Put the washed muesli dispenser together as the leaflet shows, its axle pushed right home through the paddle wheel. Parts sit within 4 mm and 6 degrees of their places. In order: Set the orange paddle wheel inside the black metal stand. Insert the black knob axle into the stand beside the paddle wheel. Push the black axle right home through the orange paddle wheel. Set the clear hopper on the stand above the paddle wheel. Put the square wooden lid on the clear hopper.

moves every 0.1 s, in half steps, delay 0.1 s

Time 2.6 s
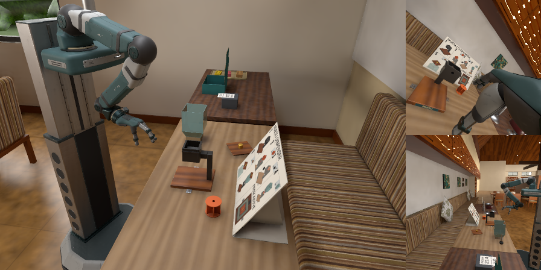C529 R440647506543588479574453453096t515488623i521606624m504606625e448551497

hold
Rm500498500
Ri498500500m500481499
Ri496500500m500456485
Ri495500500m501445462
Rm502460457
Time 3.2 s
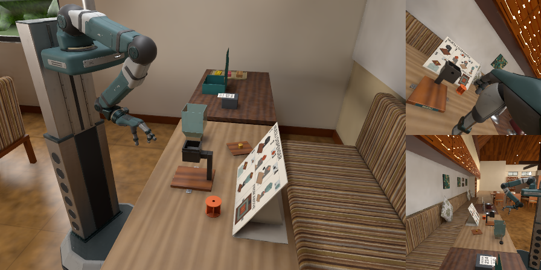C529 R440647506542588479574453453086t515488623i518605624m504571617e448551497

Ri498500500m502483470
hold
Rm500499494
Rt500501500i500499500m500500495
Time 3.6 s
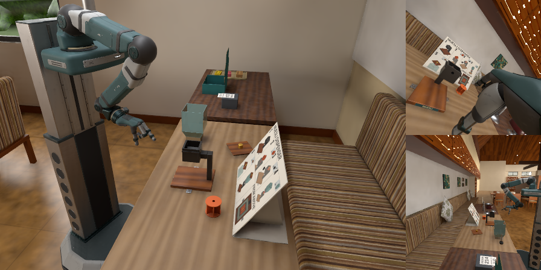C529 R440647506542588479574453453072t515488623i516605624m506543579e448551497

R512506491504504498500t500512501i500489501
R531516475510508497500t500513501i500487501
R555530456518514496500t500514501i500485501
R573540439526520492500t500513500i500486500
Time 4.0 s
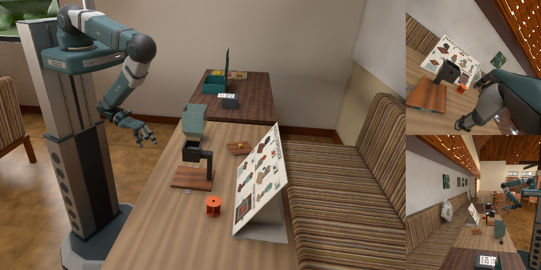C529 R444649503543588482572454448054t515499624i516593625m506543574e448549496

R585546426532524491500t500513500i500487500
R588550418532526491500t500513500i500488500
R586550414532526491500t500511500i500488500
R583550412532526491500t500510500i500488500
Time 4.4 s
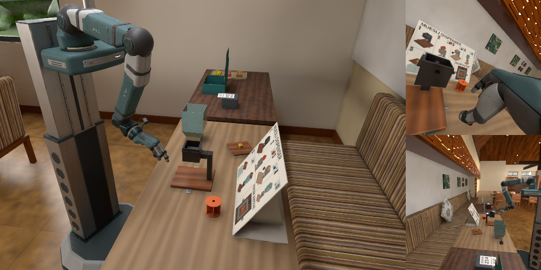C529 R462660488547588494558464427030t515515625i516576625m506543574e447543491

R581550411530526490500t500509500i500488500
R578550408530526490500t500509500i500488500
R576550407530526490500t500510500i500495500
R572552406530526490500t500511500i500495500
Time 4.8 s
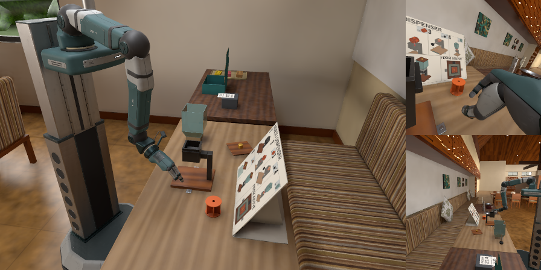C529 R480671470554584504540479411012t515526625i516562626m506543574e444545488

R568548408527526490500t500508498i501490497m500500499
R560546413524524491500t500504500i500497500m500501500
R548538426520520493500t501509497i502492497m500500499
R535528443515516494500t502519493i503483493m500500497
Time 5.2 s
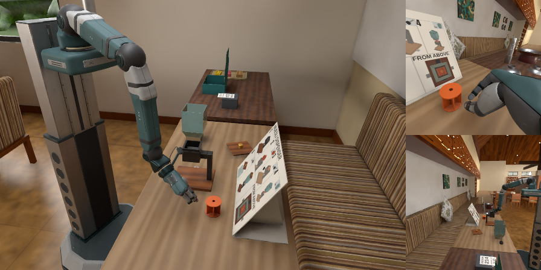C529 R495681452561579510522495403000t515535624i516556625m506544574e440555486

R519518464508510496500t500503499i500497499m500499500
R505508484t499500500i500500501m500500497
Rt499496501i499505501m500500502
Rt500496502i499506502
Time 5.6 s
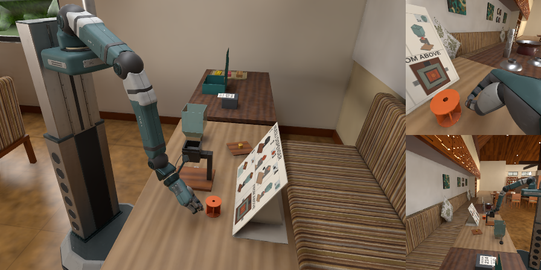C529 R500684446564577511516500401000t515539623i517552624m506543572e437562487

hold
hold
R505516504500498500500
R513532510
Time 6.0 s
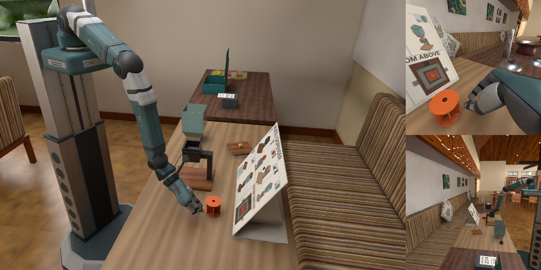C529 R499684446563577510516500401000t515536625i516558626m506544574e437562486

R521534516500496500500
R528526519500494500500
R533516519500494500500
R530510517500494500500
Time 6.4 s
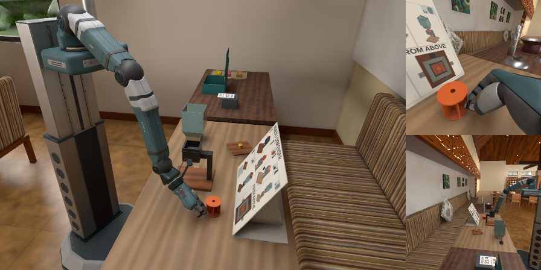C529 R504690449563577513520500402000t515536625i516558626m506544574e436570491

R519504512
hold
hold
Rt500506500i501494500
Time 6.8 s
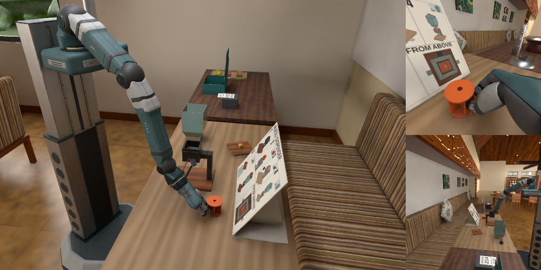C529 R508691451563577514522500402000t515536625i516558626m506544574e436573493

hold
Rt500506500i501493499
Rt500504498i501494498
Rt500508497i501491497m500500498
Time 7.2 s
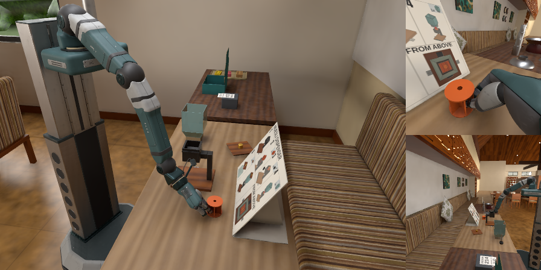C529 R508691451563577514522500402000t515539625i516554626m506544574e436573493

Rt501511496i502489496m500500497
Rm500500497
R500496500m500500497
R500482500m500500497
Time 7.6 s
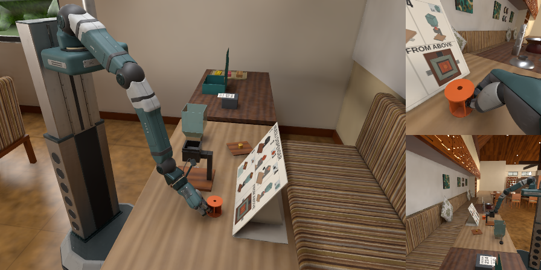C529 R508691451563577514522500402000t515540625i517553626m506544571e436573493

R501462498m500500497
R496440492498498503500
R487424480494498505500m500500497
R476408462489496512500
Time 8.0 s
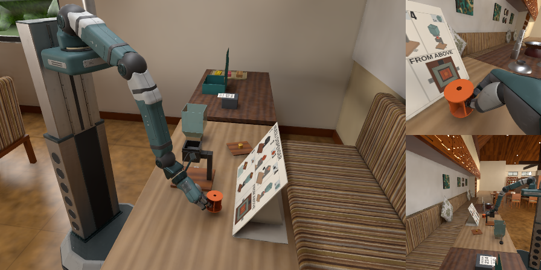C529 R507682450562578514523499403000t515540625i517553626m506544568e439564490

R465398447484494515500m500500497
R459394437481492518500
R457394433480492520500m500501498
R456394432480492520500
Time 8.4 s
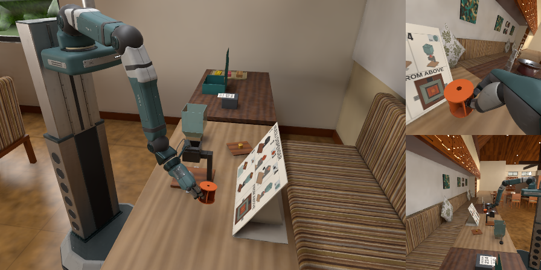C529 R499661439552585506527490404000t515540625i517553626m506544564e440540482

R455396429479490522500
R455398429479490522500
R457396431479490522500
R458396432479490522500
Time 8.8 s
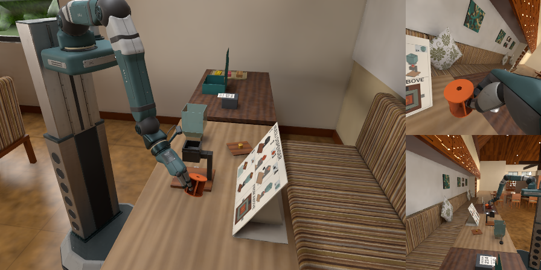C529 R489639424539592496536480409000t515540625i517553626m506545564e433519476

R458396432477490521500
R457398431477490521500
R457396431479490522500t503510497m500500499
R458396432479490522500
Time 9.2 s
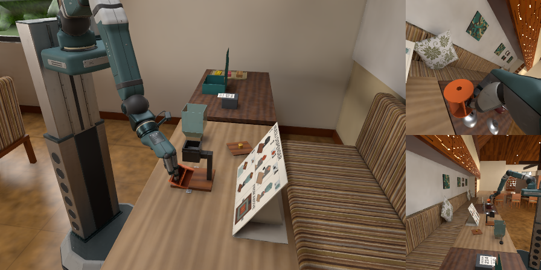C529 R480617409526595483546472416000t515540625i517553626m506545564e425501475

R458396432477490521500
R456398432479492522500
R456398432480492520500
R456398432479492522500
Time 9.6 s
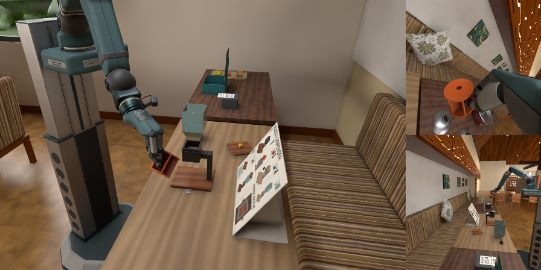C529 R470595394513594469557468424000t516540625i517553626m506545563e416488476

R456398432479492522500
R454398434479492522500
R452400434479492522500
R452404437479494522500
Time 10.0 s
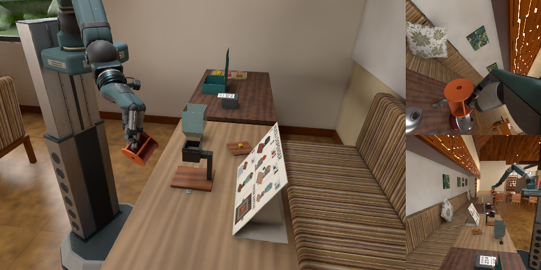C529 R461574379500589455566466433000t516540625i517553626m506545563e408479479

R457410441480494520500
R465430454485496516500
R474452468489498512500
R486476482
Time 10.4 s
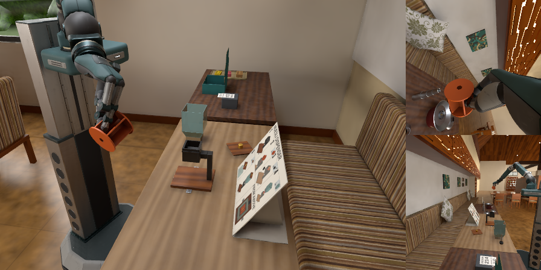C529 R452557368491583444573468440000t516540625i517553626m506545563e403475480

R495490494
R498498499499500502500
R500500500
R500500500500500500500
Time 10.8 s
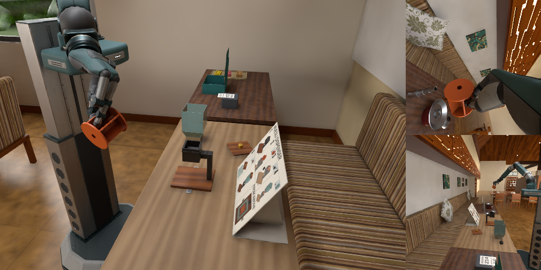C529 R451554366489581443574468441000t516540625i517553626m506545563e402474480

hold
B500500503
B500500508
B500500515
B500500521
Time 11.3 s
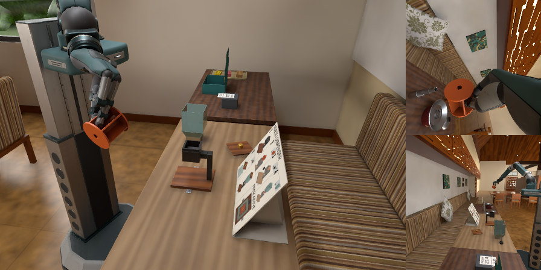C529 R453555367490581443575468442000t516540625i517553626m506545563e402474481

R503500502 B500500527
B500500533
B500500539
B500500544
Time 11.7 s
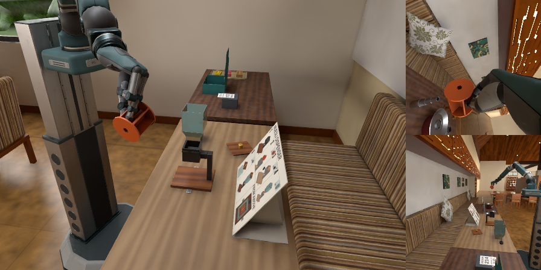C529 R466555374495581442579468448000t516540625i517553626m506545563e407474484

B500500549
Rt502511496i501491497 B500500554
R500500503 B500500559
B500500563
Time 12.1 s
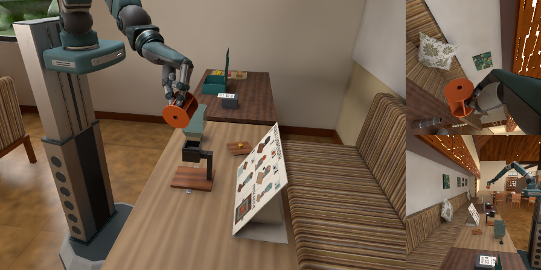C529 R489555391503581442585468459000t516540625i517553626m506545563e416474491

B500500568
R502498501500500500500 B500500572
B500500575
B500500577
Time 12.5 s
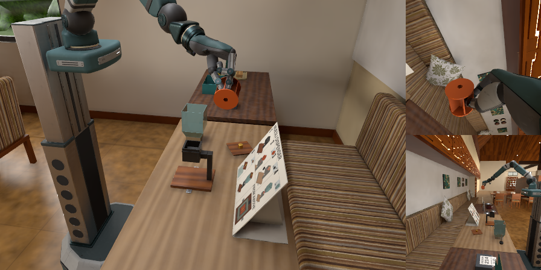C529 R518555419514581444592468477000t516541624i517554626m506545563e425474502

B500500580
B500500583
B500500585
B500500587
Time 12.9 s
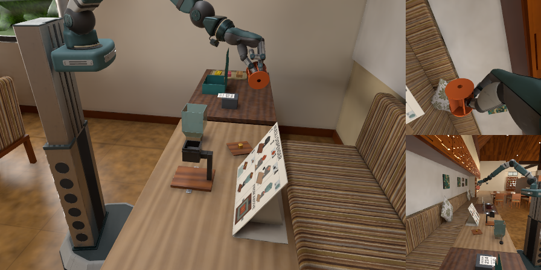C529 R543555458527581449595468499000t516541624i517554626m506545563e434474518

B500500588
B500500588
B500500588
B500500588
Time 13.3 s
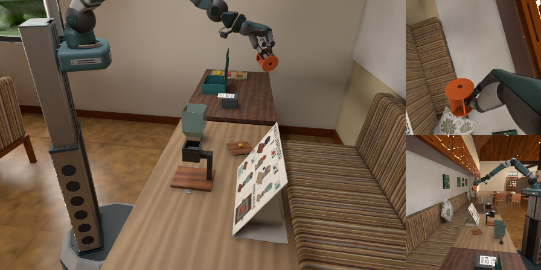C529 R560555507539581457592468523000t516541624i517554626m506545563e439474537

B500500588
B500500586
B500500585
B500500583
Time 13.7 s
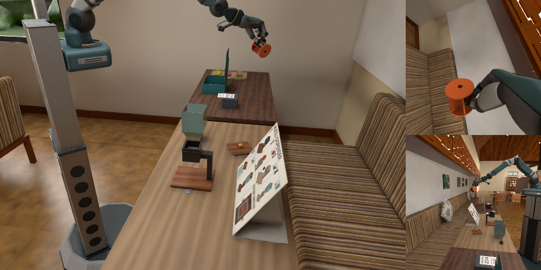C529 R563555558549581469583468546000t516541624i517554626m506545563e439474556

B500500580
B500500577
B500500575
B500500571
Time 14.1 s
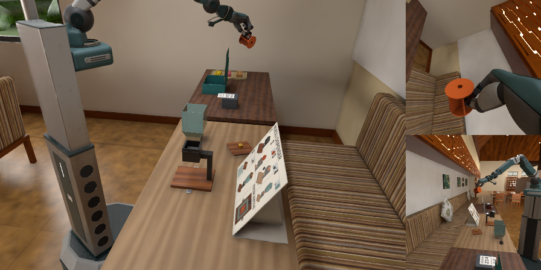C529 R554555605555581481570468564000t516541624i517554626m506545563e434474574

B500500567
R500500500t500510496i501489496 B500500562
B500500558
B500500553
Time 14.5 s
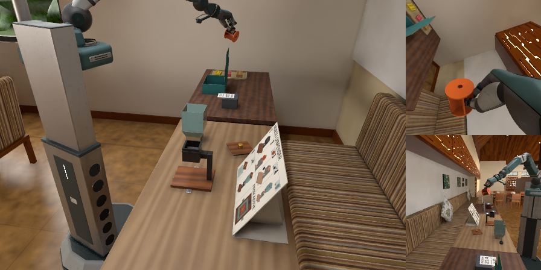C529 R539555642558581492556468577000t516540624i517553626m506545563e427474587

B500500549
R500500500 B500500543
B500500537
R501500498 B500500531
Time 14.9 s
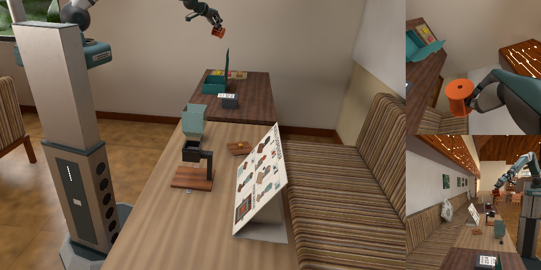C529 R523555667558581501544468584000t515540624i516553626m506545563e420474596

B500500526
B500500520
B500500514
R501498498 B500500508
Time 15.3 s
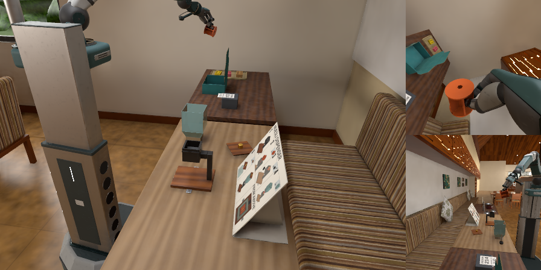C529 R513555679558581505537468587000t515540624i516553626m506545563e416474600

B499500503
B495500500
B488500500
B481500501
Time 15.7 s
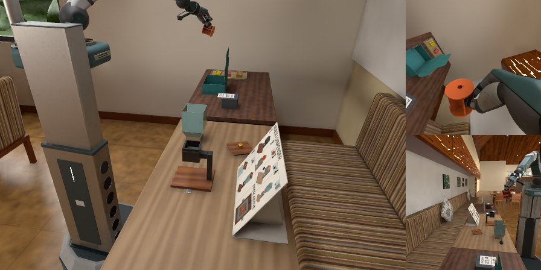C529 R511555680558581506536468588000t515540624i516553626m506545563e415474600

B474500502
R498498496 B468500502
B462500503
B456500504
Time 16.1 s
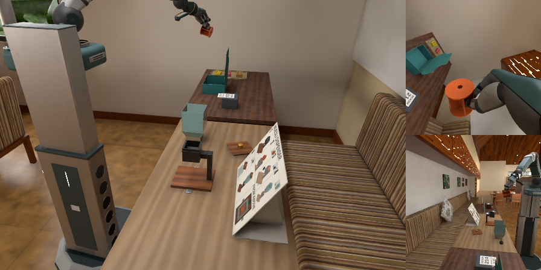C529 R508555671558581506535468588000t515540624i516553626m506545563e412474591

B450500505
B445500505
B441500505
B437500505
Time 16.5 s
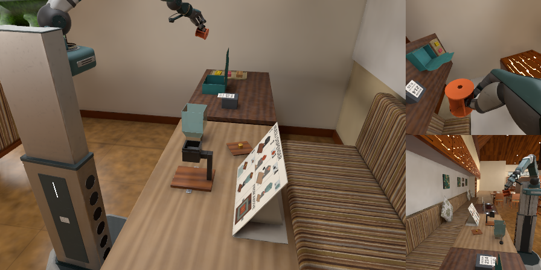C529 R501555653558581507534468588000t515540624i516553626m506545563e406474572

B434500505
B431500506
B428499506
B426499507
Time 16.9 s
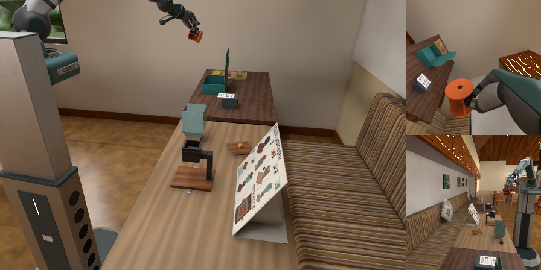C529 R492555628558581508533468589000t515540624i516553626m506545563e399474545

B425499505
B425500504
B425500504
B426500506
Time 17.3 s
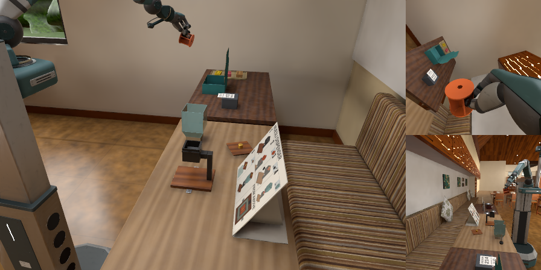C529 R482555599558581509532468589000t515540624i516553626m506545563e391474516

B427499507
B429499506
B432500504
B435500503
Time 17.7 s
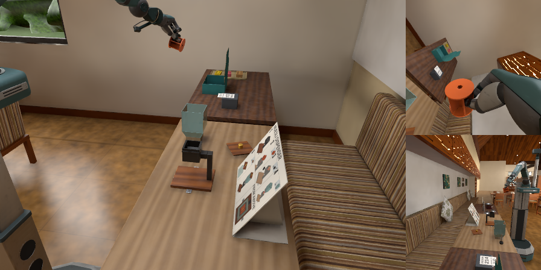C529 R473555572557581510530468590000t515540624i516553626m506545563e383474486

B439500505
B443500506
B448500505
B453500504
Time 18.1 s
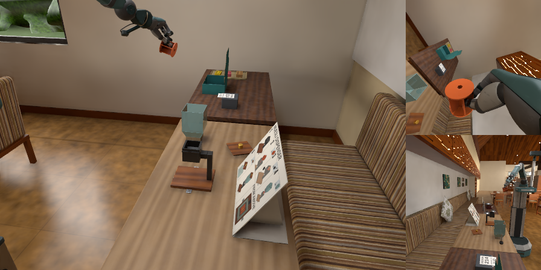C529 R466554547557581511529468590000t515540624i516553626m506545563e377474461

B459500503
B465500503
B471500503
B477500502
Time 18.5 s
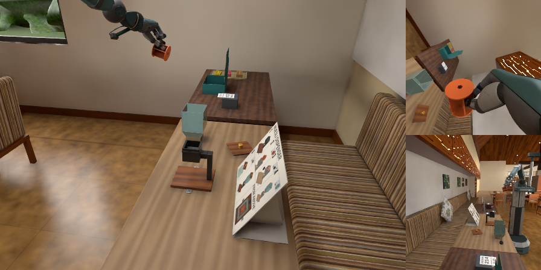C529 R461554531557581511528468590000t515540624i516553626m506545563e373474444

B484500501
B491500501
hold
hold
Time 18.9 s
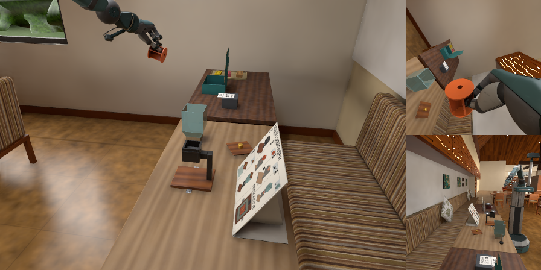C529 R459554524557581512527468591000t515540624i516553626m506545563e371474437

hold
hold
hold
hold
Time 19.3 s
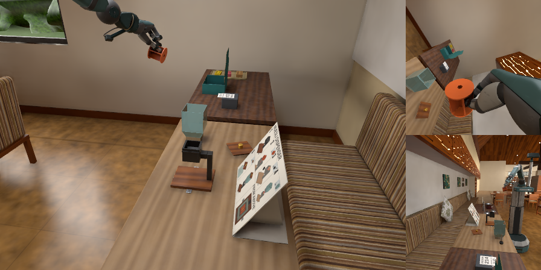C529 R459555525557581511527468591000t515540624i516553626m506545563e371474437

hold
hold
R500502500
R500510500e500510500
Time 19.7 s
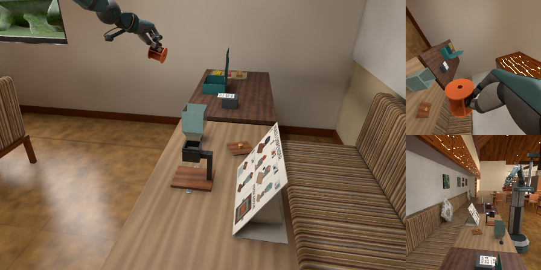C529 R459555525557581511528468591000t515540624i516553626m506545563e371474437

R500520500e500520500
R500528500e498530499
R500534500e498538499
R500544500e500544500
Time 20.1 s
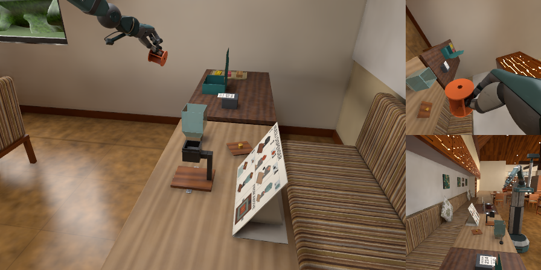C529 R459559525557581511528468591000t515540624i516553626m506545563e371478437

R500550500e502546501
R500556500e503546502
R500546500e502542501
R500540500e500540500
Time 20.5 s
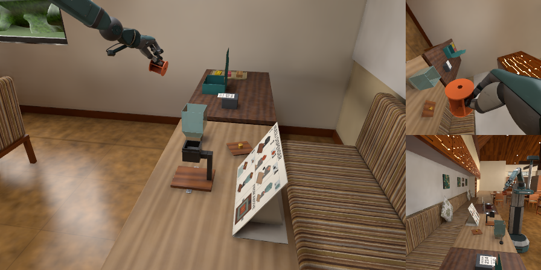C529 R459569525557581511528468591000t515540624i516553626m506545563e372488437

R498538499e498540499
R498542499e500542500
R500540500e500542500
R500542500e500542500
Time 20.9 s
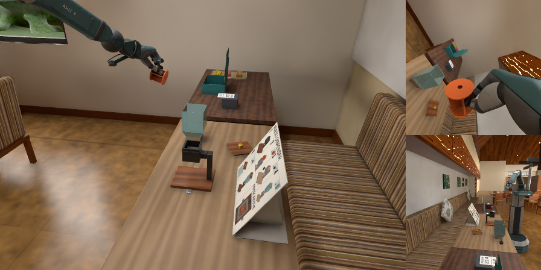C529 R459578525557581511528468591000t515540624i516553626m506545563e372496437

R500540500e500542500
R500542500e500542500
R500542500e500542500
R500540500e500542500
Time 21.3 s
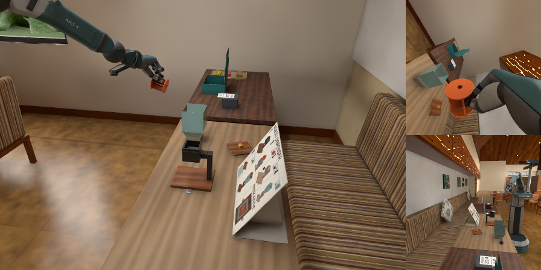C529 R459587525557581511527468591000t515540624i516553626m506545563e372505437

R500542500e500542500
R500540500e500542500
R500542500e500542500
R500540500e500542500
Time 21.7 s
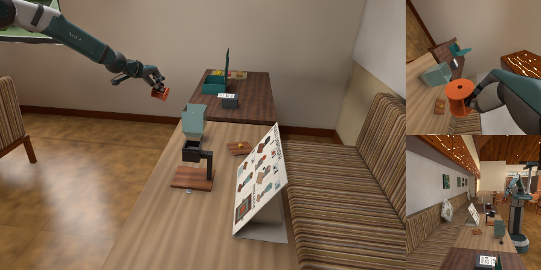C529 R459596525557581511528468591000t515540624i516553626m506545563e372514437

R500542500e500542500
R500542500e500542500
R500542500e500542500
R500540500e498540499
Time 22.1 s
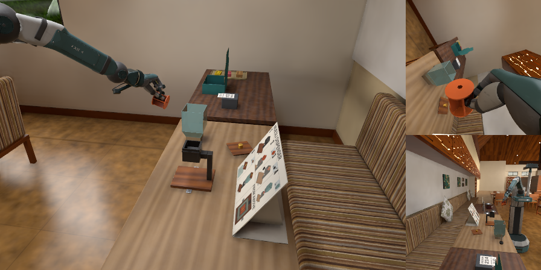C529 R459605525557581511527468591000t515540624i516553626m506545563e372523437

R500540500e500540500
R500538500e498538499
R500538500e498540499
R498540499e498542499
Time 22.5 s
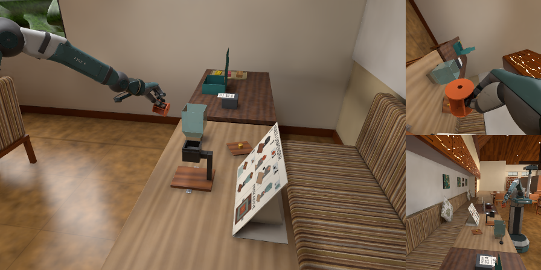C529 R459613525557581511527468591000t515540624i516553626m506545563e372532437

R498540499e498542499
R500536500e498540499
R500528500e497536498
R501518498e498524499
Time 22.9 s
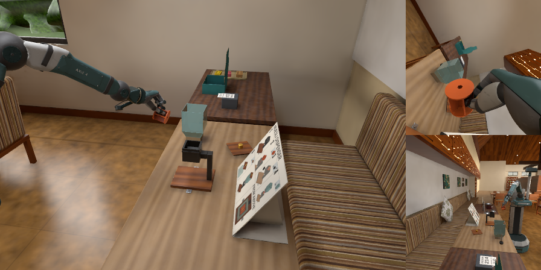C529 R459622525557581511527468591000t515540624i516553626m506545563e372541437

R501508498
R500502500
hold
hold
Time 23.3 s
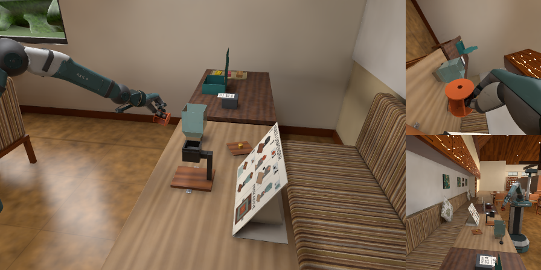C529 R459624525557581511528468591000t515540624i516553626m506545563e371544437

hold
R522504487493498492500
R549508474484496485500
R575510459472492477500
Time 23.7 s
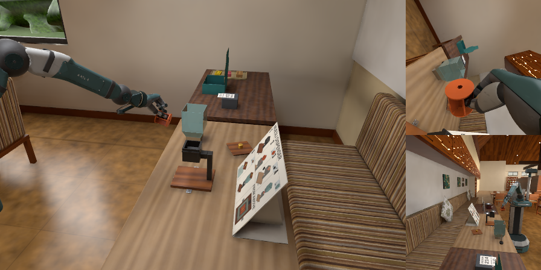C529 R462624523560580509526470592000t515540624i516553626m506545563e372544437

R595510446465490469500
R603506439464490468500
R595508439464490471500
R574516450471492479500
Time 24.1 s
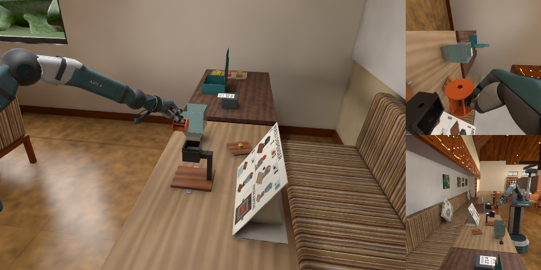C529 R482626512575566496515489598000t515540624i516553626m506545563e380550435

R548528466481496486500
R523536482
R508538493
R501526498
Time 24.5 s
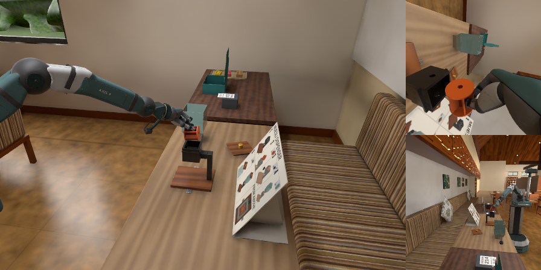C529 R491632506580559491511500599000t515540624i516553626m506545563e385556435

R500510500
hold
hold
R498502499498500499500
R498508499498498499500
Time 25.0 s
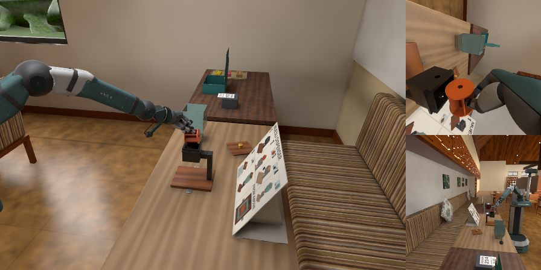C529 R491634505580559491511500599000t515540624i516553626m506545563e386557435

R498510499500498497500
R499512502
R499510502500500500500
R497508500
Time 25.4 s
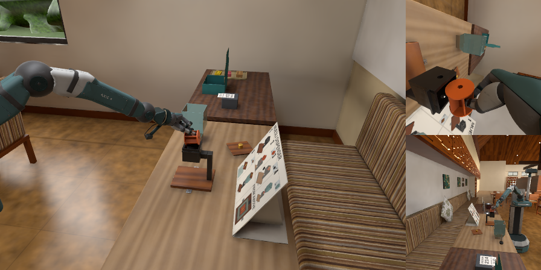C529 R491636505581557491510500599000t515540624i516553626m506545563e386558435

R497506500498500506500
R500504503494500511500
R505504504493500512500
R508506503490500513500
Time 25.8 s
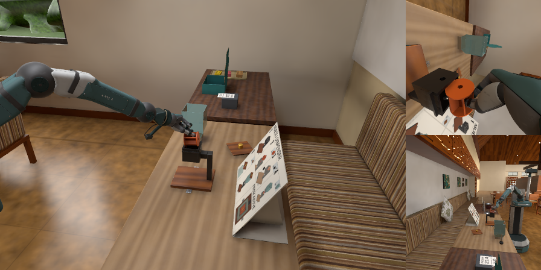C529 R491637506579560490511503599000t515540624i516553626m506545563e387559436

R507506500490500513500
R504508501493500510500
R503508500495500506500
R502512501
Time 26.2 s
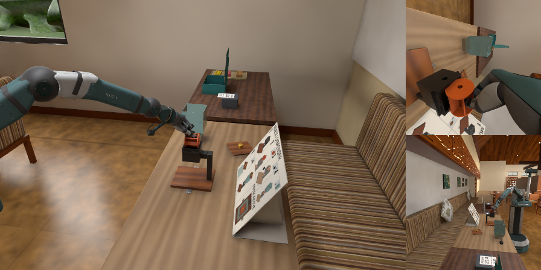C529 R492639506574566486510510599000t515540624i516553626m506545563e388562437

R502512501
R500510500
R500508500
R500510500
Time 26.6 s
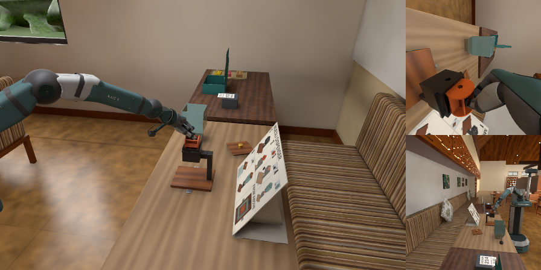C529 R492642506573567485510511599000t515540624i516553626m506545563e389564437

R500510500
R500510500
R500510500
R500510500
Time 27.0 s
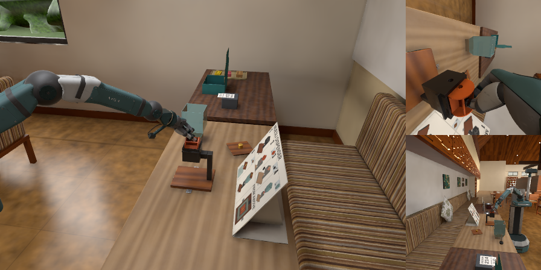C529 R492644506573567485510511599000t515540624i516553626m506545563e390565438

R500510500
R500510500
R500510500
R500510500
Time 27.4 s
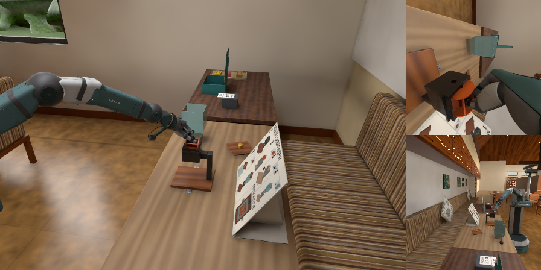C529 R492646506573567485510511599000t515540624i516553626m506545563e390566438

R500510500
R500508500
R500508500
hold
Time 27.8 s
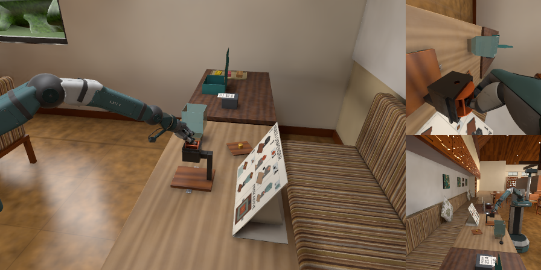C529 R492648506573567485510511599000t515540624i516553626m506545563e390567438

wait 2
Rt501506498i501495498
Rt500501500i500499500
Rt500498500i500502500
Rt500496500i500503500
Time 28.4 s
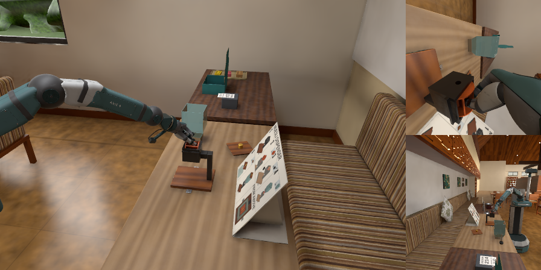C529 R492649506573567485510511599000t516540624i516554626m506545563e390568438

Rt500493499i499511500m500499502
Rt499494499i498514500m500499506
Rt500496500i499508499m500499508
Rt500500501i500499499
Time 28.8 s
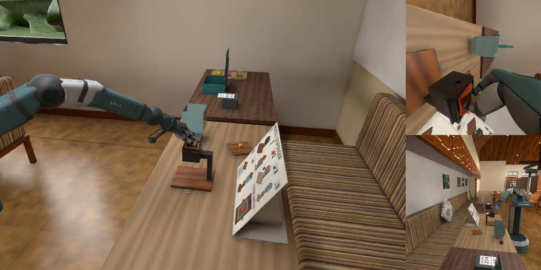C529 R493648506573567485510511599004t515533624i516562627m506544565e390568438

R499492502m500500505
R500474503m500500502
R497462498t500491500i500509500m500500502
R490460487501500498500m500500502
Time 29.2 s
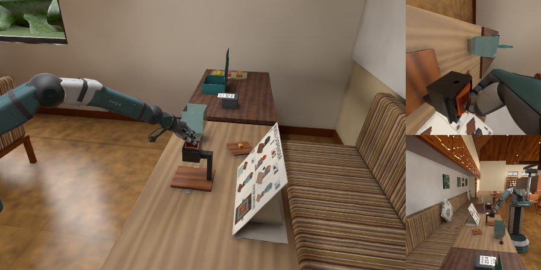C529 R493646506573567485510511599004t515533625i516561626m507543572e390567438

R480468470501502496500
R468480449503502492500
R457490431504502491500
R448494416504504488500
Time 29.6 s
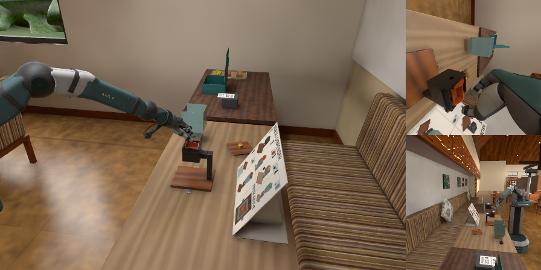C529 R488640500575565486511509599018t515524625i516571626m507543574e386557434

R444492408504504488500
R440490403504504485500
R447488411502504487500
R461490429502504491500
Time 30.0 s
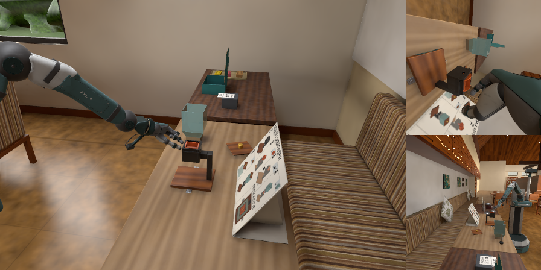C529 R477638482581558486514504599018t515524625i516571626m507543574e379542426

R476496455502504494500
R491500478
hold
R502500497
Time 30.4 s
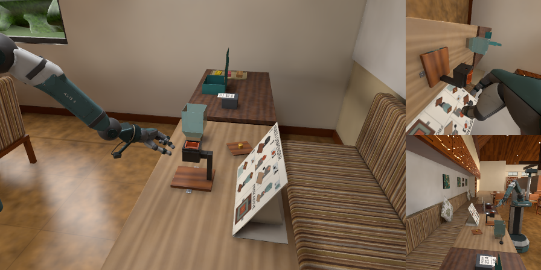C529 R470636472583553485517502599018t515524625i516571626m507543574e375537421

hold
hold
hold
B503500501
B508500501
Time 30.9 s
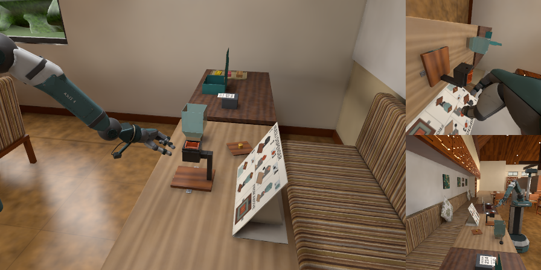C529 R471636472583554484517502599018t515524625i516571626m507543574e375537421

B516500502
B523500503
B529500504
B535500505
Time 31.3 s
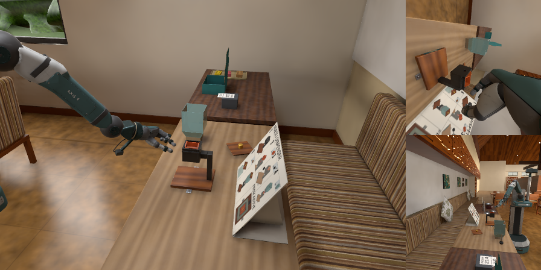C529 R471636478583554485516502599018t515524625i516571626m507543574e376537427

B541500505
B546500506
B552500507
B557501508
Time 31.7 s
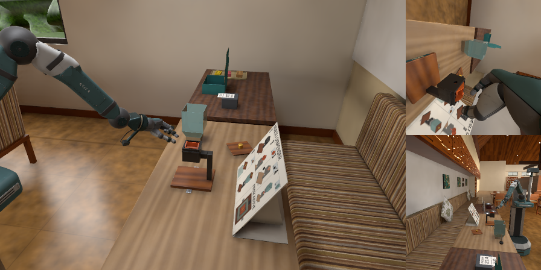C529 R473636497583554486515502599018t515524625i516571626m507543574e378537444

B561501509
B564501508
B568500507
B571500508
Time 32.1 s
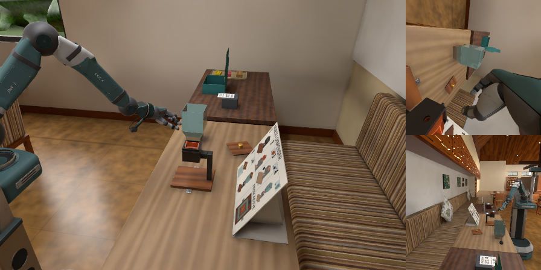C529 R474636526584554488512502599018t515524625i516571626m507543574e381537471

B573501510
B574501511
B575501509
B575501508
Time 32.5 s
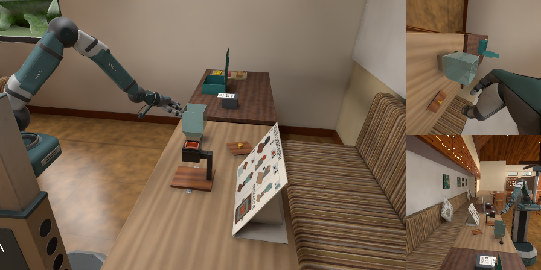C529 R474636560584554491510502600018t515524625i516571626m507543574e383537502

B574501509
B573501508
B572501509
B570500508
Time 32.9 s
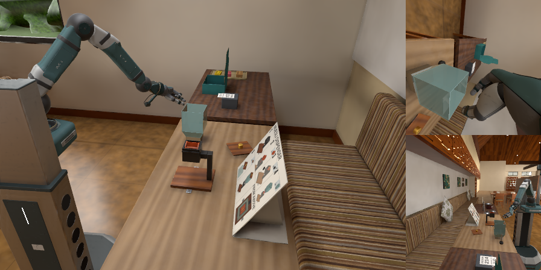C529 R474636595584554493507502600018t515524625i516571626m507543574e384537535

B567500508
B563500508
B558501509
B554500508
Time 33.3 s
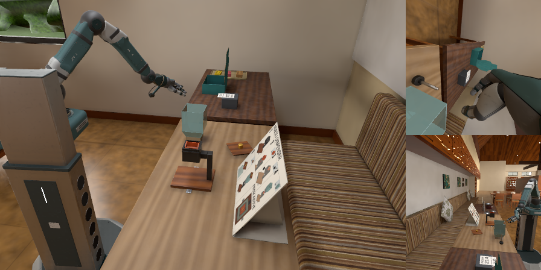C529 R474636627584554495505502600018t515524625i516571626m507543574e385537565

B550500506
B545500505
B538500506
B532500505
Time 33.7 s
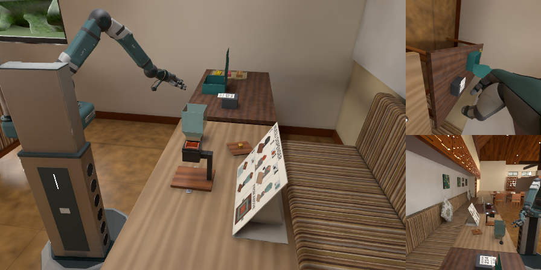C529 R473636651584554496503502600018t515524625i516571626m507543574e385537587

B526500504
B519500503
B512500502
B506500501
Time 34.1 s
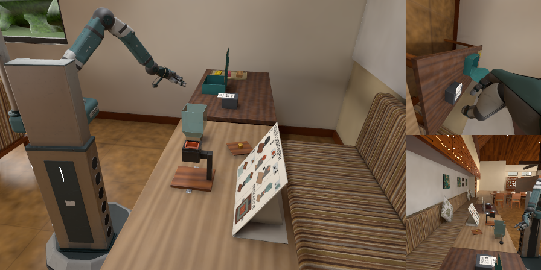C529 R471636664584554497502502600018t515524625i516571626m507543574e385537599

hold
hold
R504518485500502500500
R509538472501504498500
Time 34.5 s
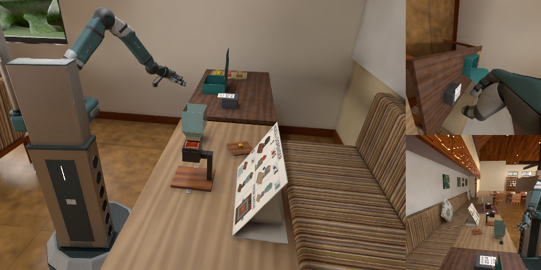C529 R471636665584554498501502600018t515524625i516571626m507543574e385537601

R513562455500506497500
R517576443501508496500
R517588433501510496500
R520592430501512496500
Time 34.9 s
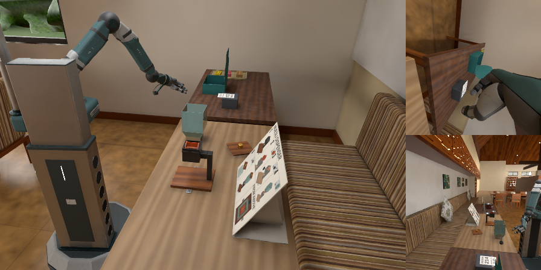C529 R474648657585552494506502600018t515524625i516571626m507543574e391542602

R522592427501512496500
R522590427502514497500
R522582434501512498500
R523572442500510497500
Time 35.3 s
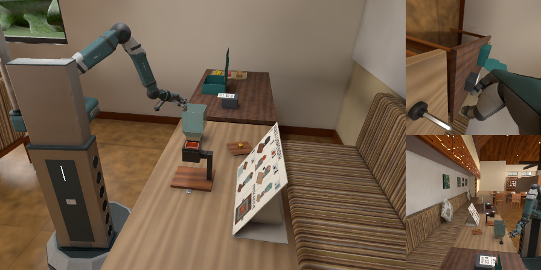C529 R478667642586550487515501599018t515524625i516571626m507543574e403555602

R522556457500508497500
R520542470501506498500
R512520484
R505506494500502500500
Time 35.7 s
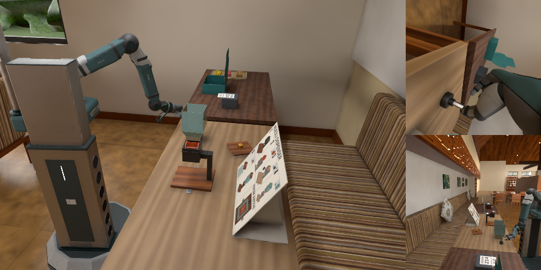C529 R483679632585549481521500598018t515524625i516571626m507543574e411566601

hold
hold
R508512499
R515524496500502500500
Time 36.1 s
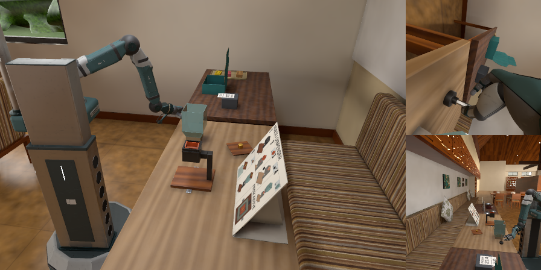C529 R483680631585549481522500598018t515524625i516571626m507543574e411567601

R519530494500502500500
R521528496500502500500
R521528496500502500500
R519526494500502500500
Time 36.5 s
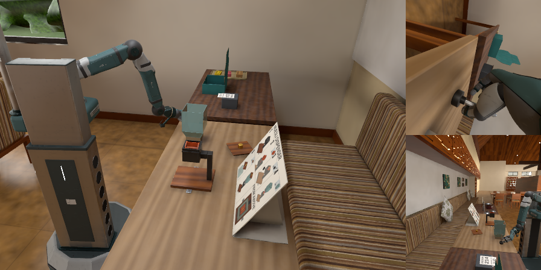C529 R488687630585549479524500597018t515524625i516571626m507543574e414573601

R512514497
hold
hold
Rt500506500i500494500
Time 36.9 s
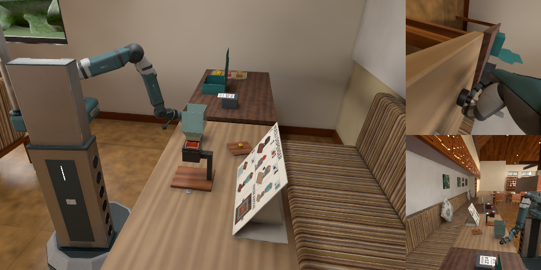C529 R490689630585548478525500597018t515524625i516571626m507543574e415576600

hold
Rt500506500i500494500
Rt500505500i500494500
Rt500504500i500494500
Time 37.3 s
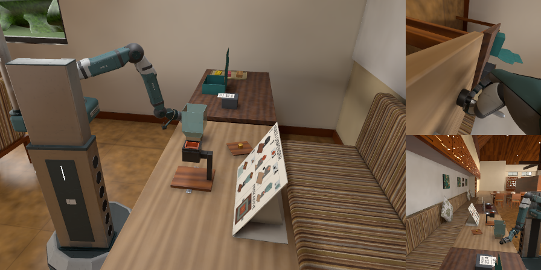C529 R490689630585548478525500597009t515530625i516564626m507543574e415576600

Rt500505500i501493500
Rt500506498i501492498
Rt502520493i503480492m500500497
Rt504532485i506469484
Rt504535483i507467482m500500497
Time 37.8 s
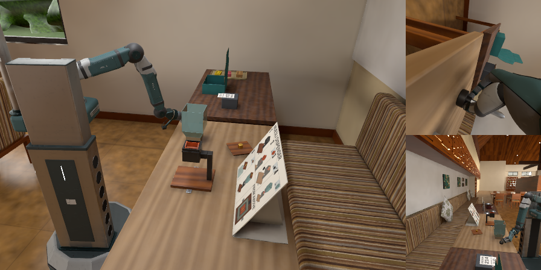C529 R490689630585549478525500597004t515532625i516560626m507543574e415576600

Rt504536483i507466482m500500497
Rm500500497
Rm500500497
Rm500500497
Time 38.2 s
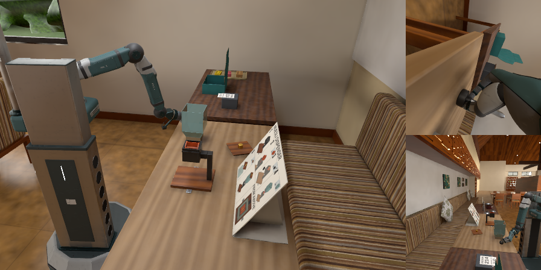C529 R490689630585548478525500597003t516533624i516559626m507544569e415576600

hold
R500498500m500500497
R500484500
R497466500m500500497
R483456502
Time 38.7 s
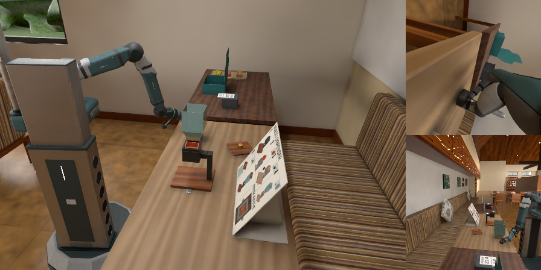C529 R490687630585548478525500597003t516533624i516559626m507544565e415575600

R466458505500496503500
R440468500498496506500m500501499
R419478492498496509500
R412486474497498510500
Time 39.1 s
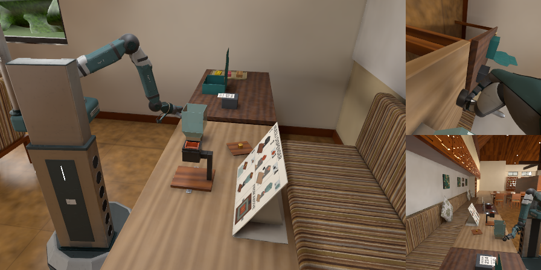C529 R480679630584551480522501597004t515533624i516559626m507544563e411565600

R418490456495500514500
R426492435491504516500
R432488417488508519500
R442484400487514525500
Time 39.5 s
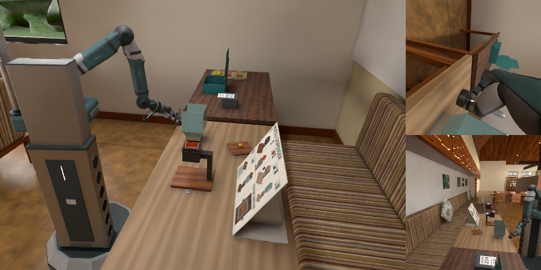C529 R463677620578558477523508597004t515533624i516559626m507545563e406555598

R455478389486518529500
R473474383483522532500
R489472380483522537500
R507470386483522540500
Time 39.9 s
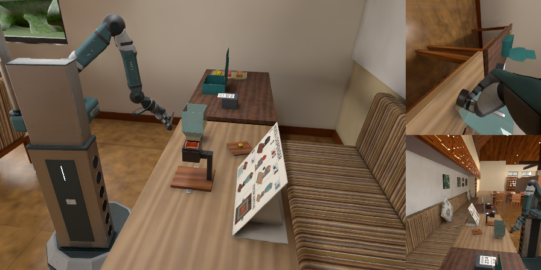C529 R454673597561569461531524592004t515533624i516559626m507545563e400542586

R520468393485522541500
R532468394488522543500
R541466391488522546500
R548466391493522547500
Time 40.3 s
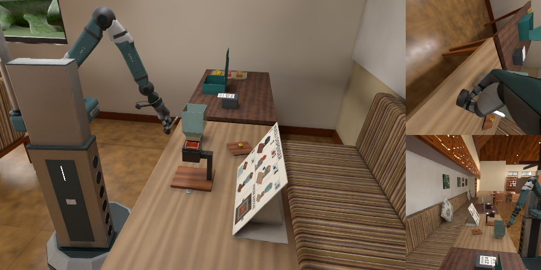C529 R457667575531578446535543583004t515533624i516559626m507545563e394534573

R552468394495520546500
R553470392498520546500
R550470395499518544500
R539476414502514534500
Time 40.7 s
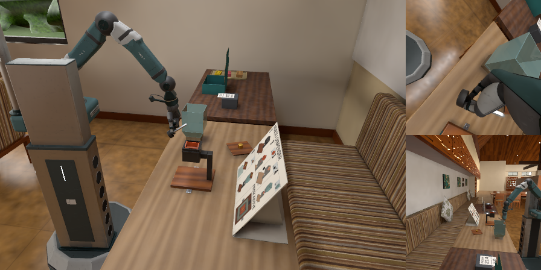C529 R466661553496581442529557577004t515533624i516559626m507545563e399538564

R527484440501510523500
R513492470502506511500
R506498489
R501500498500500500500
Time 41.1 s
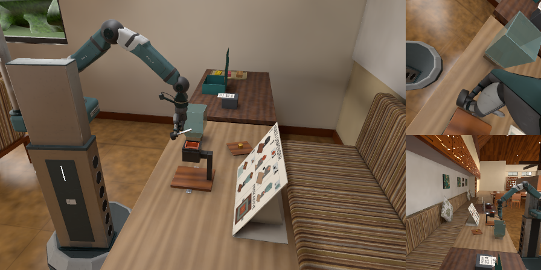C529 R470658543480580443525560576004t515533624i516559626m507545563e406545557

hold
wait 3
R500500503
hold
hold
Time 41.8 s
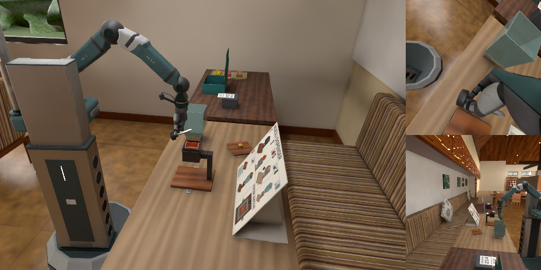C529 R470658543481580443525560576004t515533624i516559626m507545563e406545557

hold
R488494483502500514500
R474490468504502528500
R463486453507502540500
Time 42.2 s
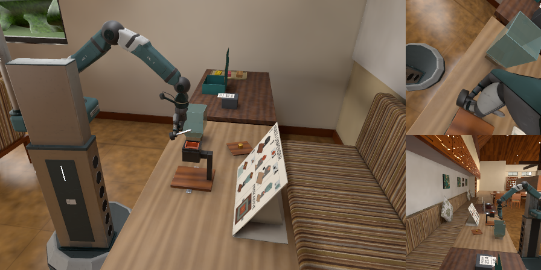C529 R468657541475579444521561576004t515533624i516559626m507545563e407546557

R457486448510504547500
R461488456509504542500
R471490469507504530500
R484494485504502518500
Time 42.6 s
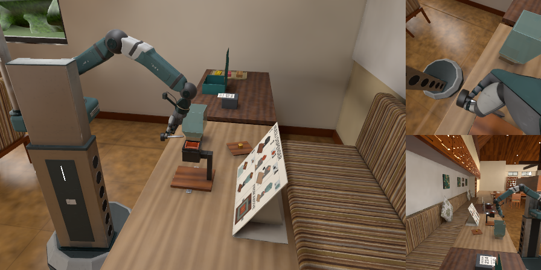C529 R459654531452572449505560580004t515533624i516559626m507545563e411553550

hold
hold
hold
B500500499
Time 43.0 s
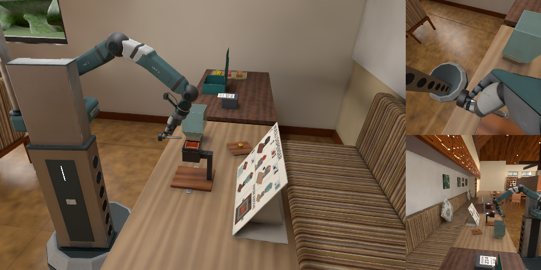C529 R458654530448570451502559581004t515533624i516559626m507545563e413556548

B498500489
B494500472
R500500497 B490500457
R499500494 B490500456
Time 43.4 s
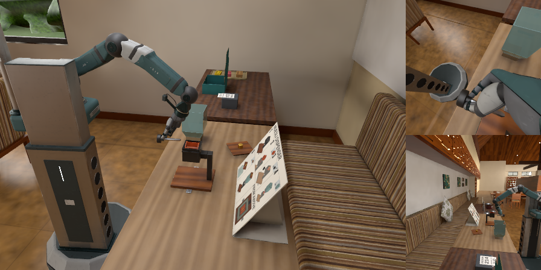C529 R456654523445569453506559580004t515533624i516559626m507545563e413556545

B492500467
hold
hold
hold
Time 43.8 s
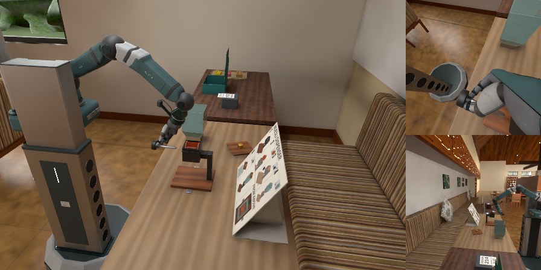C529 R454654511442570458513559580004t515533624i516559626m507545563e412556535

R500498503
hold
hold
R511502498498502499500
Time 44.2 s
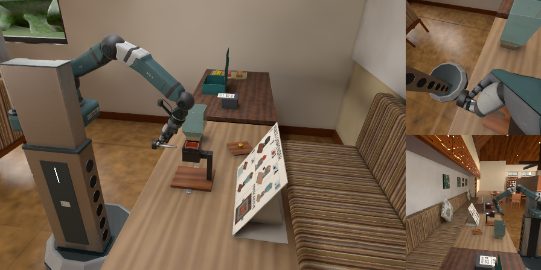C529 R454654511442570457513559580004t515533624i516559626m507545563e412556535

R524502495497504498500
R528502496
R525502496498500499500
hold
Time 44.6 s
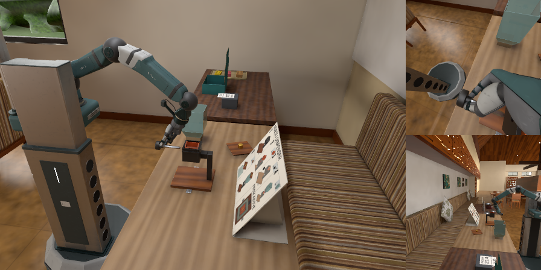C529 R458654511442570458514560579004t515533624i516559626m507545563e413559535

hold
hold
hold
Rt506536483
R501498498
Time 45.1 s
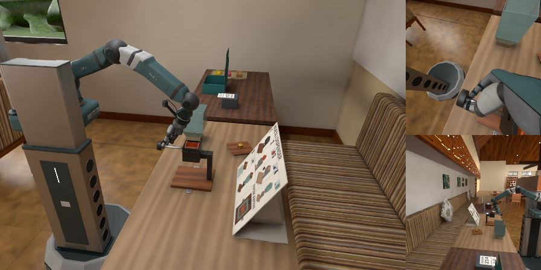C529 R459654511442570457515560579004t515533624i516559626m507545563e414560535

hold
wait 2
R501500498
R506500499500498503500
R510500500502496504500
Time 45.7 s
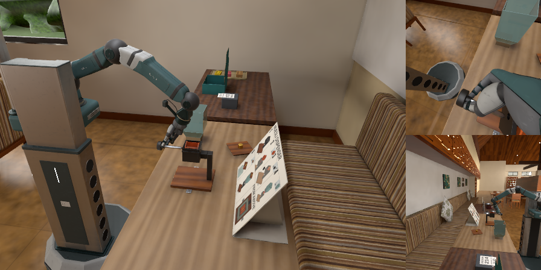C529 R460654510443570457515560579004t516534624i516559626m507545563e414560535

R513500500
R511500498
R510500497
R511500498
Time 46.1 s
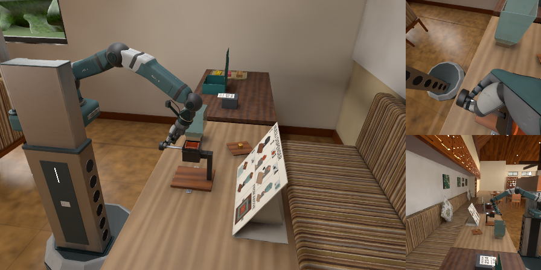C529 R462654510442569457512559580004t516534624i516559626m507545563e416564534

R511498498
R510500500
R510500500
R511500498
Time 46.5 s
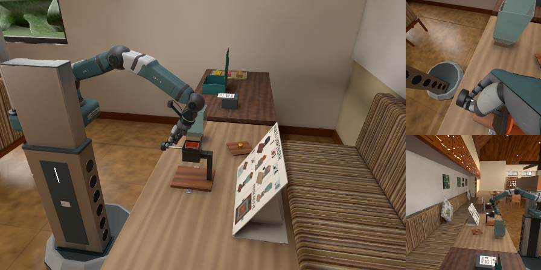C529 R464654509442569457512559579004t516534624i516559626m507545563e417566534

R511498498
R511500498
R511500498
R511500498
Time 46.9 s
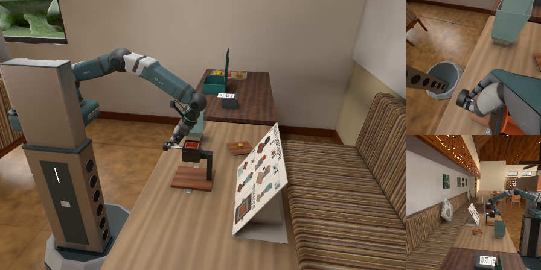C529 R467654509442569457512560579004t516534624i516559626m507545563e418569534

R510500500
R508500499
hold
hold
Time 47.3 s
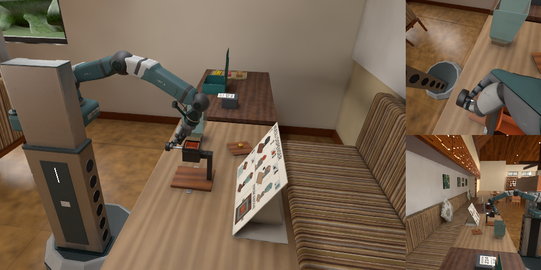C529 R469654509442569457512560579004t516534624i516559626m507545563e419572534

hold
Rt502519493i503482493
Rt500501500i500499500
Rt500498500i500502500
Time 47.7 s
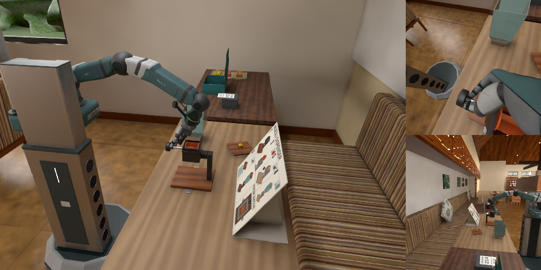C529 R469654509442569457512560579004t516533624i515560626m507545563e419572534

Rt500496500i500503500
Rt500494499i500505499m500500502
Ri500505499m500497504
Rt500498500i500502500m500499507
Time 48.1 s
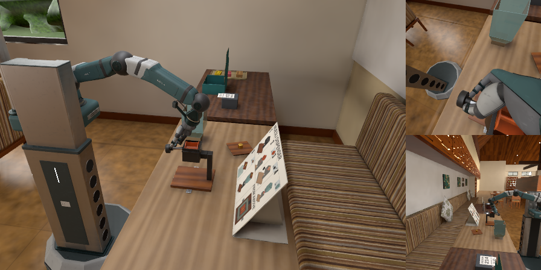C529 R469654509442569457512560579012t516528624i515565626m507544564e419572534

Rm500500504
R501492506m499501505
R501480516500498500500t500501500m499500505
R502468524500496500500t500505500i500494500
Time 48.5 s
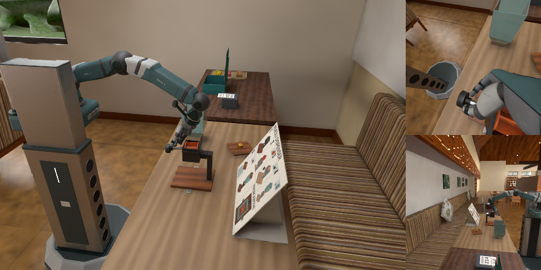C529 R469653510442569457512560579013t516527624i515566626m506543571e419571534

R500464527500494497500
R490464527500488490500t500504500
R470464527499480477500t500503499i501495498
R452470521499472464500t500509498i501490497m500500498
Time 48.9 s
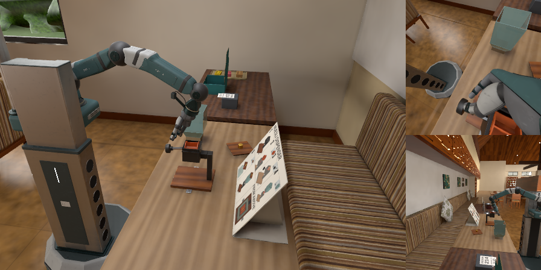C529 R468646515449572453509559580005t516532624i516560626m506543574e417563538

R446482512497468458500t500501500i500501500m500500501
R448496503493466455500t499499501
R450508497491466456500
R454520491488466456500
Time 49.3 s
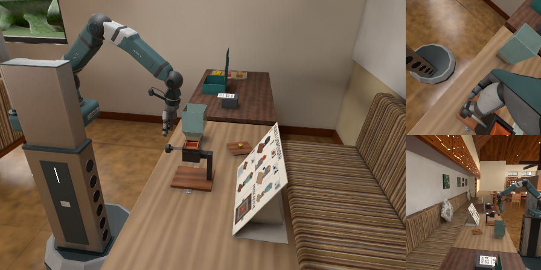C529 R459644517486580442509559580002t515534624i516559625m506543574e399538544

R461532486484468458500
R472540484481470461500
R484544481479472464500
R499538482481478471500
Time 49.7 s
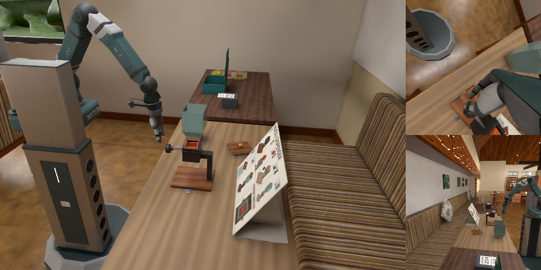C529 R453650514523571434510566574003t515533624i516560625m506543575e386528546

R516524485488486483500
R522512491495494494500
R515504496
hold
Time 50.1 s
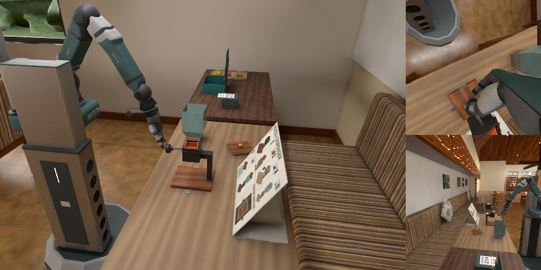C529 R456655511537563431511570570003t515533624i516560625m506543575e387529545

hold
hold
R503504500
R504508498
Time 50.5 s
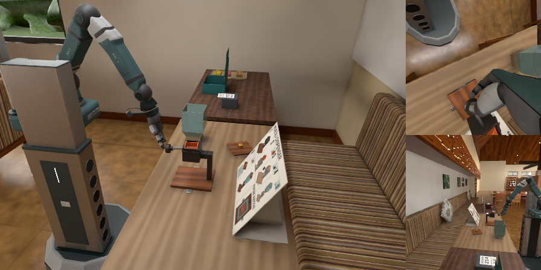C529 R457655511536563431511570570003t515533624i516560625m506543575e387530545

R504510498
R505508496
R508504499
R511500498
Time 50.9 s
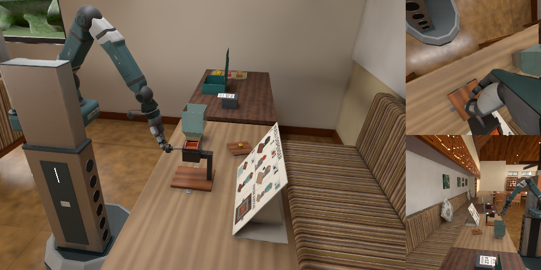C529 R458656510536563431511570570003t515533624i516560625m506543575e389531544

R511498498
R511498498
R513498500
R516498499
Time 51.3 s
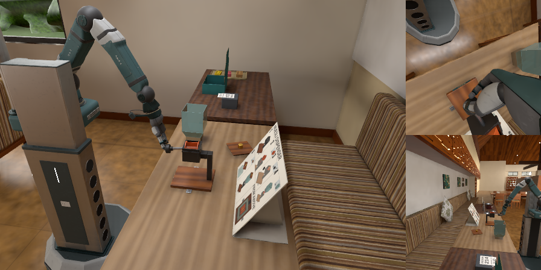C529 R459656510536563432511570571003t518534625i516560625m506543575e390532544

R517496498
R520496497t495500500
R525498496t494500500i498502501
R528498496
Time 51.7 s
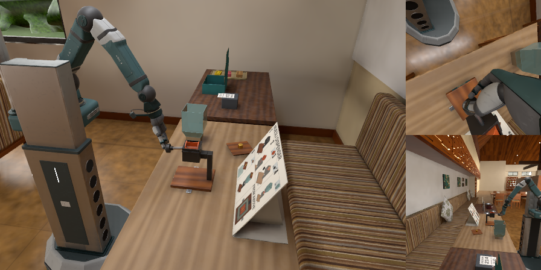C529 R460656510536564432510570571003t519533625i517558625m506543575e391532544

R532498494498498496500t492500499
R502502497500500497500i497504501
Rt491500499i497506501
Rt492500499
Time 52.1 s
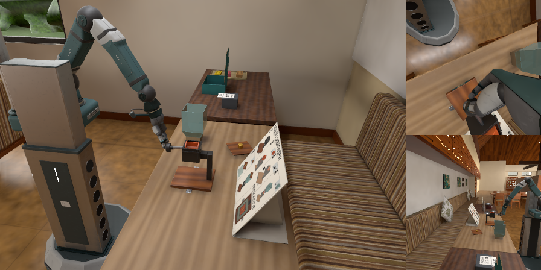C529 R460656510536564432511570571003t515533624i516560626m506543575e390532544

Rt495500500i499500500
Rt498500500i500499500
Rt501500500
Rt502500500
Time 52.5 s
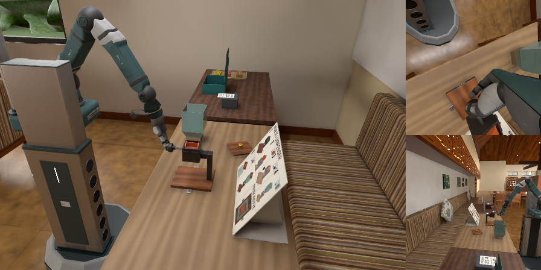C529 R460656510536564432511570571004t511533624i515561626m506543575e391532544

Rt502500500
Rt503500501
R501500498498498499500
R506498499t502500500
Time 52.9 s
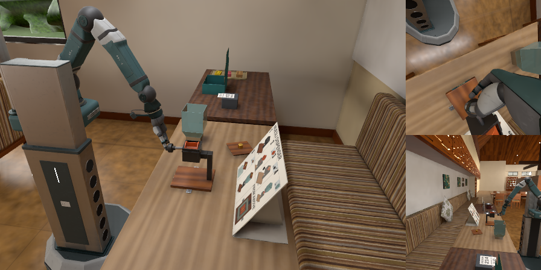C529 R460656510536564432511570571004t514533624i515561626m506543575e391532544

R507496500
R510496500
R513498500
R513498500
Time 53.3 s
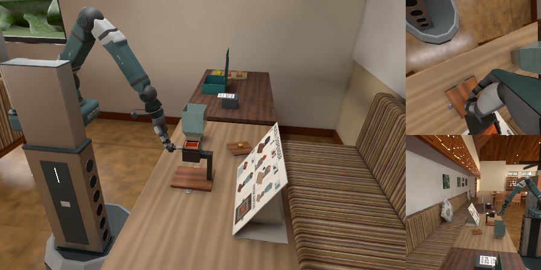C529 R462655510537563432511570570004t515534624i515561626m506543575e391532544

R510500500
R510500500
R511498498
R511498498
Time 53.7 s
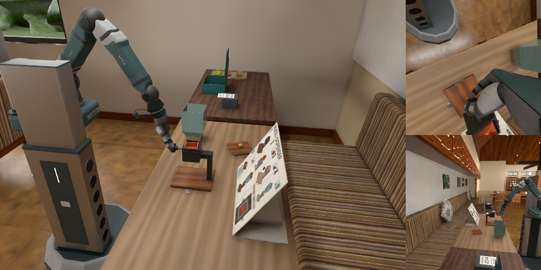C529 R464655510537563432510570571004t515534624i515561626m506543575e392533544

R511498498t499499501
R511498498
R511498498500500500500
R510500500
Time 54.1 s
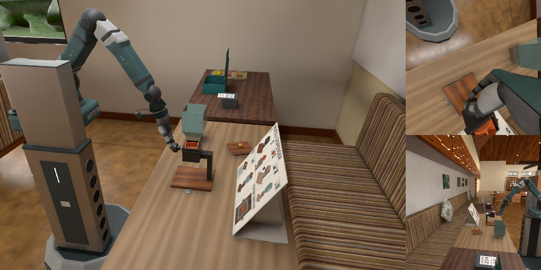C529 R467655509537563432511570571004t515533625i515561626m506543575e393534543

R510500500
R511498498t499500499
R511498498
R511498498
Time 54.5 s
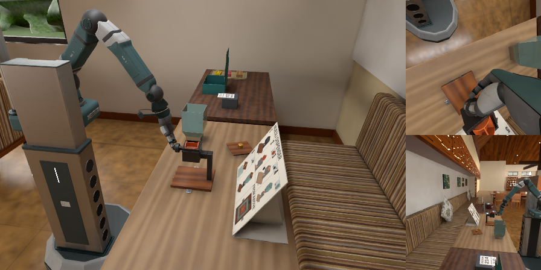C529 R469655509537563432511570571004t515533625i515561626m506543575e394534543

R510500500
R510498500t500501500
R511498498
R511498498
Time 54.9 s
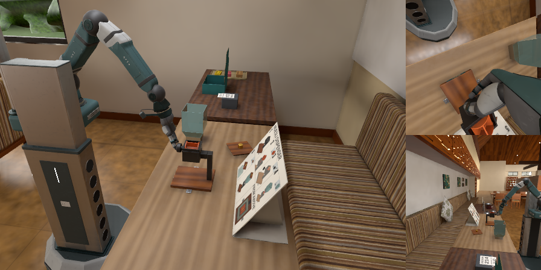C529 R471654509537564432510570571004t516533624i515561626m506543575e395535543

R511500498i500499499
R511500498
R510500497500500497500
Rt496500500
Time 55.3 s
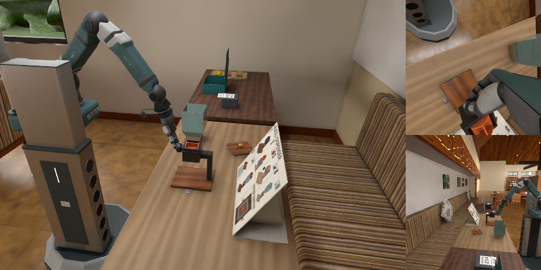C529 R471655509536564432510570571004t517533624i516560625m506543575e395536543

Rt497500500i499501500
Rt498504499i500496499m500500499
R496498499t499509498i501492498m500500497
R478498503501502498500t499512496i501489496m500500498
R462492507504510495500t499505498i500496498m500500498
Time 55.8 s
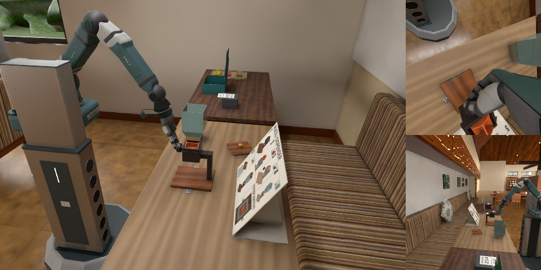C529 R471654509537563432511570571000t517537624i516557624m506543573e395535543

R458478509506522489500t499491501i499509502m500500501
R471466509512534484500t499482502i498517503m500500502
R489458504516546479500t499482502i498517502
R504456501519550474500i499511501
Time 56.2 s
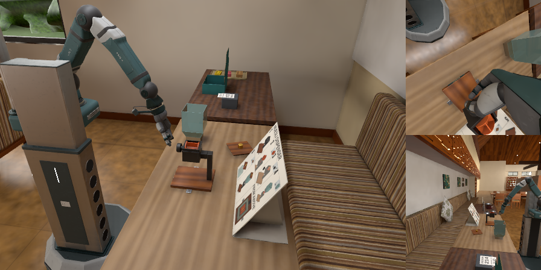C529 R464650510531564430526565571005t515533623i516562625m506543573e388530545

R512460497520550473500
R519464494522550474500
R523468492525548473500
R529472491526548472500
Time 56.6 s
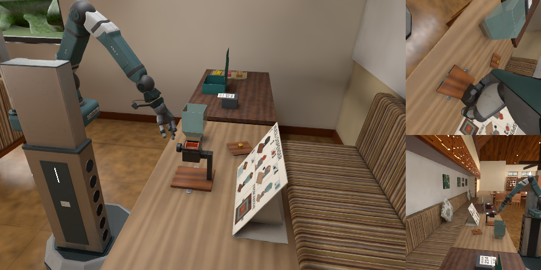C529 R465642510518570431562547563021t515522624i515572626m506543574e383527547

R533472489527550470500
R538474486529552467500
R542478484533552465500
R543484482536552462500
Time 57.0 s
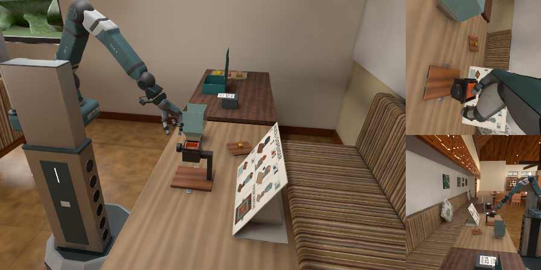C529 R472636508510580441589519541022t515521624i515572626m506543574e382526546

R547488480537552460500
R548494479540548460500
R548498479540546460500
R547506477540542463500
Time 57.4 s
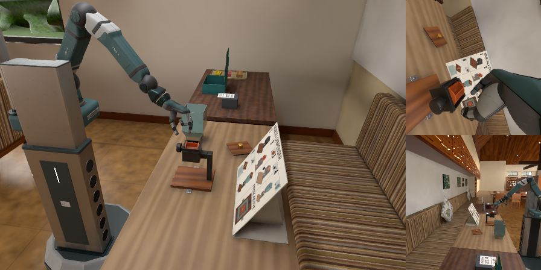C529 R482634504515591461599486506022t515521624i515572626m506543574e386529543

R544514478540538463500
R537526480534532468500
R529536484526524475500
R517544490515512484500
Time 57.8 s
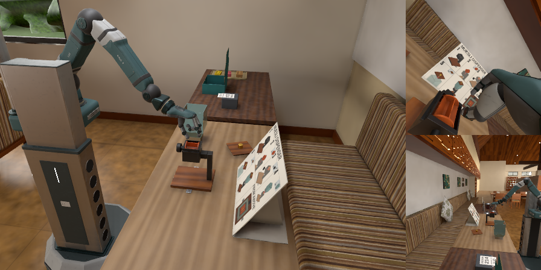C529 R492637501531593481589465471022t515521624i515572626m506543574e392534539

R507544498505504494500
R502528504
R500510510500498500500
R500500513
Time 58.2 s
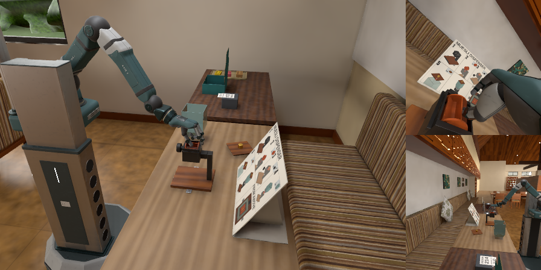C529 R494645500536592485585461464022t515521624i515572626m506543574e398540537

R502498514500498500500
R504498515500496500500
R501500516
R500500510t501500500
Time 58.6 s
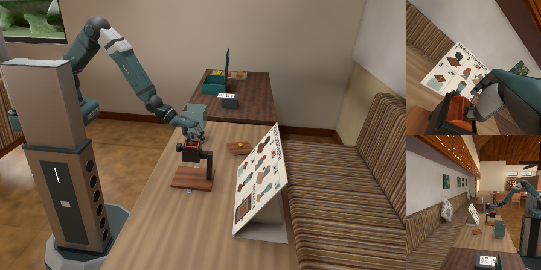C529 R495645503536592486585461465022t515521624i515572626m506543574e398540538

hold
hold
R500500503
R501500506t502499500
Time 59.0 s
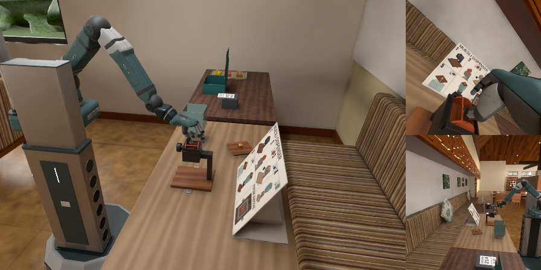C529 R495645504536592486585461466021t514522624i515572626m506543574e398539538

hold
hold
hold
hold
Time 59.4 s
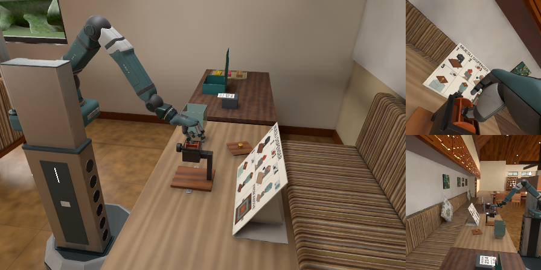C529 R495645505537592486586461466022t515521624i515572626m506543574e398539538

hold
hold
Rt499500500
R499500494
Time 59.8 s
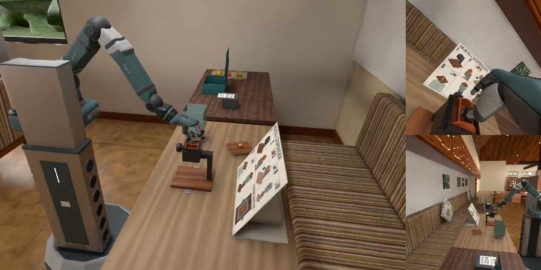C529 R495645505537592486586461466022t516521624i515572626m506543574e398539538

R498500489
R498498486500502500500
R498498489
hold
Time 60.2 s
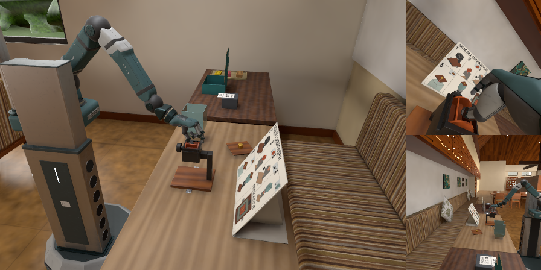C529 R495645503536592486585461465022t515521624i515572626m506543574e398539538

hold
R500500500
hold
R500500497
Rt500501500
R500500497500500500500
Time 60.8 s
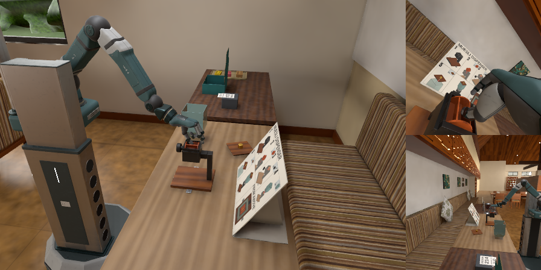C529 R495645502536592485585461465022t516521624i515572626m506543574e398539538

Rt499501500
Rt498501500
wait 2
R500502497t497501500
hold
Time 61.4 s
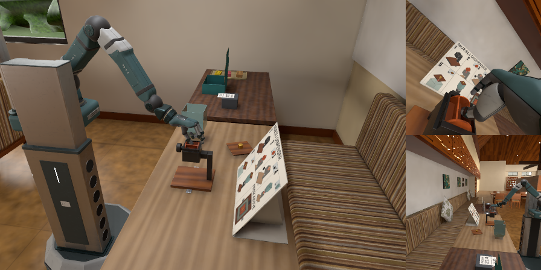C529 R495645502536592485585461465022t516521624i515572626m506543574e398539537

hold
hold
R501500508
R502500514500498500500t500499500
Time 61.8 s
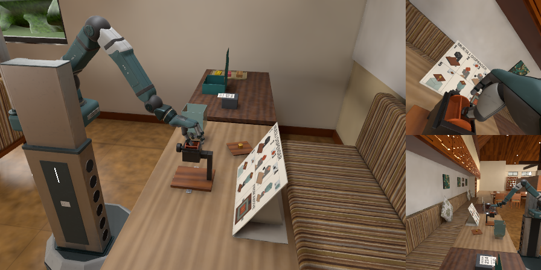C529 R494645501536592485585461465021t514522624i515572626m506543574e398540537

R502498511t501499500
R501498506
hold
Rt501500500
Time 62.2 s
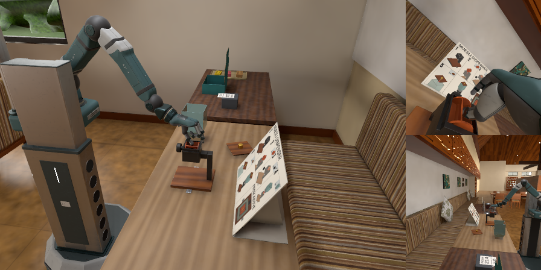C529 R495645503536592486585461465022t514521624i515572626m506543574e398539538

hold
hold
hold
R500484500
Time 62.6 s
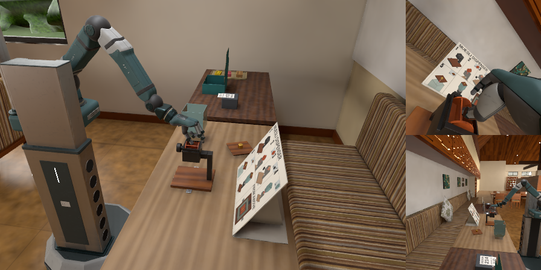C529 R495645504536592486585461465022t515521624i515572626m506543574e398539538

R500466503500500500500
R500456517502498501500
R499458539505496504500
R500472570509494504500
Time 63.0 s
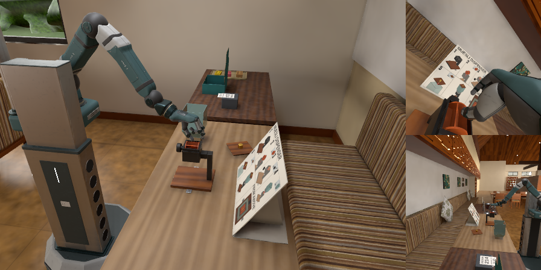C529 R495639505536592486586461466022t515521624i515572626m506543574e395536540

R500486597515490506500
R500498614516490509500
R497502622517488510500
R496506626517488510500
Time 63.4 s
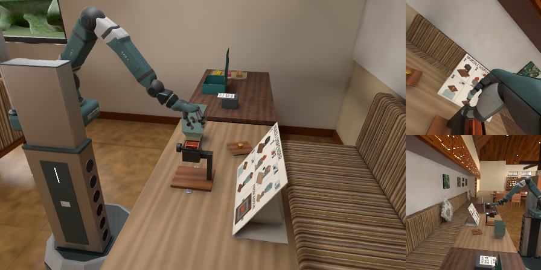C529 R494636523532595497589468468022t515521624i515572626m506543574e391532547

R494508625519490512500
R493508627519490512500
R493506627516490512500
R493504627516490512500
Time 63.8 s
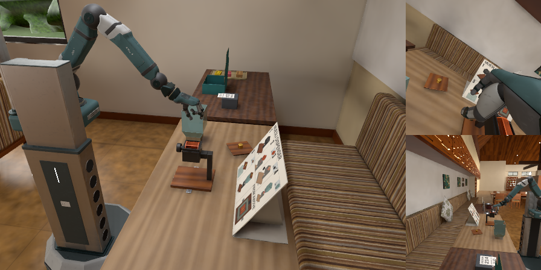C529 R493637549524596511594480472022t515521624i515572626m506543574e391530555

R495502628516492512500
R494500622514492511500
R494500615513492510500
R496498606513494510500
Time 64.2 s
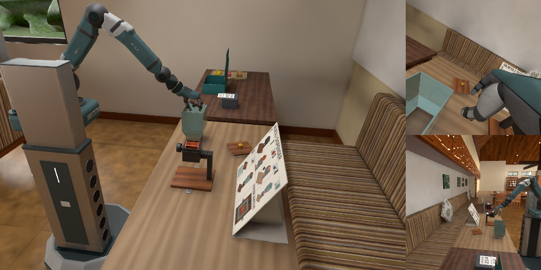C529 R491638575515596523597491476022t515521624i515572626m506543574e391530563

R496498599511496508500
R498498580510496507500
R497500560506496505500
R499500534503498502500
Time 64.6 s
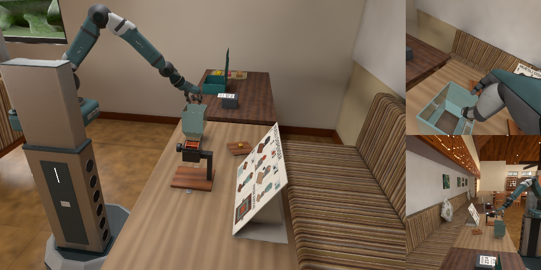C529 R490638595508595531598499480022t515521624i515572626m506543574e392531569

hold
hold
hold
Rt500498500i500503500m500500501
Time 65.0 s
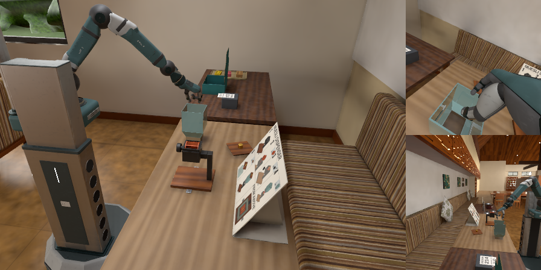C529 R490638600506594532598500481022t515521624i515572626m506543574e392532570

Rt500485501i500518498m500502508
Rt500465497i501535494m498526534
Rt500452487i504547485m497565538
Rt499459482i506534486m499579521
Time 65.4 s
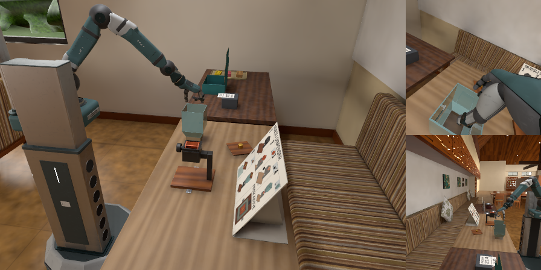C529 R490638600507594532598500481065t515497624i515599623m505556600e392532570

Ri505522487m500557500
Rt501491492m501525494
Rt501497496m500511495
hold
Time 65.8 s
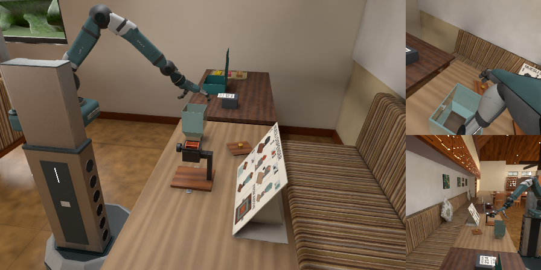C529 R490638600507594532598500481096t515464608i521629608m504626610e392532570

R500506500t500502501i500499501m500501501
R500520500t500509506i500494504m500495503
R500524500t500503502i500498501m500499500
R500516500t500511507i500492505m500496501
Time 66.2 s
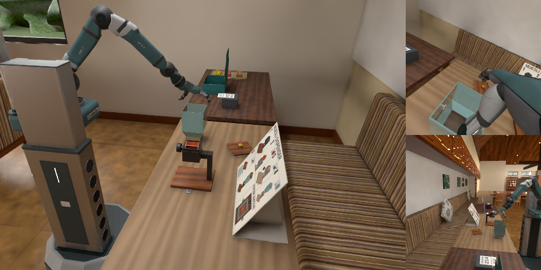C529 R490640600506594532598500481096t515469610i521626609m504627611e393532571

Rt500499500i500501500m500500501
Rt500507505i500495503m500496503
Rt500495497i500503499m500501501
R500506500t500502501i500498501m500499500
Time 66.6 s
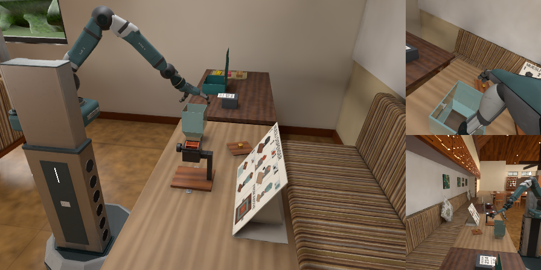C529 R490641600507594532598500481096t515473614i521622612m504625612e394533571

R499520502t500494497i500503499m500502500
R499530502t500496498m500501500
R500536503
R502534501
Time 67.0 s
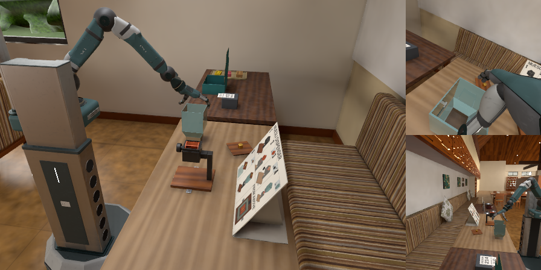C529 R490646600506594532598500481096t515469611i521625611m504626612e396535571

R500532500
R500524500
hold
R500502500
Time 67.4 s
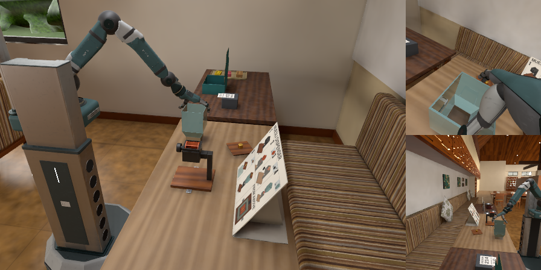C529 R490652600506594532598500481096t515468610i521626611m504626612e399538572

hold
Rt500506505i500488509m500488509
Rt500512508
Ri500487509m500487509
Rt500507504i500487507m500487506
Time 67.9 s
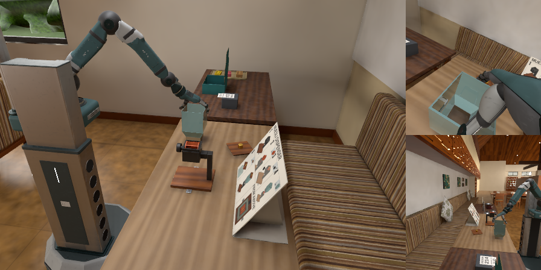C529 R490652600506594532598500481096t515473615i521617618m504618619e400538572

Rt500496498i500499500m500487504
Rt500497497i500494502m500499499
Rt500507503i499491503m500500499
Rt500518508i499485505m500498500
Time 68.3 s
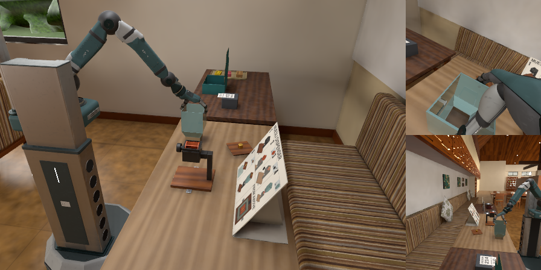C529 R490652600507594532598499481096t515473615i521612621m504609624e399538572

Rt500518507m500494501
Rt501519506i500483505m500490502
Rt501520506i500482506m500490503
Rt499518505i499481506
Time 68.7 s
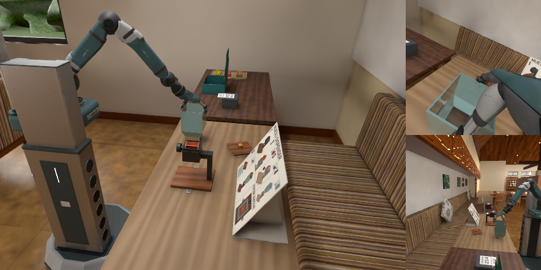C529 R490652600507594532598500481096t516479618i521610622m504608623e399538572

Ri499479506
hold
hold
Rt498516504i499479506
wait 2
R502488501
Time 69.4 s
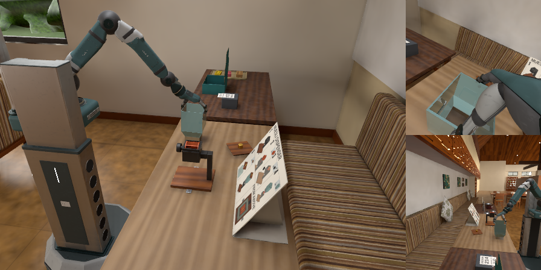C529 R489651600507594533598500481096t516480619i521612622m504609624e399538572

R502470501
R504450498
R506434492500502500500t497515504i499478507
R518416483500504500500
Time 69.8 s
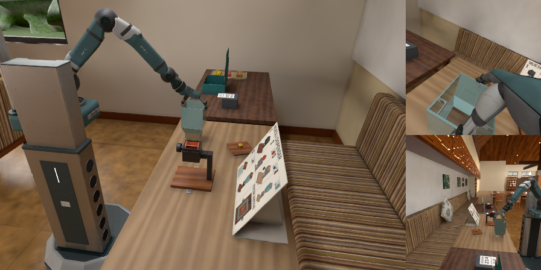C529 R490644600507594532598500480096t516480619i521612622m504609624e396535571

R529402474501506498500
R534394468500506497500
R535392466498506499500
R535390466498506499500
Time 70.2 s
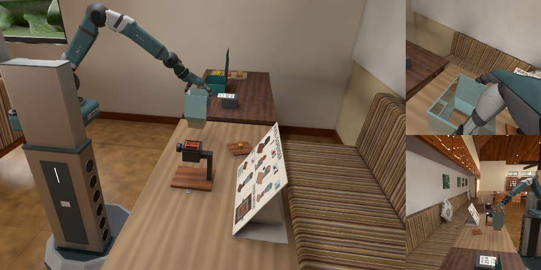C529 R496624594509594532597499477096t515480619i522612622m504609625e389530568

R535392466498506499500
R531398468500506497500
R527408470500506497500
R519428477t500515504m501490501
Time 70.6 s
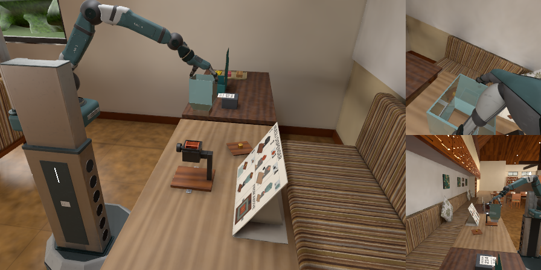C529 R503602588511594531596498472096t514480619i522612622m504609625e386527565

R515450484500502500500
R507474490500502500500
hold
hold
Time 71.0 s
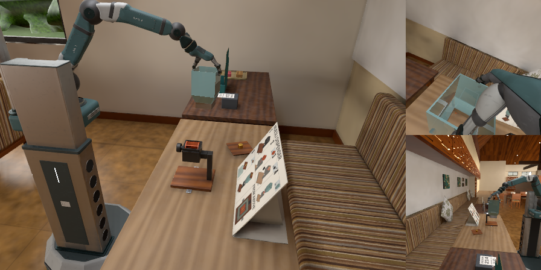C529 R506593585511594531596498471096t515480619i522612622m504609625e385527564

hold
Ri498477506 B498500500
B492500501
B482500502
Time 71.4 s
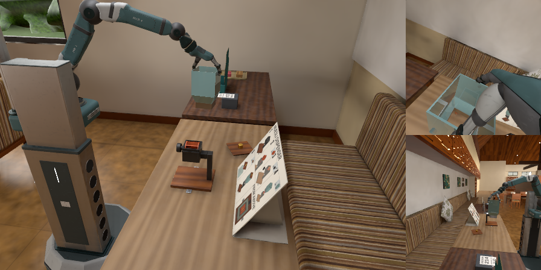C529 R506593585512594531596498471096t515480619i522611622m504609624e385527564

B472500503
B464500502
B456500502
R500498500 B449500504
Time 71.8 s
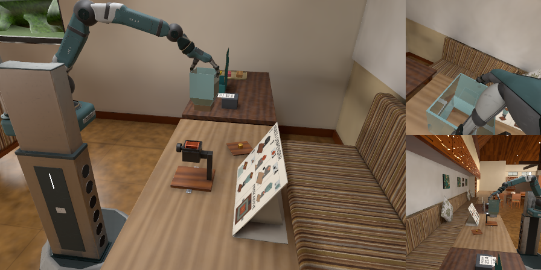C529 R503593575511594531596498473096t516480619i521611622m504609624e383527554

B442500507
B437500508
B433500509
B431500510
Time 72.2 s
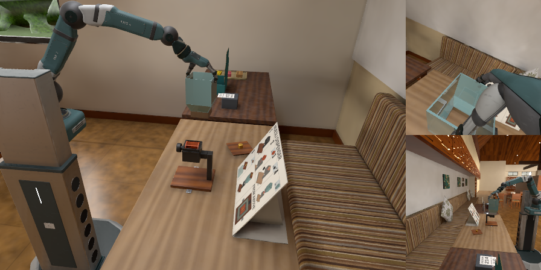C529 R499593554510594532597498475096t516480619i521611622m504609624e380527532

Rt498514503i499477506 B429500512
B428500512
B430500512
B433500511
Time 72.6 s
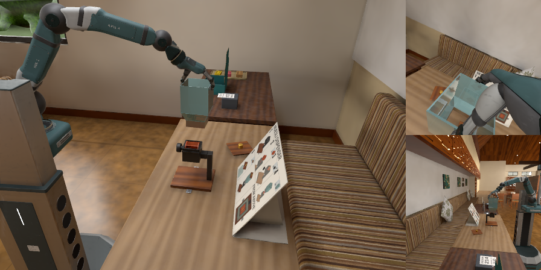C529 R495593529509594532597498478096t516480619i521611622m504609624e377527503

B437500511
B441500511
B447500510
B455500508
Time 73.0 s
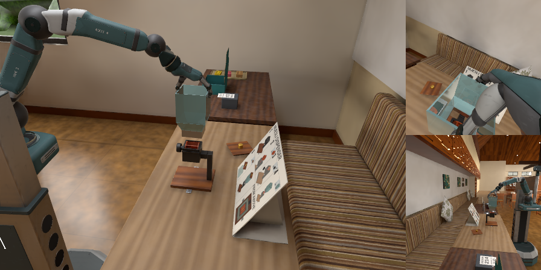C529 R492593507508594532598498481096t516481619i521611622m504609624e374527477

B463500507
B471500505
B480500504
B490500502
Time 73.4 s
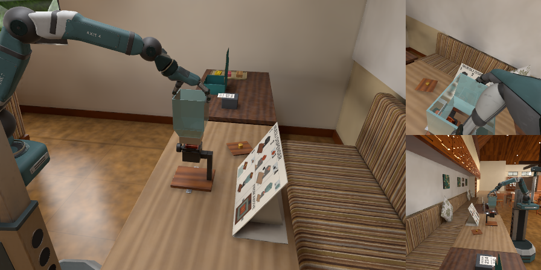C529 R490593495508594532598498482096t515481619i522611622m504609624e373527462

hold
Rt498512503i498476506m501489501
hold
hold
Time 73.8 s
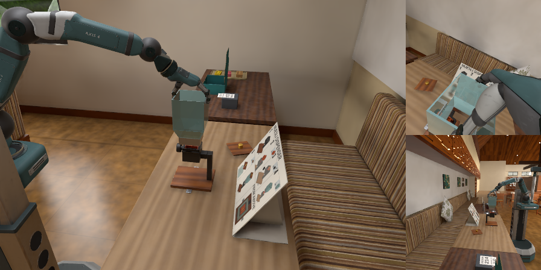C529 R490593494508594532598498483096t515480619i521611622m504609624e373527459

R502508521503500500500
R503520542504498501500
R503528547504498501500
R503530537504498501500
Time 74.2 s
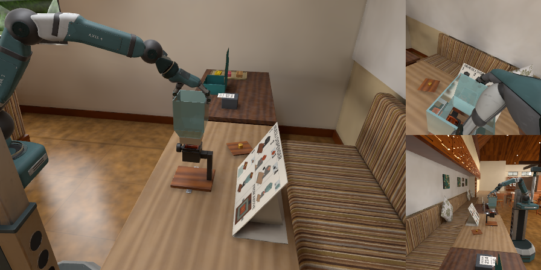C529 R491596500507594534599499483096t515480619i521611622m504609624e374528461

R500534520503500500500
R500534507
R499522502
hold
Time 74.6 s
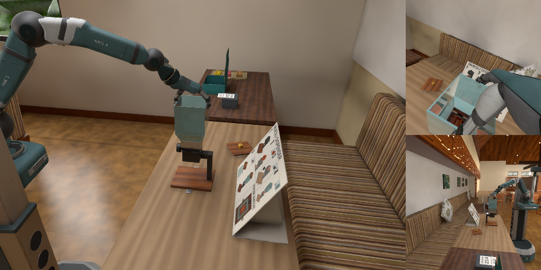C529 R491604503507593536599499484096t515480619i521611622m504609624e377530463

hold
Rt497512503i499475506
R500500500
hold
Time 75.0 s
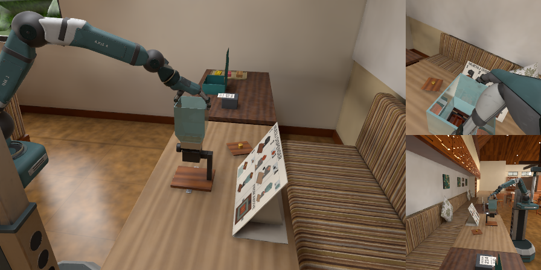C529 R491604504507593536599499484096t515480619i521611622m504609624e377530463

R500502500
R500504500
R500506500
R500506500
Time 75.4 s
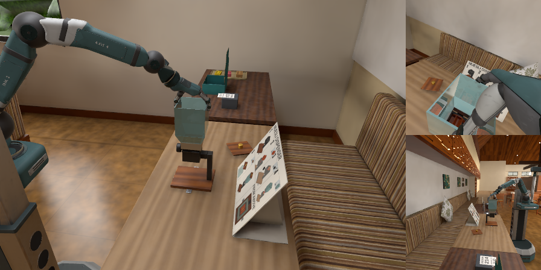C529 R491605504507593536599499484096t515480619i522611622m504609624e377530463

R498506499
R500510500
R502510501
R500506500t499512503
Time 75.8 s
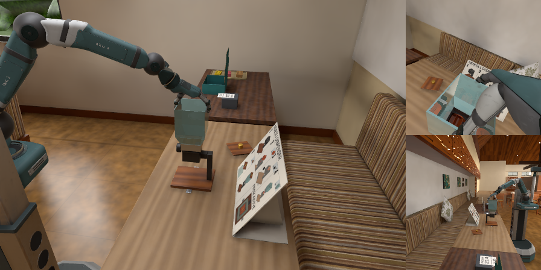C529 R491607504507593536599499484096t515480619i522610622m504608624e378530463

R498506499
hold
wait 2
Rt500507502i499488504m500495501
R500502500t499500500i500499500m499500500
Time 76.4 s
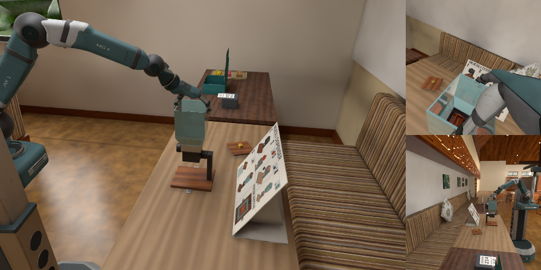C529 R491607504507593536599499484096t516480619i522610622m505608624e378531463

Rt499498499i500502499m500502499
Rt499496498i500503498m500504498
Rt499493495i500508494m500509494
Rt500494495i499508494m500509494
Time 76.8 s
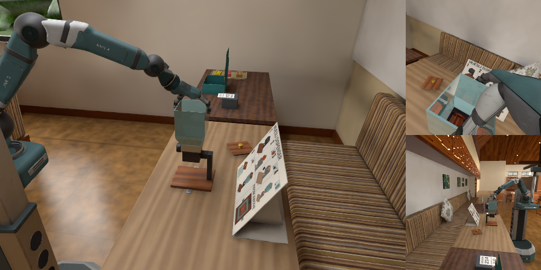C529 R491608504507593536599499484096t516477617i522614621m504611623e378531463

Rt499496496i499504497m500505496
Rt499503501
R500490500i500499501
R500472500t500504503
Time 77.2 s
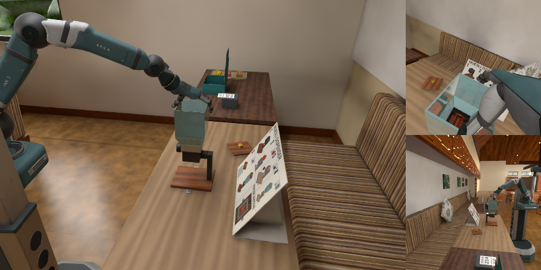C529 R491608503507593536599499484096t515471613i521620616m504619618e378531463

R500452500t500496497i500487507m500488507
R500436500i500486508
R500434500i500487507m500488506
R500436500i500488503m500489502
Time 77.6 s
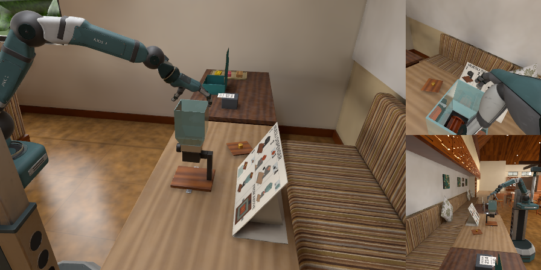C529 R491599503507593536599499484096t515470612i521610622m504610623e376529462

R500452500t500499500i500488502m500489501
Rt500499499i500489500m500487500
R499496502i500488500m500488500
Ri500488500m500488500
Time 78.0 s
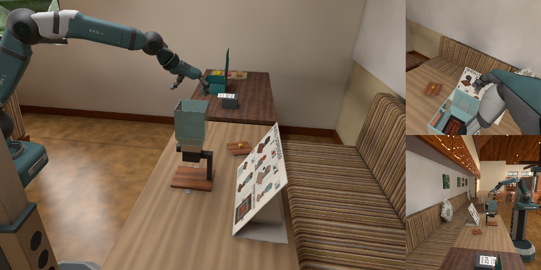C529 R491589503507593536599499484096t515468611i521595625m504596625e374528462

Ri500488500m500488500
R500500500t500502502i500499500m499500500
Rt500509506i500497500m500499500
Rt500506505i500497500m500495500
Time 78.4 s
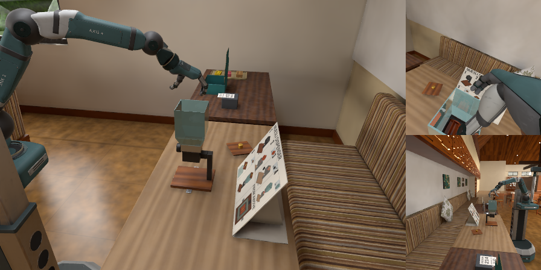C529 R491589503507593536599499484096t515468611i521582625m504583625e374528462

Rt500508505m500495500
Rm500496500
Ri500499500m500498500
Rt500508503
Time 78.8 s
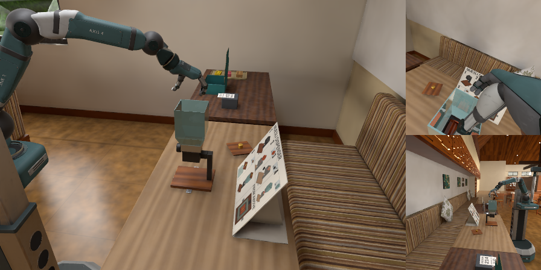C529 R491589503507593536599499484087t515477618i521579625m504580625e374528462

Rt500514506
Rt500511505
Rt500510503
Rt500509501
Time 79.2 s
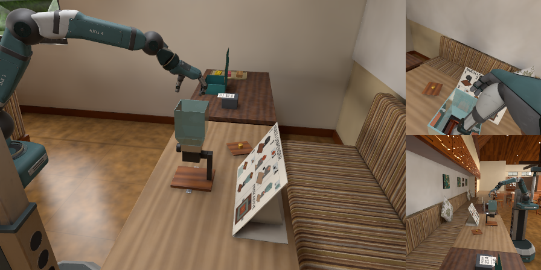C529 R491589503507593536599499484074t515489623i521579625m504578625e374528462

Rt500512500
Rt500512500
Rt500511500
Rt500512500
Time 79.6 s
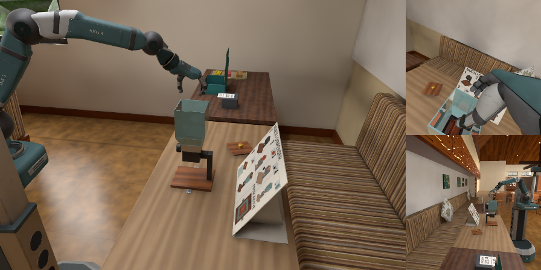C529 R491589503507593536599499484060t515503624i521579625m504578625e374528462

Rt500506500i500495500m500498500
Rt500502500i500499500m500501500
Rt500505500i500497500m500499500
Rt500503500i500502500m500501500 B504500499
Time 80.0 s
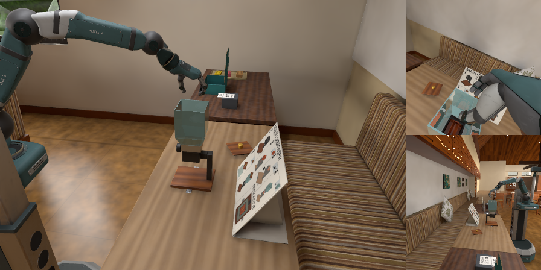C529 R491589503507593536599499484050t515512625i521576626m504578625e374528462

B512500495
B523500491
B533500487
B542499484
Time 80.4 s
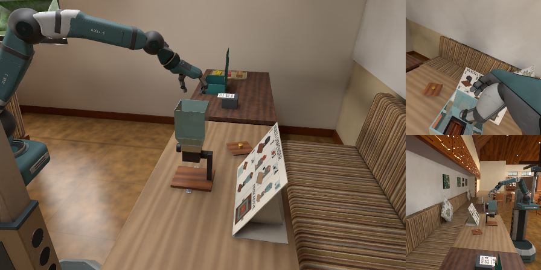C529 R492589506508593536598499482048t515515625i521578625m504578625e375528466

B550499481
B557499479
R502500501 B563499478
B567498475
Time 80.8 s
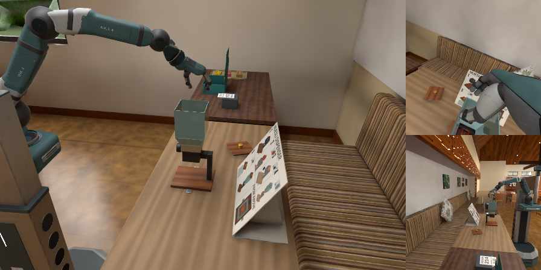C529 R496589518509593535597499477048t515515625i521578625m504578625e377528484

B570498474
B570498475
B569498476
B567498476
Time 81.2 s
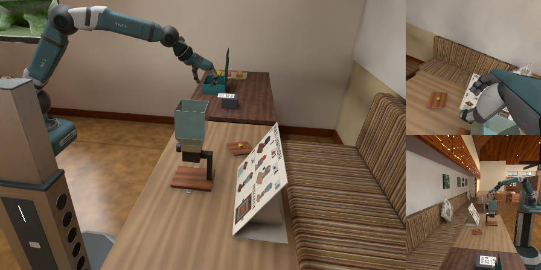C529 R504589534512593534595499470048t515515625i521578625m504578625e383528509

B563499478
B558499480
R498500499 B551499481
B542499483
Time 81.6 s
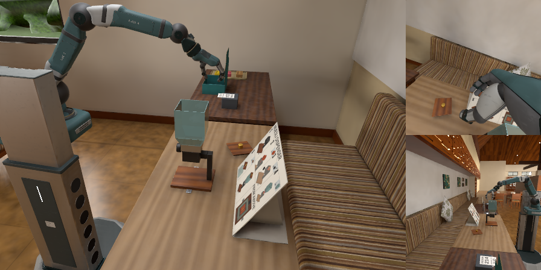C529 R512589550514593533593499464048t515515625i521578625m504578625e389528533

R500500500 B533499488
B524500492
B513500497
hold
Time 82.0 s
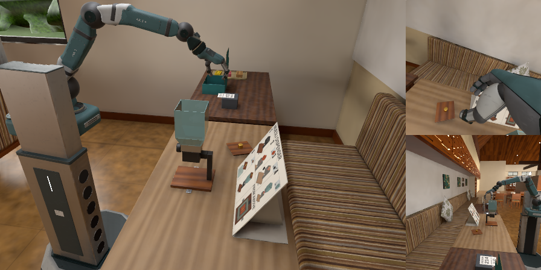C529 R517589557516593533592499460048t515515625i521578625m504578625e394528545

hold
R509524502493490500500 B500500500
R522554511484480498500
R537584517474470495500
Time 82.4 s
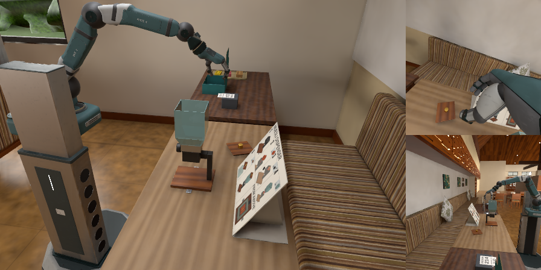C529 R518591558515594532593498462048t515515625i521578625m504578625e395529546

R542604517468462493500
R546618519463456493500
R548624523460456493500
R548624523460456493500
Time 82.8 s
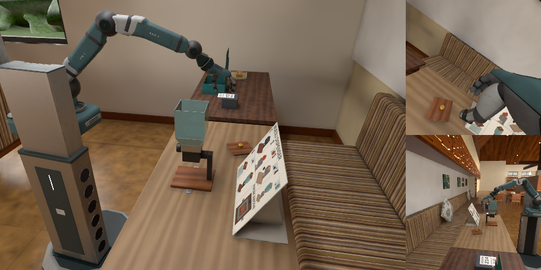C529 R526612561512598513599489489048t515515625i521578625m504578625e407537548

R546624522462456491500
R545624523460456490500
R545626523460456490500
R545626523460456490500
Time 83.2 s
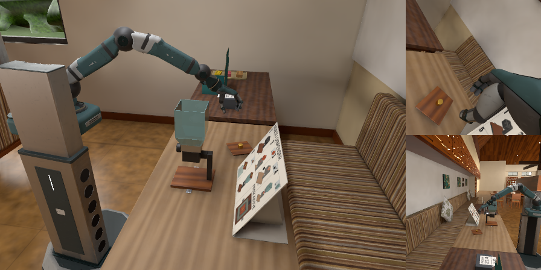C529 R536638565517598489596486525048t515515625i521578625m504578625e421553552

R545626523460456490500
R542622524460458490500
R541612523463462490500
R531588518472470491500
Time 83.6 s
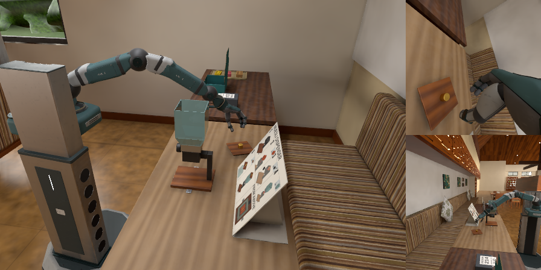C529 R546664569530590469582493557048t515515625i521578625m504578625e431576556

R520562513479480494500
R510530507490490497500
R503510502497496498500
hold
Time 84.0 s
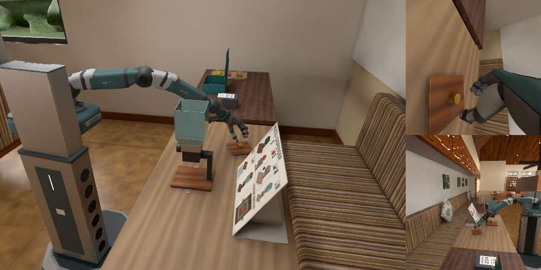C529 R551678571539583461571500570048t515515625i521578625m504578625e435593557

hold
R500512500
R500528500
R500536500
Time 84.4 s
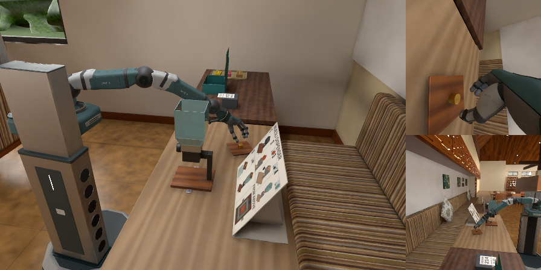C529 R552679571540583461571500571048t515515625i521578625m504578625e435594558

R500534500
R497532500
R497530500
R500516500
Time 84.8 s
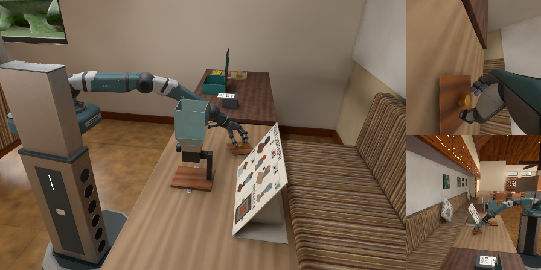C529 R551687571539583461571500571048t515515625i521578625m504578625e435600558

R500506500
hold
Rt500505500i500495500m500495500
hold
Rt500505500i500495500m500495500
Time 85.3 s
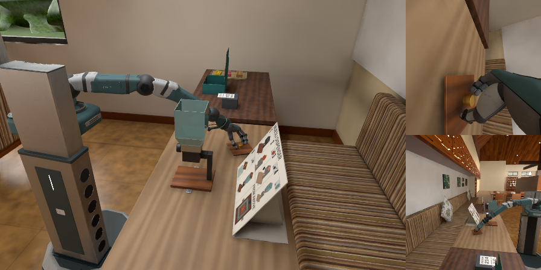C529 R551689571540583461571500571046t515516625i521577626m504577625e435602558

Rt500505500i500495500m500495500
Rt500504500i500495500m500495500
Rt500505500i500495500m500495500
R500500500t500505500i500495500m500495500
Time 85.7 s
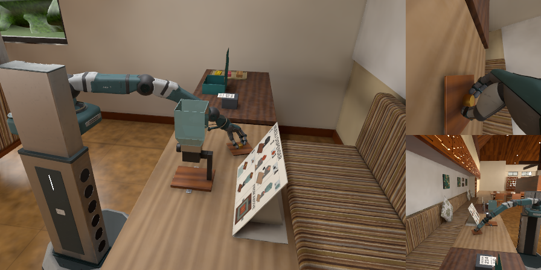C529 R551689571540583461571500571033t515522625i521570626m504570625e435602558

Rt500505500i500494500m500495500
Rt500505500i500494500m500495500
Rt500505500i501500500m500495500
Rt500500499m500495500
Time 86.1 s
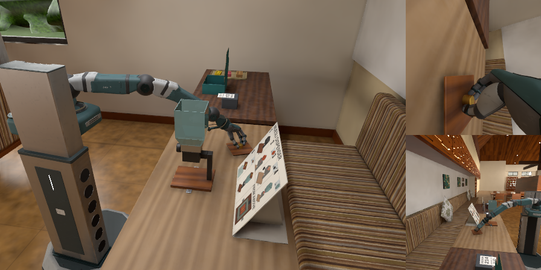C529 R551689571540583461571500571022t515527625i521564626m504564625e435602558

Rt500503499i500496499m500499500
Rt500510497i499491498m500498498
Rt501518496i499487497m500496498
Rt501520494i499488496m500495497
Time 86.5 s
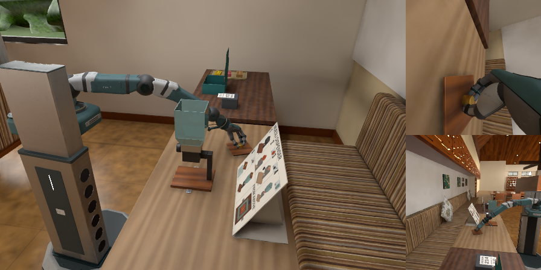C529 R551689571540583461571500571020t515528624i521563626m504562625e435602558

Rt501516496i500490497m500496499
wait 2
R500482500t502519495i499488496m501495498
R500462500t502521493i499487495
R498436499t502521493i499486495m500494497
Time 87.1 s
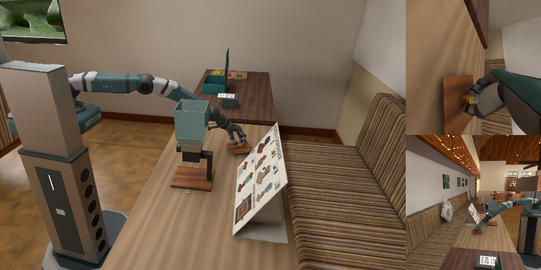C529 R551686571540583461571500571019t515529625i521563626m504562625e435601558

R495418496t501515496i500490497m500496498
R492394491499500502500t501517495i499488496m500495498
R484380485500502503500t502519495i499487496
R476372479500502503500t502521493i499486495m500494497
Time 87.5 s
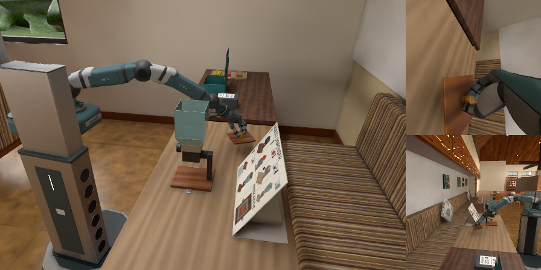C529 R550668570539583460571500571019t515529625i521563626m504562625e434586557

R469372475499504504500
R464376468499504504500
R457380463499504504500i499485495
R453382460498504506500
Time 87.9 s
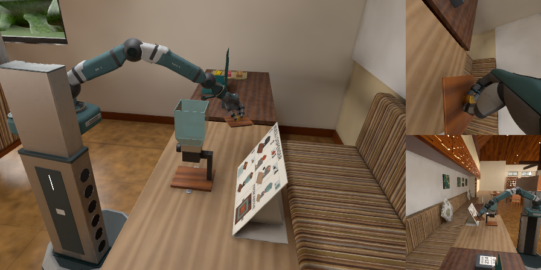C529 R543642565537584459573502569018t515529625i521563626m504562625e426563554

R449384455498506506500
R443390450500508507500
R439394445500508507500
R435400440498508506500
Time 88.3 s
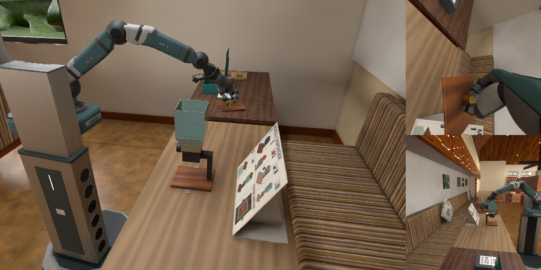C529 R532618555532585457575505566018t515529625i521563626m504562625e414544550

R433406436499508504500
R434416434499510504500
R436428432499510504500
R438440429499512502500
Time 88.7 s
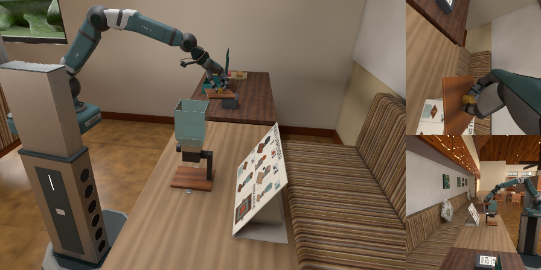C529 R518599542527585455579507561018t515529625i521563626m504562625e399531546

R436450425500514500500
R432458414500516497500
R430468403499518494500
R430484396500522493500
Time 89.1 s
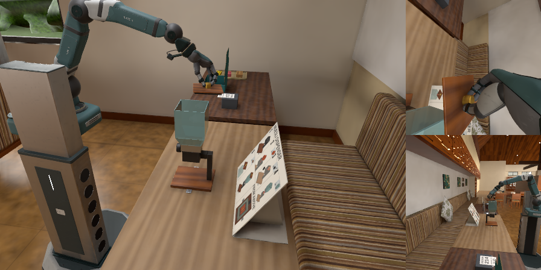C529 R504589526524584452585506552018t515529625i521563626m504562625e384523542

R435498400499522492500
R449506417499518492500
R464508441499514494500
R482506467
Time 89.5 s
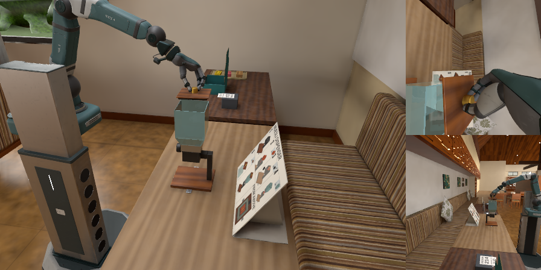C529 R491589508522583449592500540018t515529625i521563626m504562625e373519540

hold
hold
hold
B499500500
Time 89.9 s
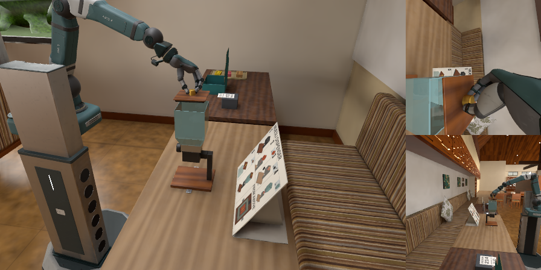C529 R490589505521583448592500538018t515529625i521563626m504562625e371519540

B492500500
B482500500
B477500499
B483500499
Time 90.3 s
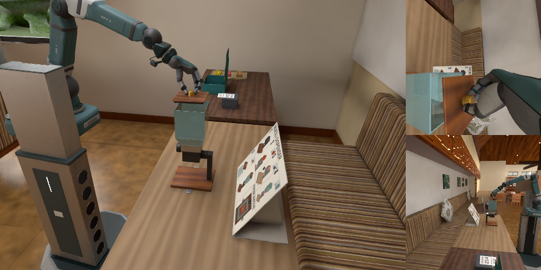C529 R489590501521583448592500538018t515529625i521563626m504562625e370519536

R500500503
R501500508498500499500
R500500503
hold
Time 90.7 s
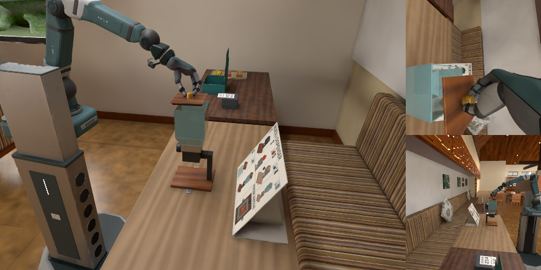C529 R488590498522583448593500538018t515529625i521563626m504562625e369519532

hold
hold
hold
hold
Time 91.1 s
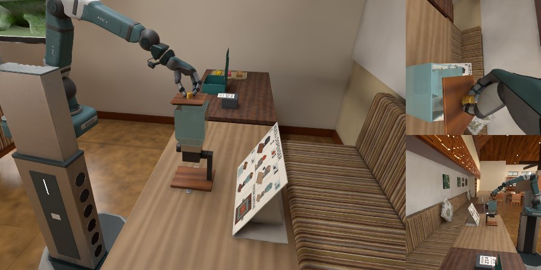C529 R488590498522583448593500538018t515529625i521563626m504562625e369519532

R506500519504500501500
R511502538508500503500
R510508540509500504500
R507516528506500502500
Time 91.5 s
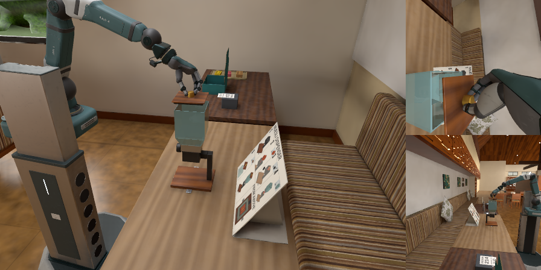C529 R489590503520585451592500538018t515529625i521563626m504562625e370519533

R504526515
R502532507
R500524503
hold
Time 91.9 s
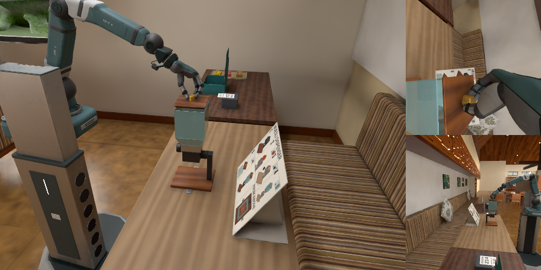C529 R490596505520586453592499538018t515529625i521563626m504562625e372520533

hold
hold
hold
hold
R498500503
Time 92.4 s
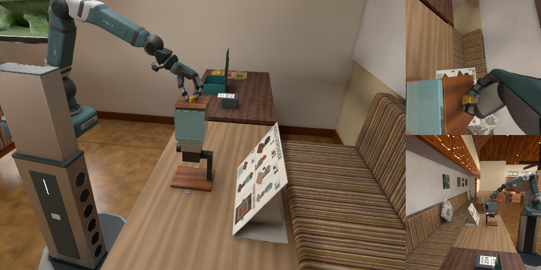C529 R490596505520586453592499538018t515529625i521563626m504562625e372520533

R498502503
R499506502
R500508500502502501500
R500508500
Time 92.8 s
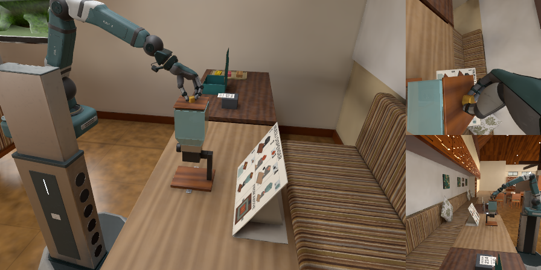C529 R490597506520586453592499538018t515529625i521563626m504562625e372520533

R500506500500500500500
R500506500
R500506500
R499506502
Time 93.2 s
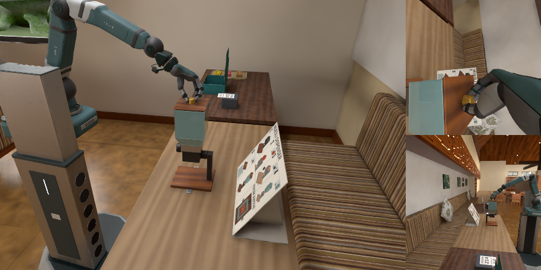C529 R490599506520586453592499538018t515529625i521563626m504562625e373520533

R499504502
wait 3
Rt501510497i500492498m501497499
Rt501500500i500499500m500499500
Rt500498500i500502500m500502500
Rt500497500i500504500m500504500
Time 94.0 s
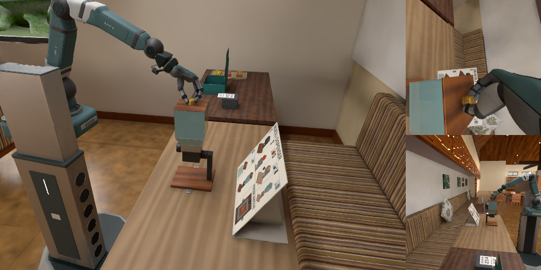C529 R490599506520586453592499538021t515527625i521564626m504562625e373520533

Rt500494500i500508500m500508500
Rm500507500
Rt500497499i500504499
hold
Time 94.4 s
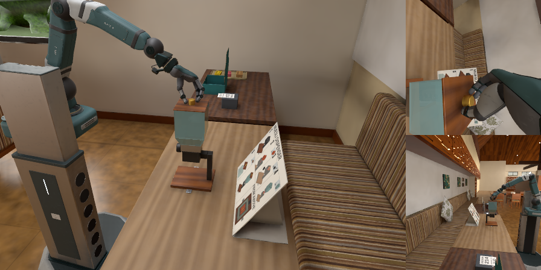C529 R490599506520586453592499538034t515522625i521571626m504570625e373520533

Rt500501500
hold
R500490500
R500474500i500499500
R494456501t500487500i500512500m500513500
R485446504t500482500i500518500m500518500
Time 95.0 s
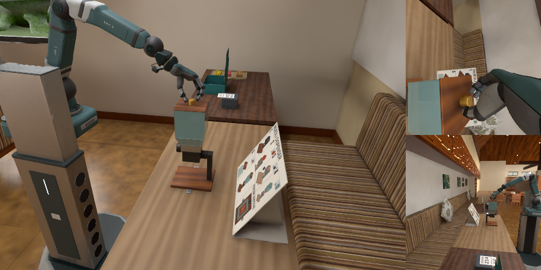C529 R490597506520586453592499538034t515523625i521572625m504571625e372520533

R464438508t500484500
R435430514
R417424518i500502500
R414422518
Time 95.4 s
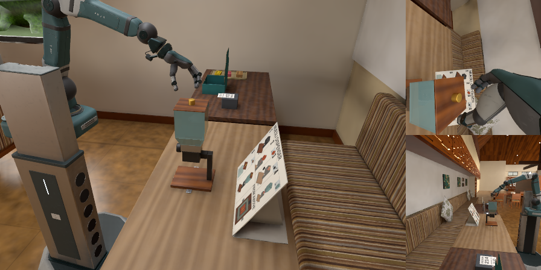C529 R482584508520586453592499538069t515505625i521589625m504588625e362517535

R428432516
R446450512
R468470506
R486486502
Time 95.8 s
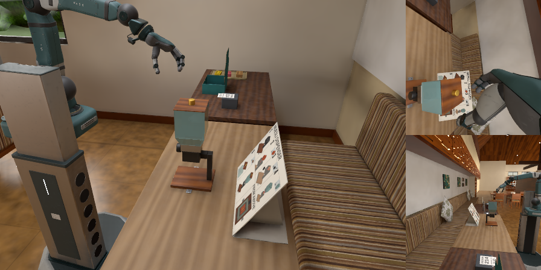C529 R467570511521586453592499538070t515504625i521589625m504589625e344516538

hold
R501500498500500500500
hold
hold
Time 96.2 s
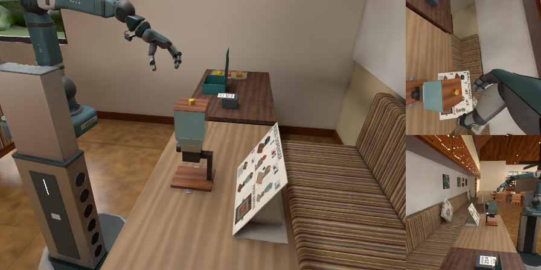C529 R465568511520586453592499538070t515504625i521589625m504589625e342516539

hold
hold
hold
hold
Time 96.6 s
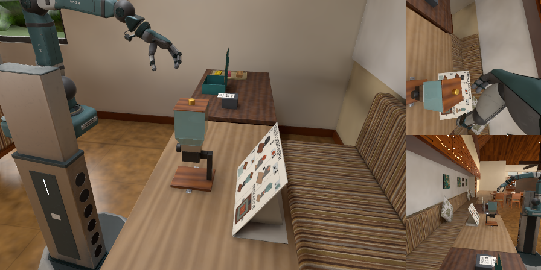C529 R465568511520586453592499538070t515504625i521589625m504589625e343516539

hold
hold
hold
hold
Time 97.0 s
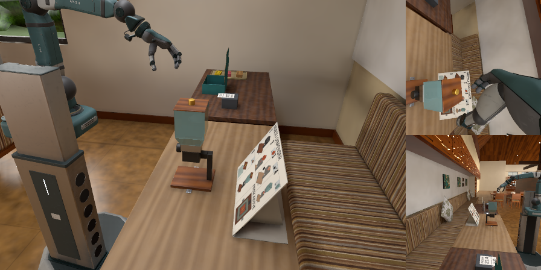C529 R465568511520586453592499538070t515504625i521589625m504589625e343516539

done
